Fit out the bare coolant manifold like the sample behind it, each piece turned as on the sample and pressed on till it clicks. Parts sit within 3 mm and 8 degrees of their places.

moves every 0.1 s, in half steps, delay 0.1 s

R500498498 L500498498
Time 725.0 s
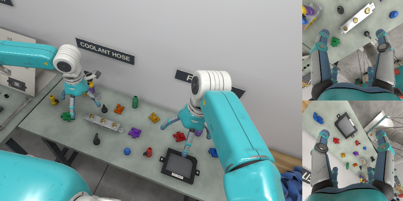C552 R540625319500600500402500518126t500427623i572500623m500572623r428500623e540569247 L445654364500600500599500483126t500573623i573500623m500427623r427500623e373601358

B502500495
B509500483
L500498500 B517499465
R502498500 B524498448
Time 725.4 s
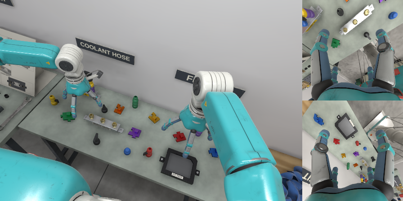C552 R542625318500600500402500520126t500427623i572500623m500572623r428500623e540569247 L447653365500600500598500481126t500573623i573500623m500427623r427500623e375601360

L504500502 B529497438
B533496436
R500498500 B533494441
B531493451
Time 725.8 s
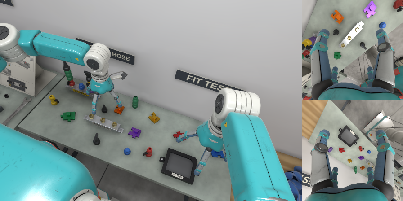C552 R552625304500600500408500540126t500427623i572500623m500572623r428500623e536569235 L470654370500600500592500461126t500573623i573500623m500427623r427500623e396601378

B526492466
L498496498 B519490484
R498498502 L496496500 B510488501
hold
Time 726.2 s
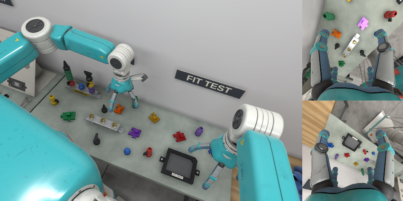C552 R559625296500600500415500552126t500427623i572500623m500572623r428500623e532569227 L486654372500600500586500449126t500573623i573500623m500427623r427500623e416601391

hold
hold
hold
R500498500
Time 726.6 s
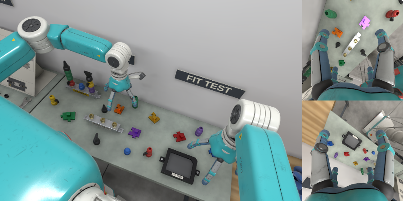C552 R558625298500600500413500550126t500427623i572500623m500572623r428500623e534569231 L483654373500600500587500451126t500573623i573500623m500427623r427500623e414601391

hold
hold
hold
hold
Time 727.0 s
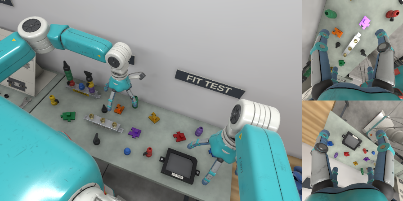C552 R558625298500600500413500550126t500427623i572500623m500572623r428500623e534569230 L483654373500600500587500451126t500573623i573500623m500427623r427500623e414601391

hold
R500498498 B500500500
R504498496502500500500
R514498494506502502500
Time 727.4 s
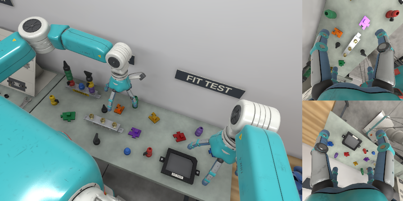C552 R558625298500600500413500550126t500427623i572500623m500572623r428500623e533569230 L483654373500600500587500451126t500573623i573500623m500427623r427500623e414601391

R528502497510504504500e520524485
R538510499512506506500e527536481
R544516495516506508500e533546479
R550522495518504509500e537554481 L498496498
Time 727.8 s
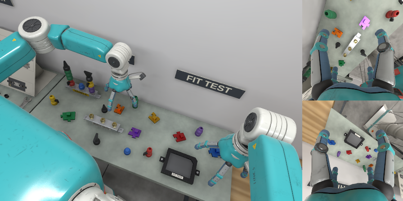C552 R565627298497600508415493553126t500427623i572500623m500572623r428500623e537574227 L483654373500600500587500451126t500573623i573500623m500427623r427500623e414601391

R554532502518504509500e546564487
R554546512516502512500e550572497
R553558523514500512500e554576510
R547566533512498512500
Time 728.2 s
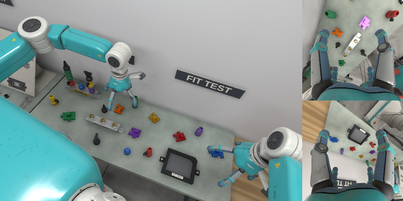C552 R576635299489597521418479553126t500427623i572500623m500572623r428500623e546587225 L483654373500600500587500451126t500573623i573500623m500427623r427500623e414601391

R537574549508494512500e553576541
R526578563504488510500e552572559
R514576580502484506500e548562577
R504574586498482502500e538550583
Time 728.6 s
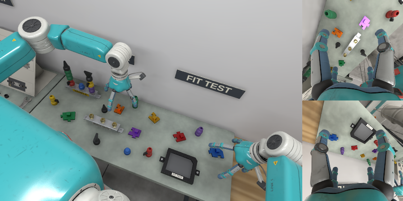C552 R584652311479594525417469546126t500427623i572500623m500572623r428500623e558603233 L483654373500600500587500451126t500573623i573500623m500427623r427500623e414601391

R495566590494478498500e531538595
R489556592492474492500e523524605 L498498498
R485544592490474488500e513512606
R482532589490476484500e503500600
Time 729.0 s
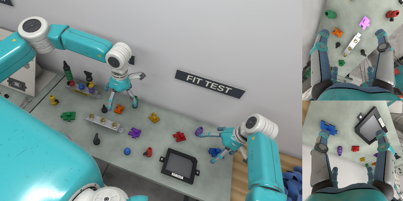C552 R583666331477596516409473533126t500427623i572500623m500572623r428500623e565612253 L483654373500600500587500451126t500573623i573500623m500427623r427500623e414601391

R482520579489476482500e495492592
R486508568489478480500e490490586
R490498558491480478500e488486572
R491494548493484480500e486480560
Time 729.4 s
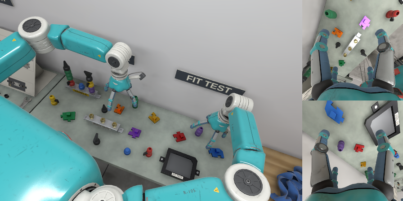C552 R580670348488599505402488518126t500427623i572500623m500572623r428500623e564611274 L483654373500600500587500451126t500573623i573500623m500427623r427500623e414601391

R493492536494486484500e485484548
R497492526496490488500e487486534
R498492516498494492500
hold
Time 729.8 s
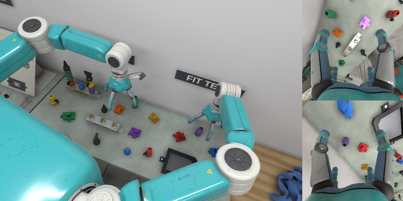C552 R579670355499600500400499509126t500427623i572500623m500572623r428500623e561608285 L483654373500600500587500451126t500573623i573500623m500427623r427500623e414601391

hold
R500498496
L500498498
hold
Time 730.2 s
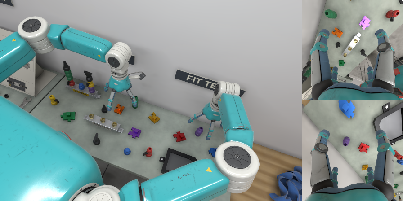C552 R579669356500600500400500509126t500427623i572500623m500572623r428500623e561607286 L483654373500600500587500451126t500573623i573500623m500427623r427500623e414601391

hold
R498496498
R498494496
hold
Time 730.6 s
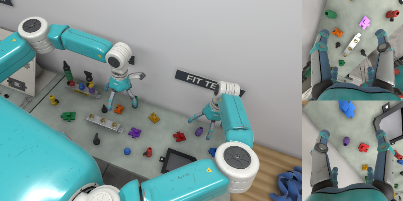C552 R579669356500600500400500509126t500427623i572500623m500572623r428500623e561607286 L483654373500600500587500451126t500573623i573500623m500427623r427500623e414601391

hold
hold
L500500494t500494500i494500500m500506500r506500500
L502506488t500488500i488500500m500512500r512500500
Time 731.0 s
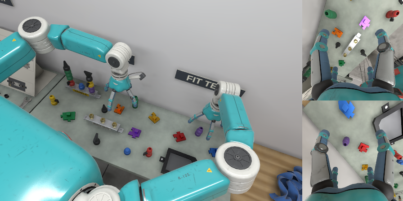C552 R579669355500600500400500509126t500427623i572500623m500572623r428500623e561607286 L483654373500600500587500451126t500573623i573500623m500427623r427500623e414601391

L503514480500500498500t500488500i488500500m500512500r512500500
L505520474t500491500i489500500m500511500r511500500
L507528466498500496500t500494500i489500500m500511500r511500500
L509534458t500495500i489500500m500511500r511500500
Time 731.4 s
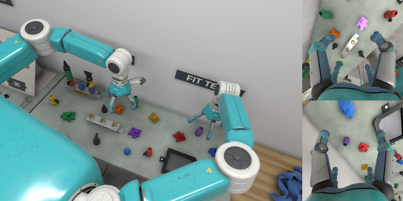C552 R579669355500600500400500509126t500427623i572500623m500572623r428500623e561607286 L485658369501600500587499451104t500559624i558500623m500442623r442500623e415602391

L511540452498500496500t500495500i489500500m500511500r511500500
L513544448t500494500i489500500m500511500r511500500
L512546446500500496500t500493500i489500500m500511500r511500500
L512544446498500494500t500492500i488500500m500512500r512500500
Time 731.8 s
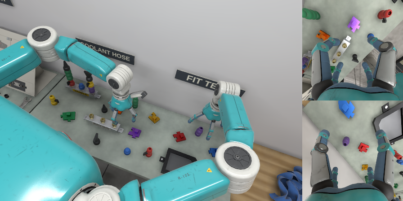C552 R579669355500600500400500509126t500427623i572500623m500572623r428500623e561607286 L487667358503600499587497451084t500552624i545500624m500455624r455500624e419607388

L512546444498500494500t500491500i488500500m500512500r512500500
L510546446498500496500t500491500i488500500m500512500r512500500
L512548444498500496500t500489500i494500500m500506500r506500500
L513546448498500494500t500488500i495500500m500505500r505500500
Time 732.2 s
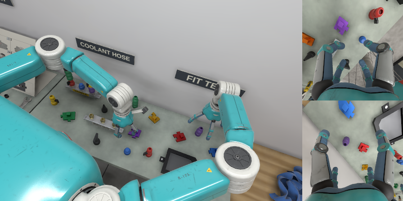C552 R579669355500600500400500509126t500427623i572500623m500572623r428500623e561607286 L490678347507600497587493451060t500541624i532500624m500468624r468500624e424613384

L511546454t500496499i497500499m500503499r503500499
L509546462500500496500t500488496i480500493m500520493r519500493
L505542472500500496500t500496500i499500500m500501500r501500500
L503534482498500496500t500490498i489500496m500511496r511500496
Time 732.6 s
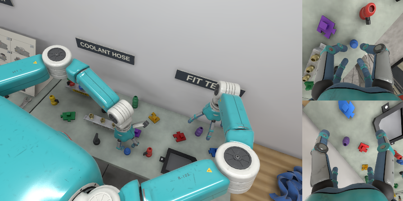C552 R579669355500600500400500509126t500427623i572500623m500572623r428500623e561607286 L493689338510599497586490451037t500529622i521500621m500479621r479500621e429619379

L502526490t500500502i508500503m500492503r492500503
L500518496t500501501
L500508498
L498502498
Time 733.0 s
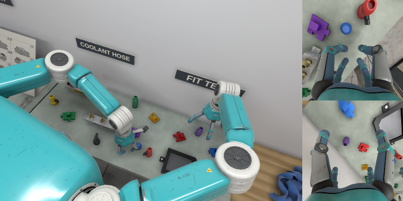C552 R579669355500600500400500509126t500427623i572500623m500572623r428500623e561607286 L493694336511599496586488451039t500527623i525500623m500475623r474500623e430623378

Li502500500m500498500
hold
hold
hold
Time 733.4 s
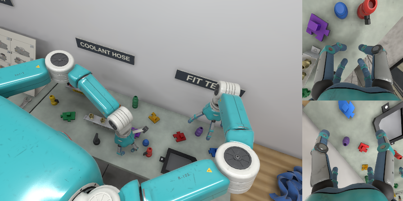C552 R579669355500600500400500509126t500427623i572500623m500572623r428500623e561607286 L493695336511599496586488451042t500528623i528500623m500472623r472500623e430623378

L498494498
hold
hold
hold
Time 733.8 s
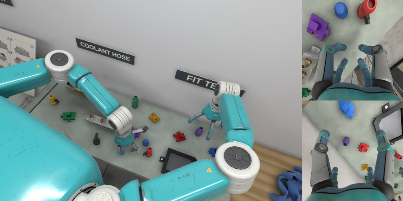C552 R579669355500600500400500509126t500427623i572500623m500572623r428500623e561607286 L493694336511599496586488451043t500528623i528500623m500472623r472500623e430623378

L504484502498496496500
L514472508496490492500
L541472523494484486500
L565480536489478482500
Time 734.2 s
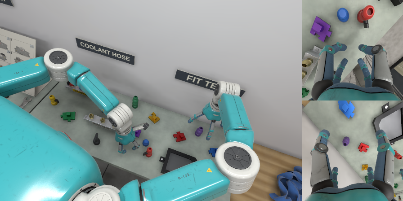C552 R579669355500600500400500509126t500427623i572500623m500572623r428500623e561607286 L496691337515599494588484456043t500528623i528500623m500472623r472500623e429622379

L577488542487476480500
L577496542487478480500
R498496498 L555510528490482484500
L528520515492488490500
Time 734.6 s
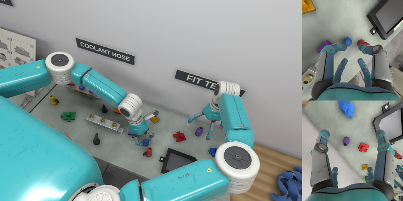C552 R579669355500600500400500509126t500427623i572500623m500572623r428500623e561607286 L512689346530595489591468473043t500528623i528500623m500472623r472500623e430625378

L510514506496494494500
hold
hold
L498498498
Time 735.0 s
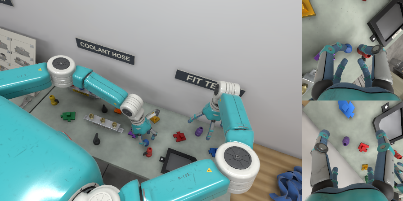C552 R579669355500600500400500509126t500427623i572500623m500572623r428500623e561607286 L514692348534593488591464477043t500528623i528500623m500472623r472500623e430629378

Rt500504500i496500500m500496500r504500500 L498502500t500496500i496500500m500504500r505500500
R500498500t500512500i488500500m500488500r512500500 L500518502t500495500i495500500m500505500r506500500
R500500500 L500534504t500495500i495500500m500505500
R500502500t500510499i490500499m500490499r510500499 L500538502t500495500i495500500m500505500r506500500
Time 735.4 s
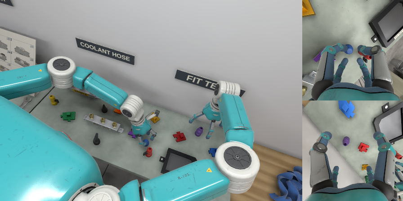C552 R579669356500600500400500509116t500435624i564500624m500564624r436500624e561607286 L514695348534593488591464477036t500524623i525500623m500475623r476500624e430630378

R500502502t500507499i490500499m500490499r510500499 L500530500t500495500i495500500m500505500r506500500
R500504502t500506500i489500500m500489500r511500500 L498518500t500495500i495500500m500505500r506500500
R500506502t500505500i488500500m500488500r512500500 L498510498t500495500i495500500m500505500r506500500
R500508504t500505500i487500500m500487500r513500500 Lt500495500i494500500m500506500r506500500
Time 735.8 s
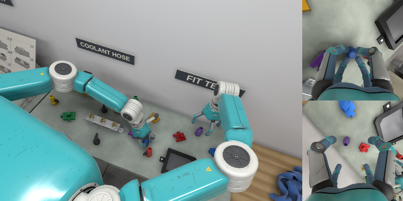C552 R579670356500600500400500509094t500445623i552500623m500552623r448500623e561608287 L514702349534593488591464477025t500518623i520500623m500480623r482500624e430634376

R502510506t500507500i488500500m500488500r512500500 Lt500499500i494500500m500501500r506500500
R502512506t500508500i488500500m500488500r512500500 Lt500500499i494500499r501500499
R502514506t500509500i488500500m500488500r512500500 Lt500495497i495500497m500507497r507500496
R502514508t500509500i488500500m500488500r512500500 Lt500490496i489500494m500513494r514500493
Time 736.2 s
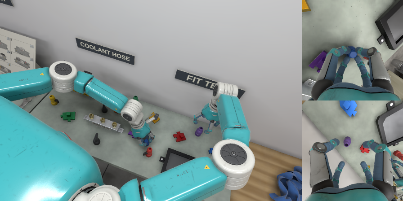C552 R580673358500600500400500509072t500453623i538500623m500538623r462500623e560609289 L514702349534593488591464477023t500518624i516500624m500482624r484500624e430634376

R502516510t500512500i495500500m500495500r505500500 Lt500487494i485500491m500518491r519500490
R502518510500500498500t500512500i495500500m500495500r505500500 L500496498t500490496i487500494m500515493r515500493
R504520510t500511500 L500490500t500489495i485500492m500516492r516500492
R504520510t500502499i492500498m500492498r508500498 L498474498m500517491r516500491
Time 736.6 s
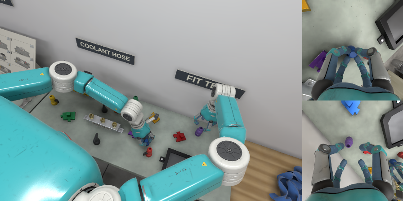C552 R581678360500600500400500509050t500467623i530500623m500530623r470500623e560612292 L514702349534593488591464477020t500516623i516500623m500483623r486500624e430634376

R502518510t500502500i499500500m500499500r501500500 L494456500t500488495i484500491
R502516508t500503499i496500499m500496499r504500499 L482442507502500504500
R502516508t500509498i491500497m500491497r509500497 L464432515502500506500
R502514508t500501500i499500500m500499500r501500500 L439436526502500506500
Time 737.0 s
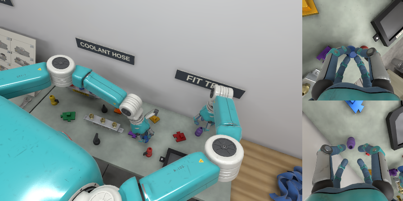C552 R582682362500600500400500509041t500471622i525500622m500525622r475500622e559615295 L512692350532594489591466477020t500516623i516500623m500483623r486500623e429629379

R500512506t500499501i504500501m500504501r496500501 L417450536502500508500
R498510506i507500502m500507502r493500502 L403458543502500508500t500488494i483500491m500518491r517500491
R502508502 L397462545502500508500t500487493i481500489m500520489r519500489
R500508502 L395466545502500510500
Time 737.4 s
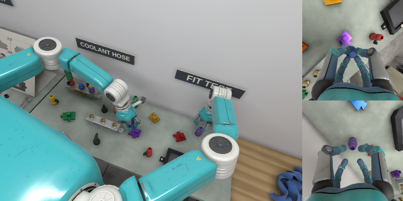C552 R582686364500600500400500509042t500472623i527500623m500527623r473500623e558617297 L494682358528596490593471477020t500516623i516500623m500483623r486500623e417620391

R500506502 L395468543504500510500
R500504500 L399472543504500508500t500488494
R500502498 L407478541502500508500
L425498532500500508500
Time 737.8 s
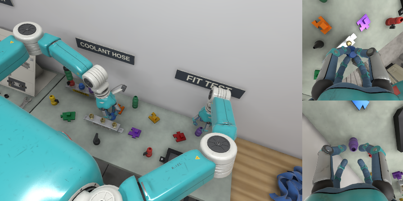C552 R582687364500600500400500509043t500471623i528500623m500528623r472500623e557619298 L472676367522597493594477476019t500515623i516500623m500483623r486500623e399613402

L443516524502500506500t500493496i485500492m500516492r516500491
L466530513502502506500t500494497i487500493m500514493r514500492
L484534504
L496520500500500502500
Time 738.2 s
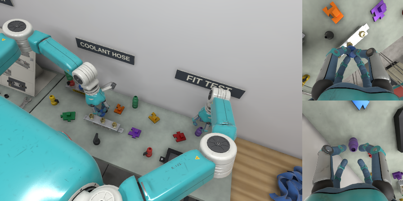C552 R582688364500600500400500509043t500471623i528500623m500528623r472500623e557619298 L461680372518598493595481475016t500512621i516500623m500483623r486500623e388614406

hold
hold
hold
L500512494504500496500
L502528490506500492500
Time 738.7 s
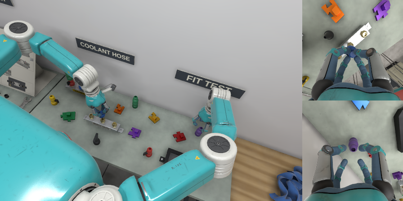C552 R582688364500600500400500509043t500471623i528500623m500528623r472500623e557619298 L461682372517598494595482476016t500512621i516500623m500483623r486500623e388615406

L500534492506500492500
L500532496
L500530498500500500500e504512500
L500528500e502514500
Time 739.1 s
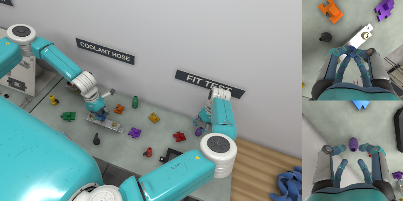C552 R582688364500600500400500509043t500471623i528500623m500528623r472500623e557619298 L461689371521598497594478475016t500512621i516500623m500483623r486500623e388619406

L500528500e502516500
L500528498e506518498
L500528498t500493497i485500492m500516492r515500492e506518498
L500524498t500492497i483500491m500518492r517500491e500518500
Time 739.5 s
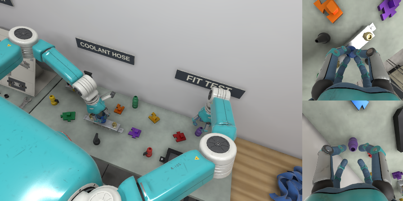C552 R582687364501600500400501509043t500471623i528500623m500528623r472500623e557619298 L461693371522598497594478475016t500512621i516500623m500483623r486500623e389621406

L500506498t500491496i482500490m500520491r519500490e500508500
L500488498e500496500
L500484498e500490500
Lr519500489
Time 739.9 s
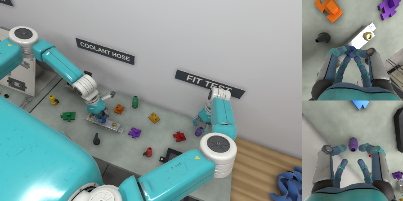C552 R582688364500600500400500509043t500471623i528500623m500528623r472500623e557619298 L461692371521598497594479475016t500512621i516500623m500483623r486500623e389621406

hold
hold
L500494498
hold
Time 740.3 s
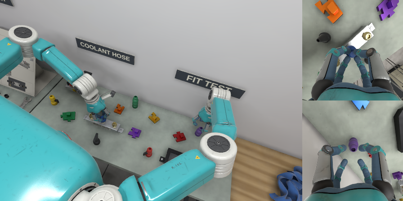C552 R583688364500600500400500509043t500471623i528500623m500528623r472500623e557618298 L461691371521598497594479475016t500512621i516500623m500483624r486500623e389620406

L498494498
hold
hold
hold
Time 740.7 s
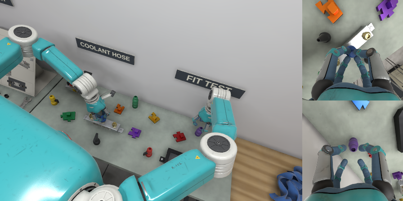C552 R582688364500600500400500509043t500471623i528500623m500528623r472500623e557618298 L461691371521598497594479475016t500512621i516500623m500483624r486500623e389620406

L500482498
L500464498
L500454500
L498454500
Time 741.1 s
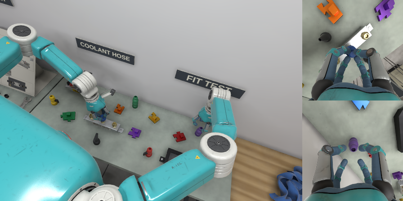C552 R583688364500600500400500509043t500471623i528500623m500528623r472500623e557618298 L461687371521598497594479475016t500512621i516500623m500483624r486500623e389618406

L498470498
L498488498
Lm500520489
hold
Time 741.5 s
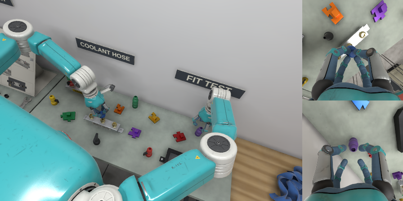C552 R583688364500600500400500509043t500471623i528500623m500528623r472500623e557618298 L461681371521598497594479475016t500512621i516500623m500483624r486500623e388614406

L500502498
L500518498500500498500
L500536500498500498500
L498538500498500498500
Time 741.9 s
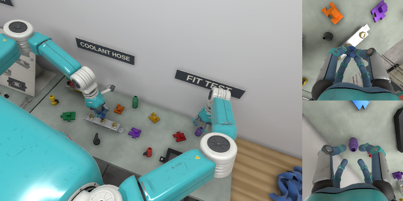C552 R583688364500600500400500509043t500471623i528500623m500528623r472500623e557618298 L461683371522598497594478475016t500512621i516500623m500483624r486500623e388615406

L498534500i483501491m500520488r519501489
L500530498
L500530498
L498530498
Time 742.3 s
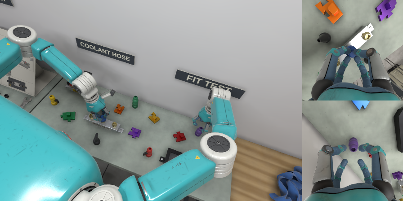C552 R582688364500600500400500509043t500471623i528500623m500528623r472500623e557618298 L461691371522597496594477475016t500513621i516500623m500483623r486500623e388621407

L500532498i482500490m500519490
L502534498
L502532500
L502514500
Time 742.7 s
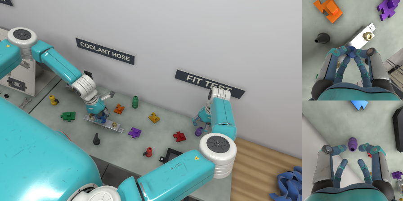C552 R582687364501600500400501509043t500471623i528500623m500528623r472500623e557618298 L461693371523597496594476475016t500512621i516500623m500483622r487500623e388622407

L502498500
L500496498
L500496498
hold
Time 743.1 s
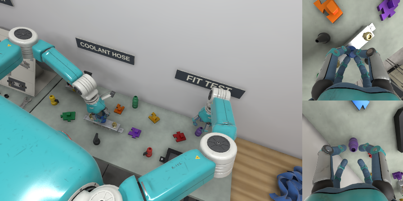C552 R583688364500600500400500509043t500471623i528500623m500528623r472500623e557618298 L461693371522597496594477475016t500512621i516500623m500483623r487500623e388622407

hold
Lt500493497i486500493m500515493r514500493
Lt500498499i495500498m500505498r505500498
Lt500501500i501500500m500499500r499500500
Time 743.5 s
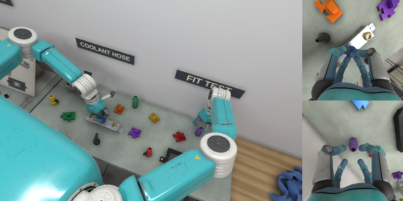C552 R582687364500600500400500509043t500471623i528500623m500528623r472500623e557618298 L461692371522597496594477475016t500512621i516500623m500483623r486500623e388622407

Lt500503500i502500500m500498500r498500500
Lt500504501i503500500m500496500r497500500
Lt500505501i504500500m500495500r496500500
L500498498t500509502i504500500r493500499
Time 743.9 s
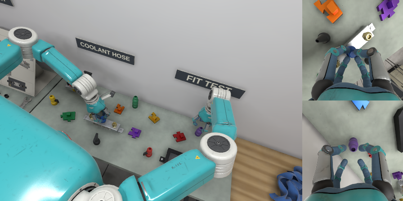C552 R583688364500600500400500509043t500471623i528500623m500528623r472500623e557618298 L461692371522597496594477475019t500513620i518500623m500481623r484500624e388622407

Lt500511503m500498500
Lt500509503r496500500
Lt500502501
L500498498500500502500
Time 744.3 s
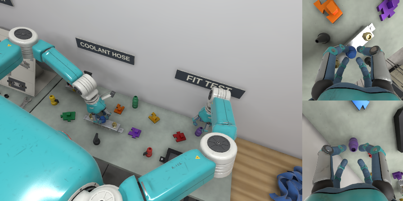C552 R583688364500600500400500509043t500471623i528500623m500528623r472500623e557618298 L461692371522597496594477475032t500524623i522500623m500478623r478500623e388622407

L500498500502500512500t500498500
L502498500505500524500
L502498500507500530500t500499500
L502500500507500528500
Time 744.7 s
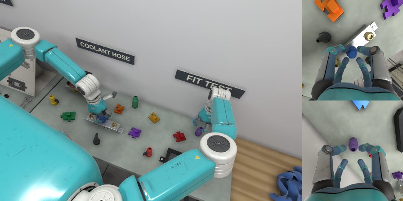C552 R582688364500600500400500509043t500471623i528500623m500528623r472500623e557618298 L461693371514599497596486475031t500523623i522500623m500478623r477500623e392621405

L500498500505500518500
hold
hold
hold
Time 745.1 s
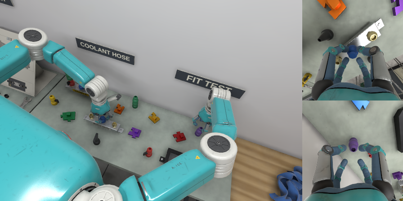C552 R583688364500600500400500509043t500471623i528500623m500528623r472500623e557618298 L461693372500600500597500475031t500522623i522500623m500478623r477500623e399619402

Lt500495500i495500500m500505500r505500500
Lt500494500r506500500
Lt500494500i494500500m500506500
Lt500494500i494500500m500506500r506500500
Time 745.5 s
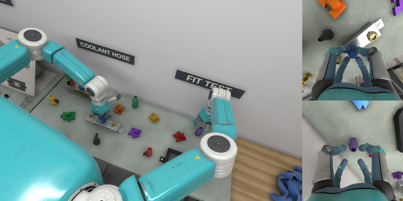C552 R583688364500600500400500509043t500471623i528500623m500528623r472500623e557618298 L461693372500600500597500475023t500518623i518500624m500481624r481500624e399619402

Lt500494500i494500500m500506500r506500500
Lt500500499i496500499m500501499r501500499
Lt500493496i491500495m500511495r510500495
Lt500487492i483500489m500519489r518500489
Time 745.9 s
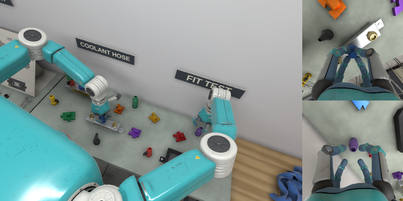C552 R583688364500600500400500509043t500471623i528500623m500528623r472500623e557618298 L461693372500600500597500475019t500516624i515500624m500483624r483500624e399619402

Lt500483490i477500485m500524485r524500485
Lt500484491i479500487
L500498498
Lt500485492
L498500498
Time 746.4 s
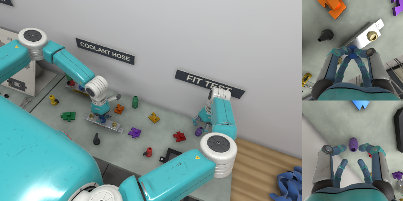C552 R583688364500600500400500509043t500471623i528500623m500528623r472500623e557618298 L461693372500600500597500475016t500514622i513500622m500485623r484500623e399619402

L498506498
L498512498e500504500
L498522498e506506498
L498532498e506514498
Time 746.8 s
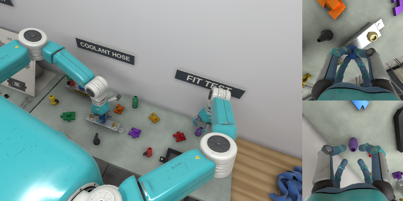C552 R582687364500600500400500509043t500471623i528500623m500528623r472500623e557618298 L461694372500600500597500475016t500514622i513500622m500485623r484500622e399619402

L498534500e500524500
Le500524500
L496514498
L496498498
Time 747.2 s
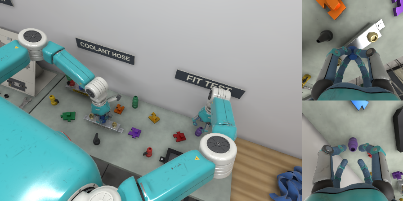C552 R582687364501600500400501509043t500471623i528500623m500528623r472500623e557618298 L461694372501600500597500475016t500513622i513500622m500484622r484500622e400620402

L498496498
hold
hold
hold
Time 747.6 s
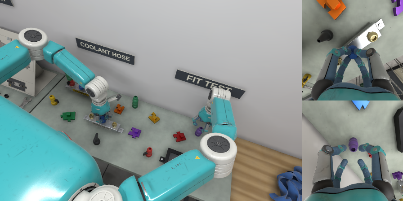C552 R582688364500600500400500509043t500471623i528500623m500528623r472500623e557619298 L461694372500600500597500475016t500514623i513500622m500484622r484500622e400619402

L498496498
L498492498
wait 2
R500516492t500504500i496500500m500496500r504500500 L498496498t500488494i484500491m500518491r518500491
R500534486t500505500 L498498498t500496498i494500497m500506497r506500497
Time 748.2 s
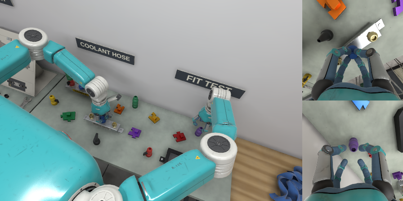C552 R583688364500600500400500509043t500472623i528500623m500528623r472500623e557619298 L461693372500600500597500475016t500514623i514500622m500485622r484500622e400619402

R500536488i495500500m500495500r505500500 L498494498t500501500i501500500m500499500r499500500
R500526494t500505500i495500500m500495500r505500500 L496488496t500502500i502500500m500498500r498500500
R500516498t500505500i495500500m500495500r505500500 L496480496t500503500i503500500m500497500r497500500
R500508498i495500500m500495500r505500500 L498472498t500503500i503500500m500496500r496500500
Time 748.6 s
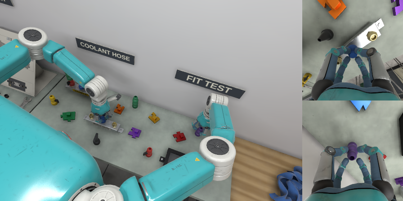C552 R583695363500600500400500509031t500478623i522500623m500522623r478500623e558622297 L461692372500600500597500475021t500517623i517500623m500483623r482500623e399619402

R498502498t500505500i495500500m500495500r505500500 L496464500500496500500t500511499i511500500m500490500r490500500
R498500500t500505500i495500500m500495500r505500500 L490458502500490500500t500510500r492500500
Rt500505500i495500500m500495500r505500500 L478458509500486500500r494500500
Rt500499500i495500500m500495500r501500500 L462460515500484500500
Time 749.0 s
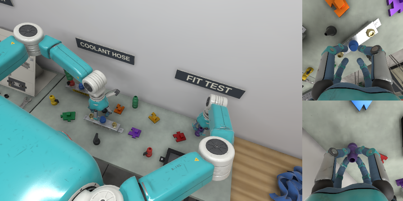C552 R583696363500600500400500509020t500483623i517500623m500517623r483500623e557623298 L460685372500600500598500479039t500526623i525500623m500474623r474500623e398615403

Rt500503499i495500498m500495498r505500498 L445466522500482500500t500501500
Rt500507497i492500496m500491496r509500496 L431476528500480500500i501500500r499500500
R500494498m500493496 L423486532500478500500m500499500e418484516
R498488498t500506497m500493496r510500495 L419492532500478500500e412484512
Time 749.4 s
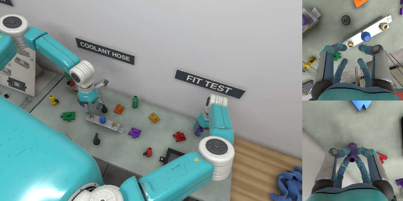C552 R583696363500600500400500509018t500484623i516500623m500515623r483500623e557623298 L447679377500600500600500493042t500528623i528500623m500472623r472500623e386610406

R498470498t500506497i491500495m500491495 L417496532500478500500e412488506
R494454498500498500500t500507496i489500494m500490495r512500494 L417496534500476502500
R474442499500496500500i488500494m500489495r513500494 L417496534500476502500
R448438499500494500500t500508496i487500493m500488494r514500493 L417496534500478500500
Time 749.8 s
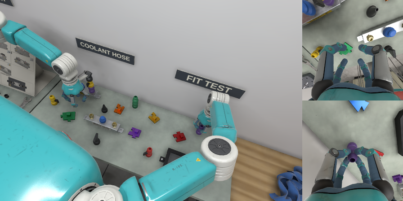C552 R582690363500600499400500508016t500485622i516500623m500515623r483500623e558620297 L429678385500600500599500511043t500528623i528500623m500472623r472500623e366607408

R418444500500492500500t500509496i486500493m500486493r515500492 L417496534500478500500
R394456501500490500500t500510495i484500492m500485492r517500491 L417496534500476500500
R382468501500490502500t500511494i483500490m500484491r518500490 L417498534500476500500
R382476501500490502500i482500490m500483490r518500490 L419500532500478500500
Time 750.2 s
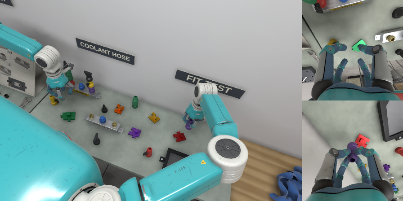C552 R563679363501600500400501501016t500485622i516500623m500515623r484500623e559611293 L411678392501600500596500528043t500528623i528500623m500472623r472500623e345606405

R378478501500490500500t500512494i481500489m500482490r519500490 L425508530500480502500e427492466
R378480501500490500500 L435518526502480502500e443494470
R380480501500490502500e481478531 L453528519502482500500
R380482499500488502500 L466534513500486500500
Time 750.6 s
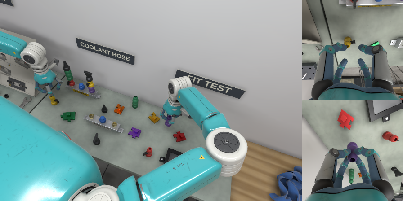C552 R537675364501600500400501494015t500486622i516500623m500515623r484500623e557607296 L396681398500600500591500542043t500528623i528500623m500472623r472500623e329604397

R378480501500488502500 L482532509500490500500
R378480501500490500500 L492526502500492500500
R380480501500490500500 L498514498
R380480501500490502500
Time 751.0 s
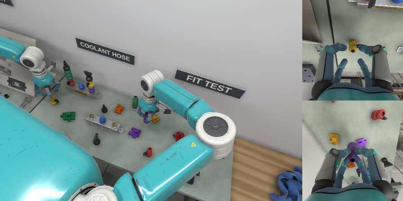C552 R511672365501600500401501486015t500486623i516500623m500515623r484500623e551603305 L393688400500600500587500549043t500528623i528500623m500472623r472500623e326607396

R380484501500490502500
R384494501500490500500
R396508501500490500500
R418522500500492500500
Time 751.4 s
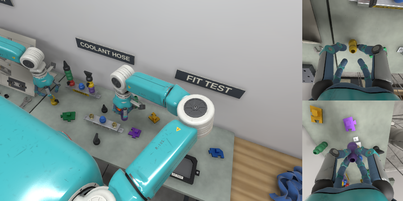C552 R489670365501600500402501479015t500486623i516500623m500515623r484500623e540601317 L393688400500600500587500549043t500528623i528500623m500472623r472500623e326607396

R448532499500494502500
R474532499
R492520498500498500500
hold
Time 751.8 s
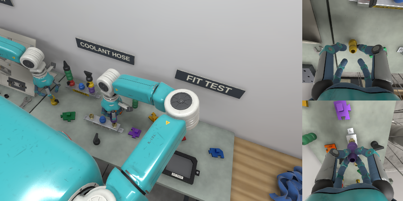C552 R476677366500600500403500475015t500486623i516500623m500515623r484500623e533605325 L393688400500600500587500549043t500528623i528500623m500472623r472500623e326607396

hold
hold
R504516500502500506500e508508496
R506534502504500512500
R506536500504500510500
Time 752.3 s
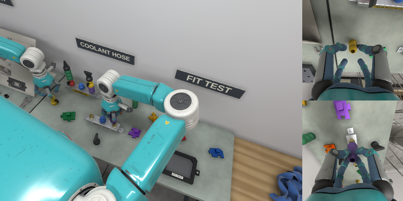C552 R476679366499600500403499474015t500486623i516500623m500515623r484500623e533606325 L393688400500600500587500549043t500528623i528500623m500472623r472500623e326607396

R502530498
R498528498
R498530498
R498530500
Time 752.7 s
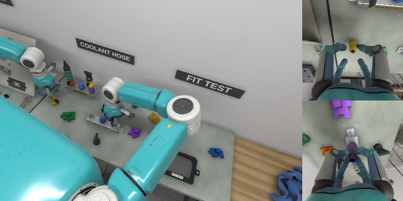C552 R477686366495600502404495474015t500486623i516500623m500515623r484500623e535611324 L393688400500600500587500549043t500528623i528500623m500472623r472500623e326607396

R498534500t500513493i480500488m500481489r520500489 L500498500
R498536500t500514491i477500486m500478486r522500486
R498534500t500515491i476500486m500477486r524500486
R498516500t500511494i482500490m500483490r518500490
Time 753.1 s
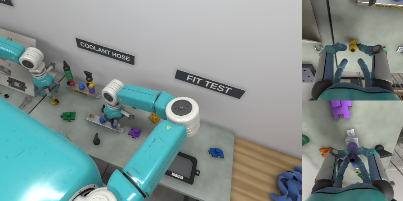C552 R477688366495600503404496474016t500486622i516500622m500515622r484500622e535612324 L392688399500600500587500549043t500528623i528500623m500472623r472500623e326607396

R498496500t500507497i488500495m500489495r512500495
R498492500
Ri487500494m500488494r513500494
Rt500509496i485500493m500487493r514500493
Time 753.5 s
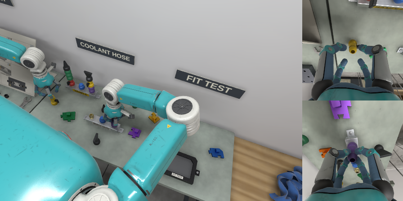C552 R477688366495600502404495474016t500485622i516500623m500515622r485500622e535612324 L393688400500600500587500549043t500528623i528500623m500472623r472500623e326607396

R498492500t500509495i484500492m500485492r515500492
Rt500507496i487500494m500488494r512500494 L498502498t500496500i496500500m500504500r503500500
R498496500t500502499i496500498m500496498r504500498 L498518496t500495500r504500500
Rt500499500i501500500m500501500r499500500 L498536492500502500500t500495500i496500500m500504500r504500500
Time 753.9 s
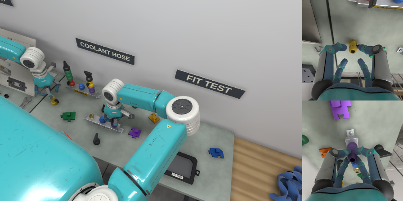C552 R477688366495600502404496474016t500486622i516500623m500515623r485500623e535612324 L393688400500600500587500549042t500527623i527500623m500472623r472500623e326607396

R498494500t500498500i502500500m500502500r498500500 L500538494t500495500i496500500m500504500r504500500
R498488498t500497500i504500500m500503500r496500500 L500532498t500495500i496500500m500504500r504500500
R500480498t500496500i505500500m500504500r495500500 L498520498t500495500i496500500m500504500r504500500
R500472498t500489500i511500500m500512500r490500500 L498510498t500495500i495500500m500505500r504500500
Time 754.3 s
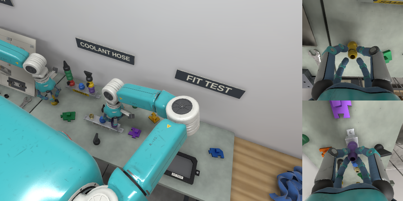C552 R477687366495600502404495474021t500482623i518500623m500517623r482500623e535612324 L393696399500600500588500548030t500521623i523500623m500477623r477500623e328612398

R500466498500502500500t500489500i509500500m500510500 Lt500495500i495500500r504500500
R502462496498504500500t500493500 Lt500495500i495500500m500505500r504500500
R508458492498508498500 Lt500501500i495500500m500499500r504500500
R516458488500510498500r498500500 Li499500500m500500499r505500500
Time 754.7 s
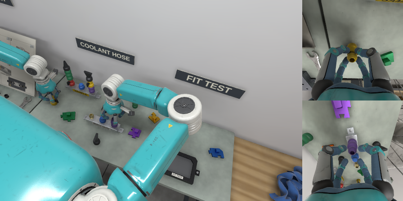C552 R477680366494600502403495475042t500472623i527500623m500527623r474500623e536608323 L393698399500600500588500548022t500516624i518500623m500480624r481500623e328612398

R527466477500512498500 Lt500494498i494500497m500508497r505500498
R539478469498514498500 Lt500486494i483500491m500518492r516500492
R549492461498516500500 L500496498t500482490i476500485m500525486r523500485
R557502454498520500500 L500488498t500486492i480500489m500521489r519500489
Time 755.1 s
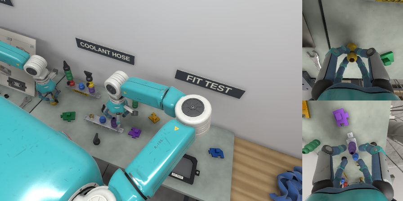C552 R483673362496600502401496484043t500471623i528500623m500528623r472500623e540603318 L393698399500600500588500548020t500515623i517500623m500481623r483500623e328612398

R565506450498522498500 L500472498500504500500t500487493r518500490
R567508448498522498500 L504454498500510500500i482500490r516500491
R567508448498520498500e542496435 L522438489500524500500
R567508448498520498500e536492433 L543430479500536500500
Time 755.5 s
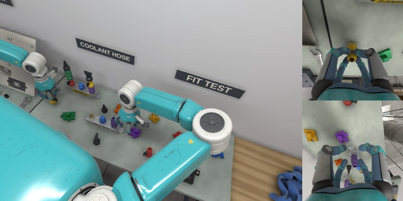C552 R496675352497600501400497500043t500471623i528500623m500528623r472500623e551603305 L393693399500600500589500545017t500513622i515500622m500482623r485500622e327610397

R567510450498522498500 L569434470500546500500
R565510450498522498500 L591442461500554500500e587480536
R559516454498520498500 L603450457500556500500e607482537
R549524463500516498500 L607458455500554500500e617484531
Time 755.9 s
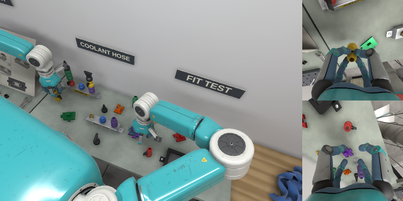C552 R511677341498600500401498515043t500471623i528500623m500528623r472500623e558602290 L407679393500600500599500514017t500513622i515500622m500482623r485500622e338605402

R533530473500514498500 L605462453500554500500e619490523
R521534481500512498500 L607462453500556500500e620490513
R512532490498510498500 L607462455500556500500
R504524494500508498500 L605462455500554498500i483499491m500521489r516499492
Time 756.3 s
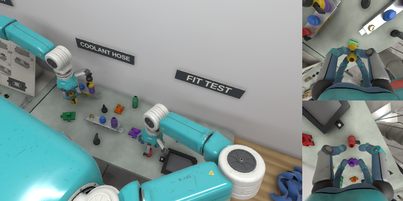C552 R519684335500600500403500526043t500471623i528500623m500528623r472500623e561604282 L430671384500600500596500473017t500513622i515500622m500482623r485500622e364602407

R500512498 L605462453500554498500i483499491r516499492
R498502498500500500500 L603464455500554500500i483499491r516499492
L605468455500554500500i483499491r516499492
L603476455500552498500i483498491r516498491
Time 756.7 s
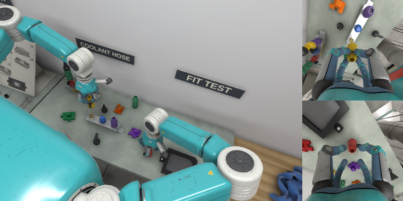C552 R520688334501600500404500530043t500471623i528500623m500528623r472500623e562606283 L453663375499600500577500437017t500513622i515500622m500482623r485500622e388601404

L589492461500546498500i483498491r516498491
L567510470500538498500t500487493i482498490m499522487r517498490
L541524481500528498500i481498489m499524486r519498489
L520532489500520498500i481498489m499524486r518498489
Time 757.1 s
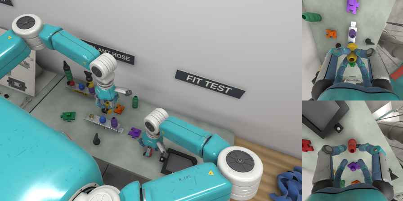C552 R520688334500600500404500529043t500471623i528500623m500528623r472500623e562606283 L471661367499600499554500416017t500513622i515500622m500482623r485500622e407603396

L506522496502512498500i481498489m499524486r518498490
Li481498489m499524486r518498490
L498498498500500500500i481498489m499524486r518498490
Lt500486492i481498489m499524486r518498490
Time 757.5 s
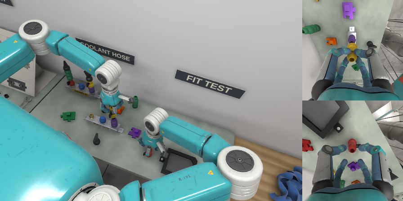C552 R520688334500600500404500529043t500471623i528500623m500528623r472500623e562606283 L475667366500600500543500410017t500513622i515500622m500482623r485500622e410606395

L500500500i481498489m499524486r518498490
L502514500i481498489m499524486r518498490
L502530500502498500500i481498489m499524486r518498490
L502536500i481497489m499524486r518497490
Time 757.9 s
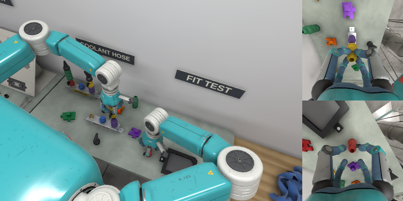C552 R520688334500600500404500529043t500471623i528500623m500528623r472500623e562606283 L476668366500600500543500410017t500513622i515500622m500482623r485500622e410607395

L500532498i481497489m499524486r518497490
L500530498i481497489m499524486r518497490
L498528498i481497489m499524485r518497490
L498530498i481497489m499524485r518497490
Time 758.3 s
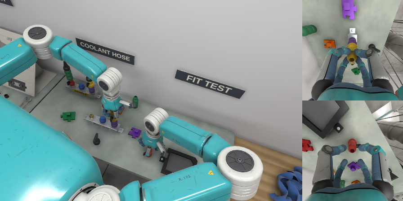C552 R520688334500600500404500529043t500471623i528500623m500528623r472500623e562606283 L476676366500600501544501410017t500513622i515500622m500482623r485500622e411611395

L498532500i480497489m499525486r519497490
L498534500t500485491i479500487m500523487r520500488
Lt500490495i485500492m500517492r514500493
L498512500t500494497i491500496m500511496r508500496
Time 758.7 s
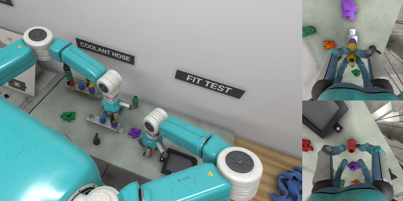C552 R519688334501600500404501529043t500471623i528500623m500528623r472500623e562606283 L476678366501600501544501410017t500512622i514500622m500482622r485500622e412612395

R502498502 L496492500t500496499i494500498m500508498r505500499
L498490500
Lt500494497i492500496m500510496r508500497
Lt500493496i490500495m500512495r509500495
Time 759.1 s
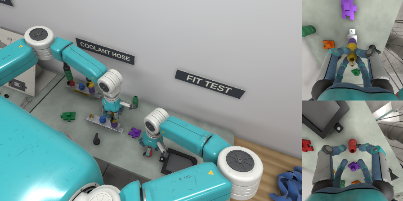C552 R520688334500600500404500529043t500471623i528500623m500528623r472500623e562606283 L476677366500600500544501410018t500513623i515500622m500482623r484500622e411612395

Lt500492496i489500495m500513495r510500495
R500502498t500504500i496500500m500496500r503500500 Lt500494497i491500496m500510496r508500496
R500518498500502500500i495500500r504500500 L496496500t500498499i497500499m500503499r503500499
R500536498t500504500i495500500m500495500 Lt500501500i501500500m500499500r499500500
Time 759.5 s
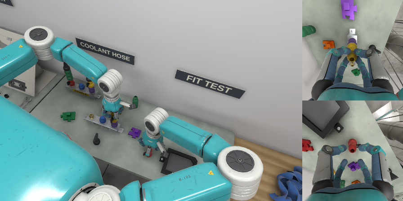C552 R520688334500600500404500529042t500472623i528500623m500527623r472500623e562606283 L476677366500600501544501410018t500513623i515500623m500482623r484500622e411612395

R500538498t500504500i495500500m500495500r504500500 L496494500t500502500i502500500m500497500r498500500
R500530500t500504500i495500500m500495500r504500500 L496488502t500503500i503500500m500496500r496500500
R500518500t500504500i495500500m500495500r504500500 L496480500t500504500i504500500m500495500r496500500
R498510498t500504500i495500500m500495500r504500500 L498472500t500513499i511500499m500490500r489500500
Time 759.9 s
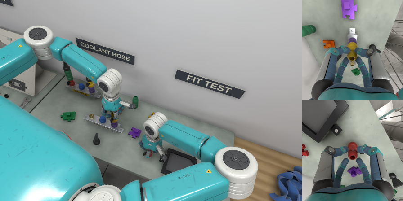C552 R520696334500600500405500530030t500478623i522500623m500522623r477500623e562611285 L476676366500600501544501410024t500517623i518500623m500479623r482500623e411611395

Rt500504500i495500500m500495500r504500500 L498464500t500513499i510500500m500494500r492500500e496474498
Rt500504500i495500500m500495500r504500500 L496456500t500508500i507500500r494500500
R500498498t500499500i494500500m500499500r504500500 L486448504
Rt500501500i497500499m500498499r501500500 L474442513
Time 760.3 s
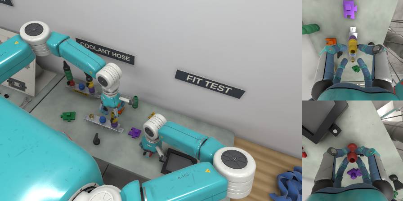C552 R520697334500600500405500530022t500482623i517500624m500518624r481500623e562612285 L475669367500600501544501410044t500529623i527500623m500472623r473500623e410607395

Rt500508496i488500494m500487494r511500495 L457446525t500499500
Rt500516492i479500486m500478487r521500488 L443452536r499500500
R500494500t500519489i473500482m500473483r527500483 L429460544
R498486500 L425470546
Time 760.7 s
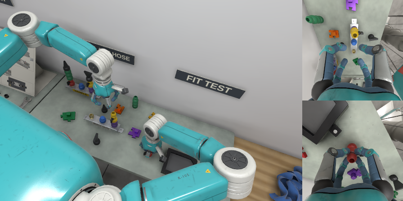C552 R520697334500600500405500530019t500483623i515500623m500515623r482500623e562612285 L467658372500600501544500410043t500528623i528500623m500472623r472500623e400600399

R498470498500498500500i476500484m500475484 L423476546
R494454498500496500500 L423476546
R474440501500490500500e492464506 L421476546
R448436503500484500500e485462526 L421476548
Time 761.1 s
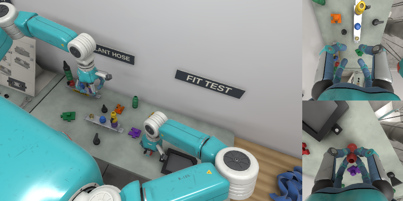C552 R520692334500600500404500529018t500483622i514500622m500515622r482500622e562609284 L451653382500600500544500410043t500528623i528500623m500472623r472500623e382598405

R416444504500478500500e475470553 L421478546
R394456505500474500500 L421478548
R384466507500474500500 L421476548
R380472509500474500500 L421476548
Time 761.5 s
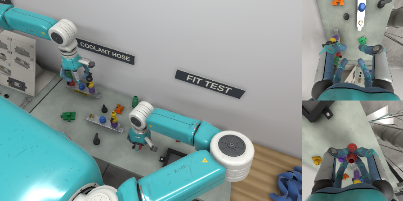C552 R503681335500600500401500514018t500483622i514500622m500515622r482500622e557603294 L434648392500600500544500410043t500528623i528500623m500472623r472500623e363597406

R382478511500476500500 L423476546e419492482
R388478519500476500500 L425476546
R405478539500476500500 L433480540
R422480562500478500500e426494564 L445484532
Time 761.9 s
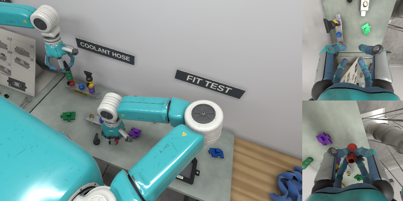C552 R478676339501600500400501495018t500483622i514500622m500515622r482500622e542601315 L417644403500600500544500410043t500528623i528500623m500472623r472500623e345596402

R428480584502476502500 L461486523
R431480596502476500500i477500486m499476485 L474488517
R431482600502474500500 L486492508
R435488598502474500500
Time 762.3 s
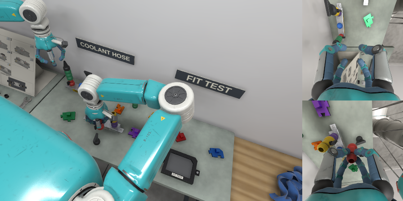C552 R462672355501600500403501478018t500483622i514500622m500515622r482500622e526601328 L408641408500600500544500410043t500528623i528500623m500472623r472500623e337596399

R442504586502478500500
R456520567502482500500
R473532543502486500500
R487534522502490500500
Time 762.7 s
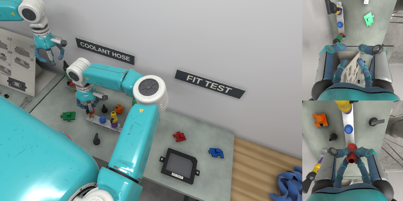C552 R449673374501600500408501462018t500483622i514500622m500515622r482500622e509606336 L407641409500600500544500410043t500528623i528500623m500472623r472500623e336596399

R496522506t500516492i480499489m499479488r523499487
R498506500500498502500t500513494i484499492m499483491r519499490
Rm499483491r519499490
Rt500513493i484499491m499483490r519499490
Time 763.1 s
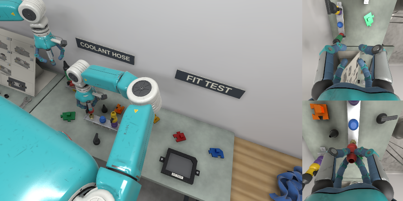C552 R448678377500600500410500457019t500483623i515500623m500515622r482500622e506610338 L407641409500600500544500410043t500528623i528500623m500472623r472500623e336596399

R500500498i483499491m499482490r519499490
R500514494502500498500i483499491m499483490r519499490
R500530490i484499491m499482490r519499490
R498536492502502500500i484499491m499482490r519499490
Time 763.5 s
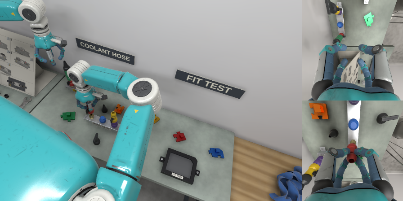C552 R448678377500600500410500457019t500483623i515500623m500515622r482500623e507610338 L407641409500600500544500410043t500528623i528500623m500472623r472500623e336596399

R500532496i484499491m499482490r519499490
R500530498i484499491m499482490r519499490
R500530498i484499491m499482490r519499490
R498530498i484499491m499482490r519499490
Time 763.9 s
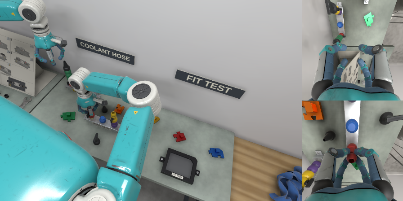C552 R448687376501600501409501458019t500483623i515500623m500515622r482500623e506614338 L407641409500600500544500410043t500528623i528500623m500472623r472500623e336596399

R500528498i484499492m499483491r519499490
R502530496t500514493i480500488m500480488r521500489
R502526498t500516491i478500486m500478486r523500487
R502506498t500518490i476500484m500476485r525500485
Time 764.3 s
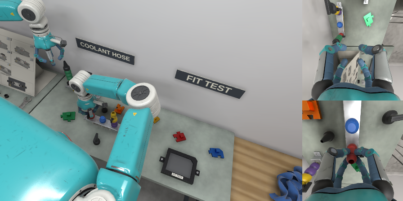C552 R447689376500600502409501458018t500483622i514500622m500515622r482500622e506616338 L407641408500600500544500410043t500528623i528500623m500472623r472500623e336596399

R502486498i476500485
R500484498
Rm500475485
hold
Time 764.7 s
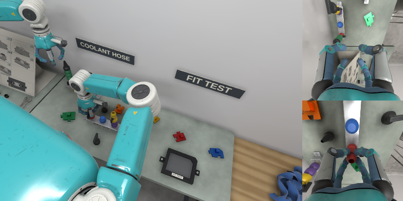C552 R448689376501600501409501458018t500483622i514500622m500515622r482500622e506615338 L407641409500600500544500410043t500528623i528500623m500472623r472500623e336596399

hold
R500490498t500514493i481500489m500480489r520500489
R500492500t500505498i493500497m500493497r507500497
R500488500t500499500i501500500m500501500r499500500
R500482500t500498500i502500500m500502500r498500500
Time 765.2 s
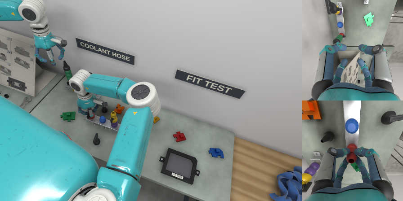C552 R448689376501600501409501458020t500482623i515500623m500515623r481500623e506615338 L407641409500600500544500410043t500528623i528500623m500472623r472500623e336596399

R500476502t500497499i503500499m500503499r497500499
R500472500500498500500t500496500i504500500m500504500r496500500
R500460498500488500500t500493501i512500500m500511500r493500501
R502450496500474500500t500493501i510500501r494500501
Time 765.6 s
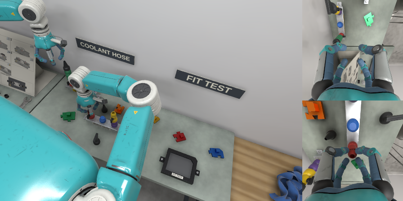C552 R448684376500600501410501456027t500478622i519500622m500519622r478500622e506613338 L407641409500600500544500410043t500528623i528500623m500472623r472500623e336596399

R504448488500456500500
R507454476500440498500r497500500
R513474460500430498500
R518502445498426500500i501500500
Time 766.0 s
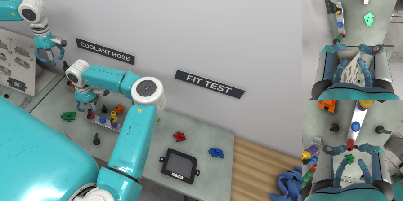C552 R449674373501600501431501427042t500472623i527500623m500528623r473500623e509607337 L407641409500600500544500410043t500528623i528500623m500472623r472500623e336596399

R522518433498418500500
R524524429500410500500
R522528427500408500500
R522530429500408500500
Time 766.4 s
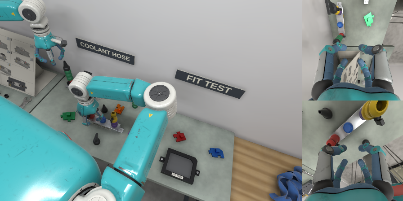C552 R454678359500600501487501401043t500472623i528500623m500528623r472500623e518609334 L407641409500600500544500410043t500528623i528500623m500472623r472500623e336596399

R520534439498414500500
R517536452498424500500
R509532470500444500500
R502526486500462500500
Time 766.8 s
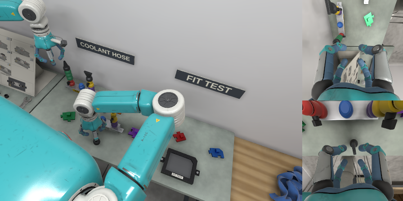C552 R458686347500600500545500411043t500472623i528500623m500528623r472500623e525613331 L407641409500600500544500410043t500528623i528500623m500472623r472500623e336596399

R500514494500480500500
hold
hold
hold
R500524502t500505500i495500500m500496500r504500500
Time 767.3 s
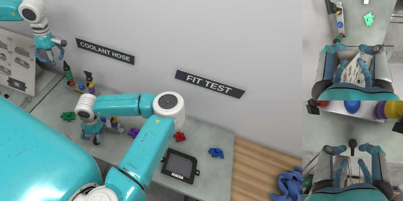C552 R458689346500600500557501418043t500472623i528500623m500528623r472500623e526616331 L407641409500600500544500410043t500528623i528500623m500472623r472500623e336596399

R500548504
R498550500t500505500i495500500r504500500
R498538498t500505500i495500500m500496500r504500500
R500526498t500505500i495500500m500496500r504500500
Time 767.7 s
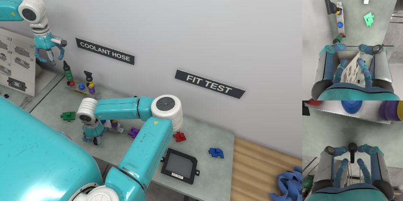C552 R458697347500600500556500417035t500477623i524500623m500525623r475500623e525621331 L407641409500600500544500410043t500528623i528500623m500472623r472500623e336596399

R500514500t500505500i495500500m500496500r504500500
Rt500505500i495500500m500496500r505500500
Rt500505500i495500500m500496500r505500500
R500498498t500505500i495500500m500496500r505500500
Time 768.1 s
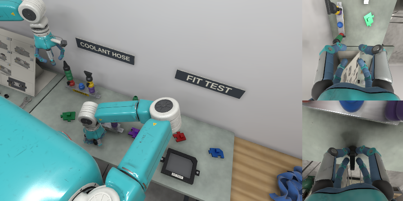C552 R458701347500600500556500417025t500483623i519500623m500521623r479500623e524624331 L407641409500600500544500410043t500528623i528500623m500472623r472500623e336596399

Rt500505500i495500500m500496500r505500500
Rt500500499i499500500m500496500r505500500
Rt500499499m500496500r505500500
R498494500i500500499m500495500r505500500
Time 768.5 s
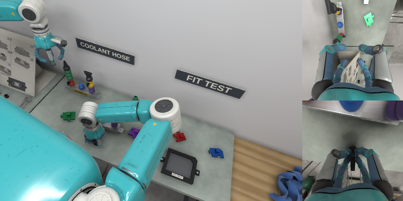C552 R458701347500600500556500417017t500487624i515500624m500517623r485500623e525624331 L407641409500600500544500410043t500528623i528500623m500472623r472500623e336596399

R498488500t500504499i493500497m500496498r505500498
R500474498500496500500t500512495i482500491m500486492r514500491
R500458498500488500500t500518490i474500484m500477485r523500484
R500434500500466500500t500518489i473500483m500475484r526500482
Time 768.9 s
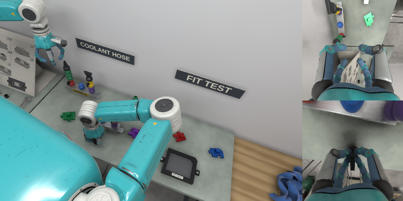C552 R458699347500600500557500418014t500487623i514500623m500515623r487500623e525622331 L407641409500600500544500410043t500528623i528500623m500472623r472500623e336596399

R504412504500442500500m500476484
R508398510500426500500i474500483r525500483
R514398516500422500500m500477485
R527410527500424500500
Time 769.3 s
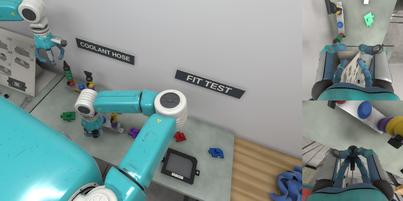C552 R459682348500600500584500445011t500488622i513500623m500513622r488500623e527611330 L407641409500600500544500410043t500528623i528500623m500472623r472500623e336596399

R539424543502426500500
R549434553502426500500
R556438558500424500500
R549450553500434498500
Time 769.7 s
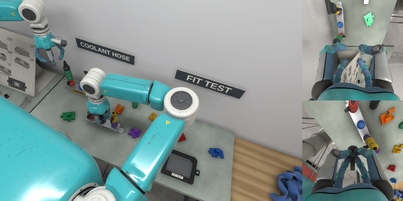C552 R467665356499600500600501498011t500488622i513500623m500513622r488500623e532603325 L407641409500600500544500410043t500528623i528500623m500472623r472500623e336596399

R539466543500446498500
R525490527500460500500e506500496
R514508514500472500500
R506510506502486500500
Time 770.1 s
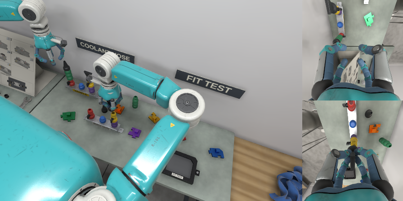C552 R476658366499600499593501537011t500488622i513500623m500513622r488500623e534603323 L407641409500600500544500410043t500528623i528500623m500472623r472500623e336596399

hold
hold
hold
R498516494498500498500
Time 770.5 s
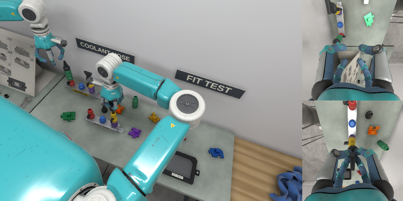C552 R477659366499600500590501543011t500488622i513500623m500513622r488500623e535603323 L407641409500600500544500410043t500528623i528500623m500472623r472500623e336596399

R498536490
R498538492498498500500
R500532496
R500530498
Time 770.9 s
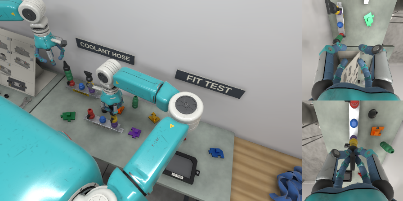C552 R477666365500600498590501544011t500488622i513500623m500513622r488500623e535607324 L407641409500600500544500410043t500528623i528500623m500472623r472500623e336596399

R498530498
R498532498
R500532496
R500536496
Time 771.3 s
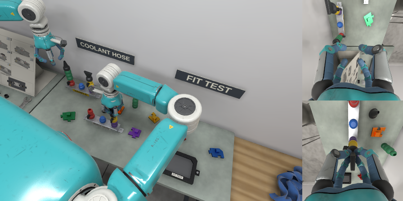C552 R477670366500600500590500544011t500489622i513500623m500513622r488500622e535609324 L407641408500600500544500410043t500528623i528500623m500472623r472500623e336596399

R500534496t500514492i477500486m500480488r522500487
R500516496t500510495i483500491m500486493r516500492
R500496496t500505497i489500495m500492496r510500496
R500492496i490500495m500493497r508500496
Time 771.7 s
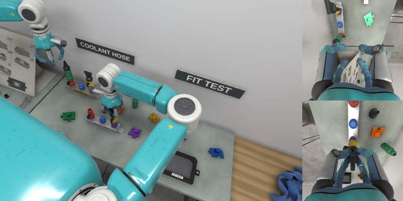C552 R477670366501600499590500544012t500488623i514500623m500513622r487500622e535609324 L407641408500600500544500410043t500528623i528500623m500472623r472500623e336596399

Ri488500494m500492496r510500495
Rt500508496i487500493m500490495r511500494
Ri485500492m500488494r512500494
Rt500507496i488500494m500491495r510500495
R500496496t500502499i496500499m500497499r503500499
Rt500499500i501500500m500501500r499500500
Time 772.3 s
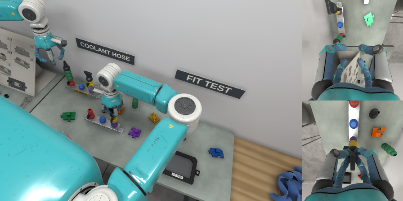C552 R477670366500600498590501544014t500487623i515500624m500515622r487500623e535609324 L407641409500600500544500410043t500528623i528500623m500472623r472500623e336596399

R502494496t500498500i502500500m500502500r498500500
R502488498t500497500i503500500m500503500r497500500
R500480498t500496500i504500500m500504500r496500500
R500470498t500488500i513500499m500513500r486500500
R500456500t500488500i511500499r488500500
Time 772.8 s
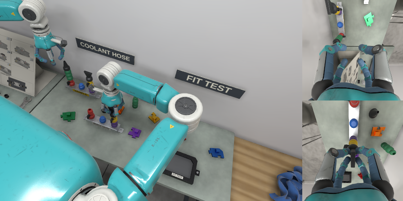C552 R477668366500600498590501544022t500483623i519500624m500518623r483500623e535608324 L407641409500600500544500410043t500528623i528500623m500472623r472500623e336596399

R500446502502502500500m500508500
R506450512504502498500i503500500
R517462526506500498500
R529488543508498498500
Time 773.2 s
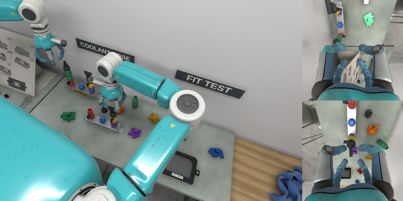C552 R478658367501600500590499543042t500472623i528500623m500528623r473500623e535603323 L407641409500600500544500410043t500528623i528500623m500472623r472500623e336596399

R540512561512500496500
R546532573514500496500
R550540583514500496500
R554544587516500496500
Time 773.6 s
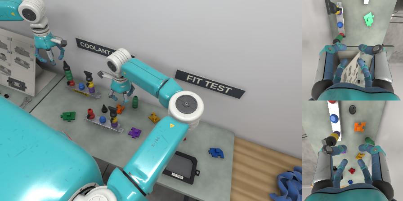C552 R487662382503600508590494543042t500472623i528500623m500528623r472500623e534605323 L407641409500600500544500410043t500528623i528500623m500472623r472500623e336596399

R554546585516500494500
R546550571514500496500
R536554555512498496500
R521548533510498496500
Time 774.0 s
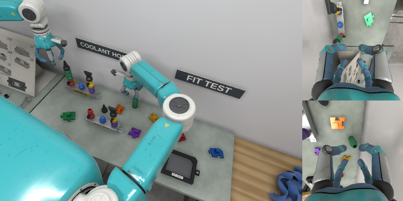C552 R498673399506598518590487542042t500472623i528500623m500528623r472500623e532613327 L407641409500600500544500410043t500528623i528500623m500472623r472500623e336596399

R508536512508500498500
R502518502
hold
hold
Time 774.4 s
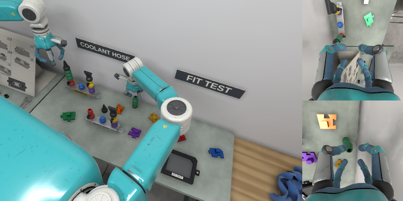C552 R501680402508597522589484542042t500472623i528500623m500528623r472500623e531618328 L407641409500600500544500410043t500528623i528500623m500472623r472500623e336596399

hold
R498520494t500504500i495500500m500496500r504500500
R498544492
R498548492t500504500i495500500
R500532496t500504500i495500500m500496500r504500500
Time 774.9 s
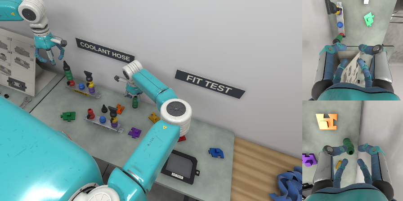C552 R500685401508597522589483542037t500475623i525500623m500526623r475500623e531621327 L407641409500600500544500410043t500528623i528500623m500472623r472500623e336596399

R498522498t500504500i495500500m500496500r504500500
R498512498t500504500i495500500r504500500
Rt500504500i495500500m500496500r504500500
Rt500504500i495500500m500496500r504500500
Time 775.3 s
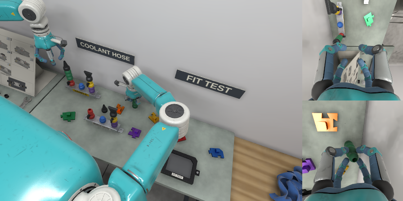C552 R500691401508597522589483541029t500479623i520500623m500522623r479500623e531624328 L407641409500600500544500410043t500528623i528500623m500472623r472500623e336596399

Rt500504500i495500500m500496500r504500500
Rt500504500i494500499m500496500r499500500
Rt500502499i495500497m500496498r504500498
Rt500509496i485500492m500486493r515500493
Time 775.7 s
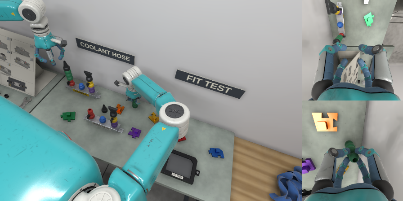C552 R500691401508597522589483541022t500483623i516500624m500519623r481500623e531624328 L407641409500600500544500410043t500528623i528500623m500472623r472500623e336596399

R500494500t500515492i477500486m500477487r524500487
R500488500t500511494i482500490m500483491r519500490
R500472498i481500489
R496454496m500483491
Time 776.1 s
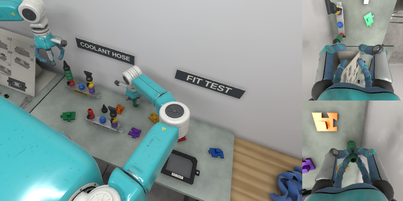C552 R500690401508597522589483541015t500487622i515500623m500516622r483500622e531624328 L407641409500600500544500410043t500528623i528500623m500472623r472500623e336596399

R480436491498500500500
R461424481496500502500t500510493i479500487m500481489r520500488
R437424470496500502500t500512492i477500485m500479487r523500486 L498498498
R417432458496500502500t500514491i475500483m500477485r525500484e478454511
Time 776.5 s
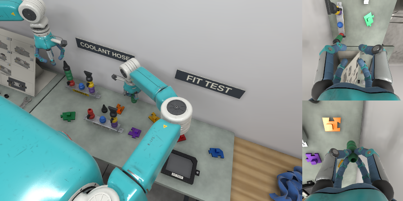C552 R496678399507598521590485542015t500487621i515500623m500516622r483500622e531617328 L407641409500600500544500410043t500528623i528500623m500472623r472500623e336596399

R405442453494500502500r525500485e470458513
R399446451494500502500e460460517
R399448449494500502500
R403448451494500502500
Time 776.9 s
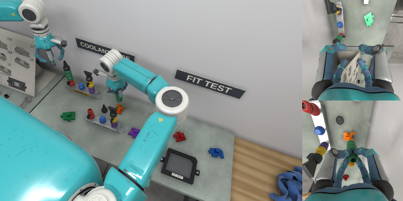C552 R477665390506598517590487542015t500487621i514500622m500516622r483500622e525607330 L407641409500600500544500410043t500528623i528500623m500472623r472500623e336596399

R405454453494500502500
R409460457494500500500
R423480462496500500500
R441504470498500502500
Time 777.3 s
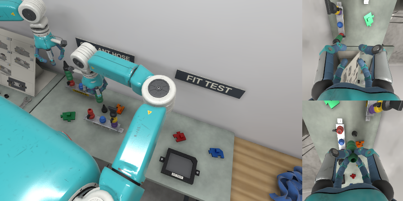C552 R456655380505599513590490543015t500487621i514500622m500516622r483500622e514601334 L407641409500600500544500410043t500528623i528500623m500472623r472500623e336596399

R465522481498500502500
R484530490498500502500
R494520496
R498506498
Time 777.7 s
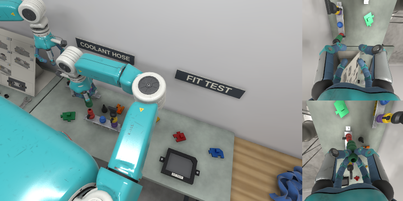C552 R448659376504599512590492543015t500487621i514500622m500516622r483500622e509602336 L407641409500600500544500410043t500528623i528500623m500472623r472500623e336596399

hold
hold
R500516500496500500500
R500534500492500500500
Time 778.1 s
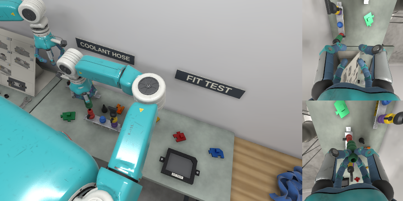C552 R448661376503599512590492543015t500487621i514500622m500516622r483500622e509603336 L407641409500600500544500410043t500528623i528500623m500472623r472500623e336596399

R498538498
R498532498498500500500
R498530498
R500530498
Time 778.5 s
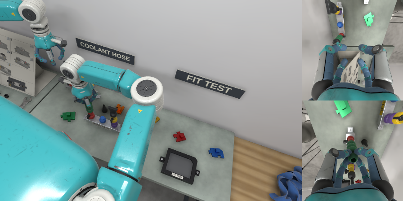C552 R447669376503600508590494543015t500487621i514500622m500516622r483500622e508608337 L407641409500600500544500410043t500528623i528500623m500472623r472500623e336596399

R500530498
R500534496
R502538498
R502534498
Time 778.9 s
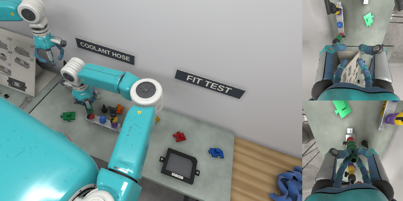C552 R447671376503600509590493543015t500487621i515500622m500516622r483500622e508609337 L407641408500600500544500410043t500528623i528500623m500472623r472500623e336596399

R502516498
R502496498
R502492498
hold
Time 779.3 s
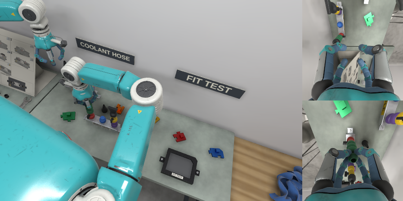C552 R447671376503600508590494543015t500487621i514500622m500516621r483500622e508609337 L407641409500600500544500410043t500528623i528500623m500472623r472500623e336596399

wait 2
R502496498t500513493i475500485m500478487
Rt500507495i483500490m500485491r517500490
R502494498t500494500i500500498m500500498r502500497
R504488498t500486502i512500501m500511501r490500500
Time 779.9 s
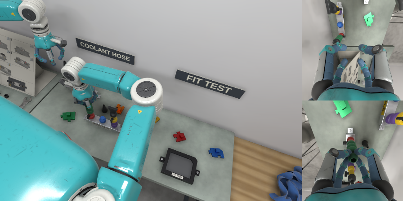C552 R447671376503600508590494543016t500487621i515500622m500516622r483500622e508609337 L407641409500600500544500410043t500528623i528500623m500472623r472500623e336596399

R504478498t500485503i514500502m500513502r488500502
R500468496t500489502i514500501m500513502r488500502
R500454498t500496501i507500501m500506501r494500501
R500438502t500499500i502500500r498500500
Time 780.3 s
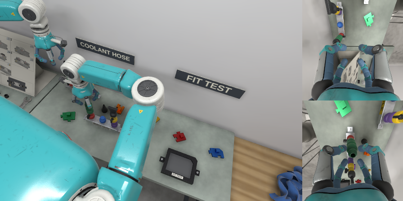C552 R448666376503600508590494543043t500472623i528500623m500528623r473500623e509607337 L407641409500600500544500410043t500528623i528500623m500472623r472500623e336596399

R504432506498500500500
R510438512496500502500i499500500m500499500
R521472525
R529510537498500500500
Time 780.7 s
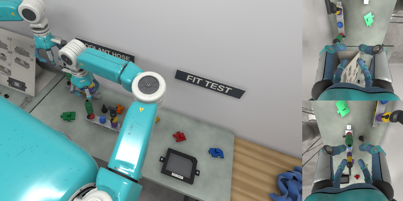C552 R450654378502600506590495544043t500472623i529500623m500529623r472500623e509601336 L407641408500600500544500410043t500528623i528500623m500472623r472500623e336596399

R537542549496500500500
R542560557496500502500
R535580545496500502500
R523590529498500502500
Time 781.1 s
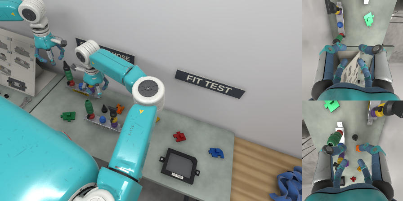C552 R457662387501600503590497544043t500472623i529500623m500528623r472500623e509607337 L407641409500600500544500410043t500528623i528500623m500472623r472500623e336596399

R512596514498500502500
R506594506498500502500
R500576502498500502500
R500550500498500500500
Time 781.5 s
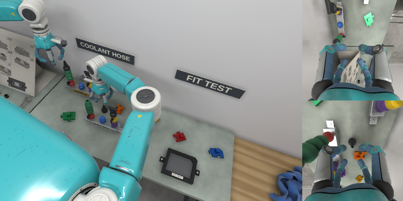C552 R461685392500600500590500543043t500472623i528500623m500528623r472500623e508620338 L407641409500600500544500410043t500528623i528500623m500472623r472500623e336596399

R498522498
hold
R500498498
hold
R500500498t500504500i496500500m500496500r504500500
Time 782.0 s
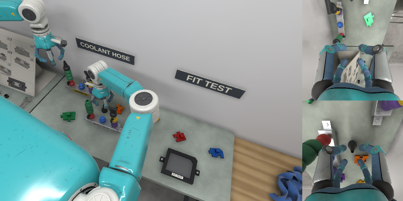C552 R461690392500600500590500543043t500472623i528500623m500528623r472500623e507624338 L407641409500600500544500410043t500528623i528500623m500472623r472500623e336596399

R500520498t500505500i495500500m500495500r505500500
R502542498t500505500i495500500
R500546498t500505500i495500500m500495500r505500500
R498536498t500505500i495500500m500495500r505500500
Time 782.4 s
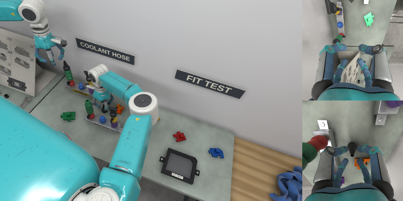C552 R461696392500600500590500543034t500477623i524500623m500524623r476500623e507627338 L407641409500600500544500410043t500528623i528500623m500472623r472500623e336596399

R498524498t500505500i495500500m500495500r505500500
R500512498t500505500i494500500m500495500r505500500
R500504498t500505500i494500500m500495500r505500500
Rt500505500i494500500m500495500r505500500
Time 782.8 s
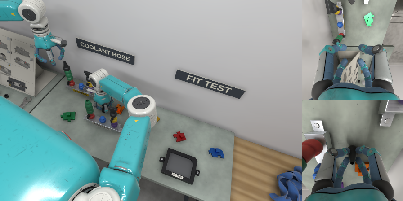C552 R461701392500600500590500543022t500483623i518500623m500518623r481500623e506630338 L407641409500600500544500410043t500528623i528500623m500472623r472500623e336596399

Rt500505500i494500500m500495500r505500500
Rt500501499i498500499m500498499r502500499
Rt500506497i490500495m500490495r510500495
Rt500512493i482500489m500482489r518500490
R500494498t500516491i478500486m500477486r522500487
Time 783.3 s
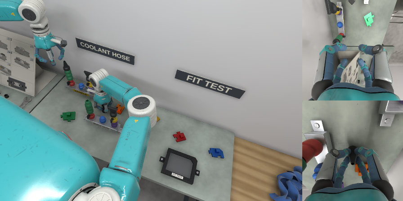C552 R461701392500600500590500543017t500485623i515500624m500516623r484500623e506630338 L407641409500600500544500410043t500528623i528500623m500472623r472500623e336596399

R500488498m500478487
R500472500t500514492m500479488
R498456500i480500488
R498432498
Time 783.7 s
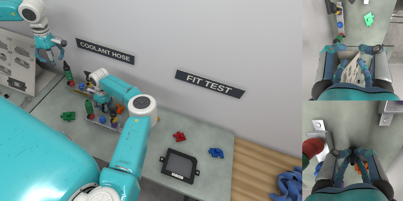C552 R461699392500600500590500543015t500487623i513500622m500515623r485500623e507629338 L407641409500600500544500410043t500528623i528500623m500472623r472500623e336596399

R498410496
R498394496
R494386492
R488394486
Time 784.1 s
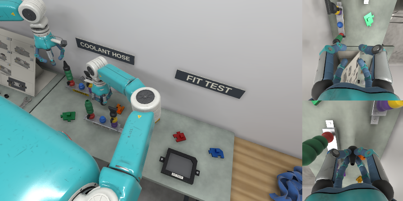C552 R461681391500600500590500543015t500487623i513500622m500515623r485500623e509619338 L407641409500600500544500410043t500528623i528500623m500472623r472500623e336596399

R481406479
R469420461
R458432447
R456446447
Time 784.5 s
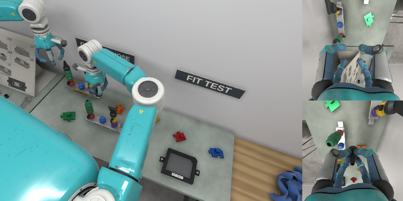C552 R456661386500600500590500544015t500487623i513500622m500515623r485500623e509607337 L407641409500600500544500410043t500528623i528500623m500472623r472500623e336596399

R463458455
R475482469
R483500480
R492506490
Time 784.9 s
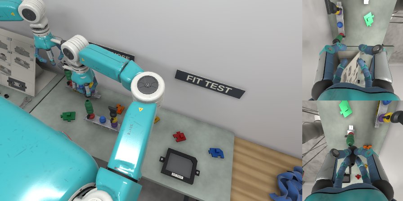C552 R449653377500600500590500544015t500487623i513500622m500515623r485500623e508602336 L407641409500600500544500410043t500528623i528500623m500472623r472500623e336596399

hold
hold
hold
R498516498498500502500
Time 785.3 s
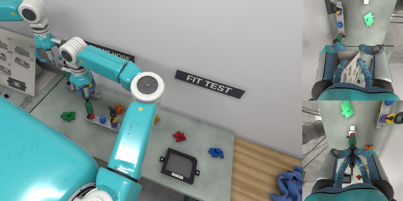C552 R448654376500600500590500544015t500487623i513500622m500515623r485500623e508602336 L407641409500600500544500410043t500528623i528500623m500472623r472500623e336596399

R498536498498500504500
R498540498498500502500
R500534496
R498530498
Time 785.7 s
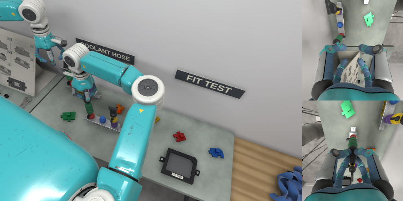C552 R448661376498600498590502543015t500487623i513500622m500515623r485500623e508606337 L407641409500600500544500410043t500528623i528500623m500472623r472500623e336596399

R498530498
R500530498
R500534496
R500536498
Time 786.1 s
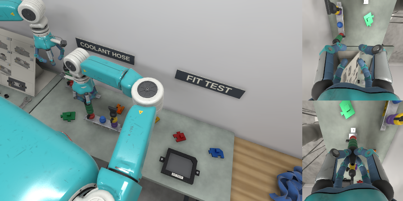C552 R447665376498600500590502543015t500487622i514500622m500515622r485500622e509608337 L407641408500600500544500410043t500528623i528500623m500472623r472500623e336596399

R500534498
R500516498
R502496498
R500492498
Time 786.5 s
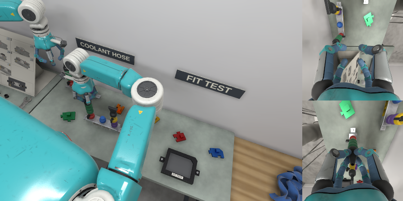C552 R447665376499600499590502543015t500487622i514500622m500515622r485500622e508608337 L407641408500600500544500410043t500528623i528500623m500472623r472500623e336596399

hold
hold
R500494498
Rt500511494i484500491m500484491r516500491
R500496498t500504498i494500497m500494497r506500497
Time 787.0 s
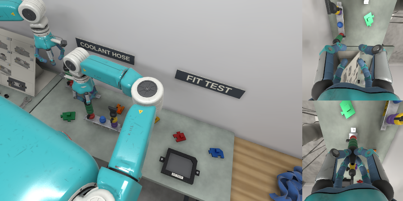C552 R447664376498600499590502544015t500487622i514500622m500515622r485500622e508608337 L407641409500600500544500410043t500528623i528500623m500472623r472500623e336596399

R502498498t500499500i501500500m500501500r499500500
R502496498t500498500i502500500m500502500r498500500
R502490498t500497500i503500500m500503500r497500500
R502480498t500496500i503500500m500504500r496500500
R500472498t500488500i512500500m500512500r488500500
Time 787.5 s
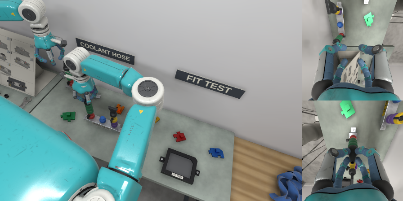C552 R448663376498600499590502543021t500483623i517500623m500518623r483500623e509608337 L407641409500600500544500410043t500528623i528500623m500472623r472500623e336596399

R498456498t500487500i514500500m500512500r487500500
R502442496
R514438488t500495500m500506500
R529442473
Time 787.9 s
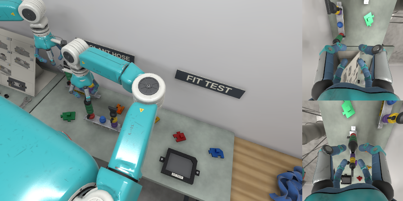C552 R448654375498600499590502544045t500470623i529500623m500529623r471500623e509603336 L407641409500600500544500410043t500528623i528500623m500472623r472500623e336596399

R551456453
R570470436
R582478426500500498500
R584480424
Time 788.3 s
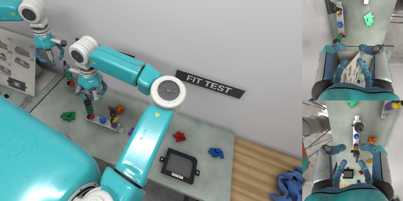C552 R461645365498600499590502544048t500469623i531500623m500531623r469500623e521598330 L407641409500600500544500410043t500528623i528500623m500472623r472500623e336596399

R580482426
R570482434
R553486451500502498500
R535490467
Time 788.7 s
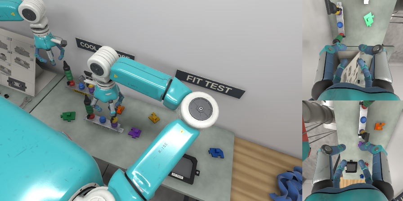C552 R477642350499600500590501544049t500469623i531500623m500531623r469500623e539597317 L407641408500600500544500410043t500528623i528500623m500472623r472500623e336596399

R518496484
hold
hold
hold
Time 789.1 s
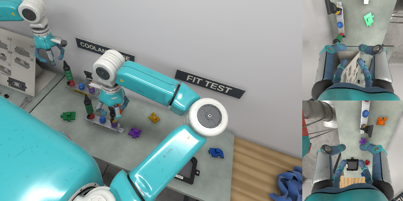C552 R481642347500600500590500543049t500469623i531500623m500531623r469500623e543597312 L407641409500600500544500410043t500528623i528500623m500472623r472500623e336596399

hold
R498496498
hold
hold
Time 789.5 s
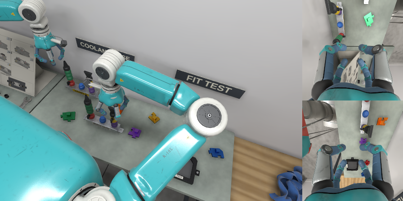C552 R481641347500600500590500543049t500469623i531500623m500531623r469500623e543597312 L407641409500600500544500410043t500528623i528500623m500472623r472500623e336596399

hold
hold
hold
hold
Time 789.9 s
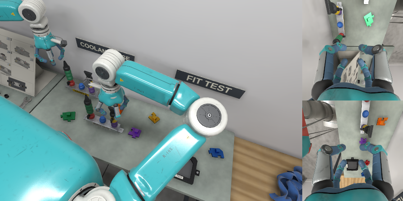C552 R481641347500600500590500543049t500469623i531500623m500531623r469500623e543596312 L407641409500600500544500410043t500528623i528500623m500472623r472500623e336596399

done
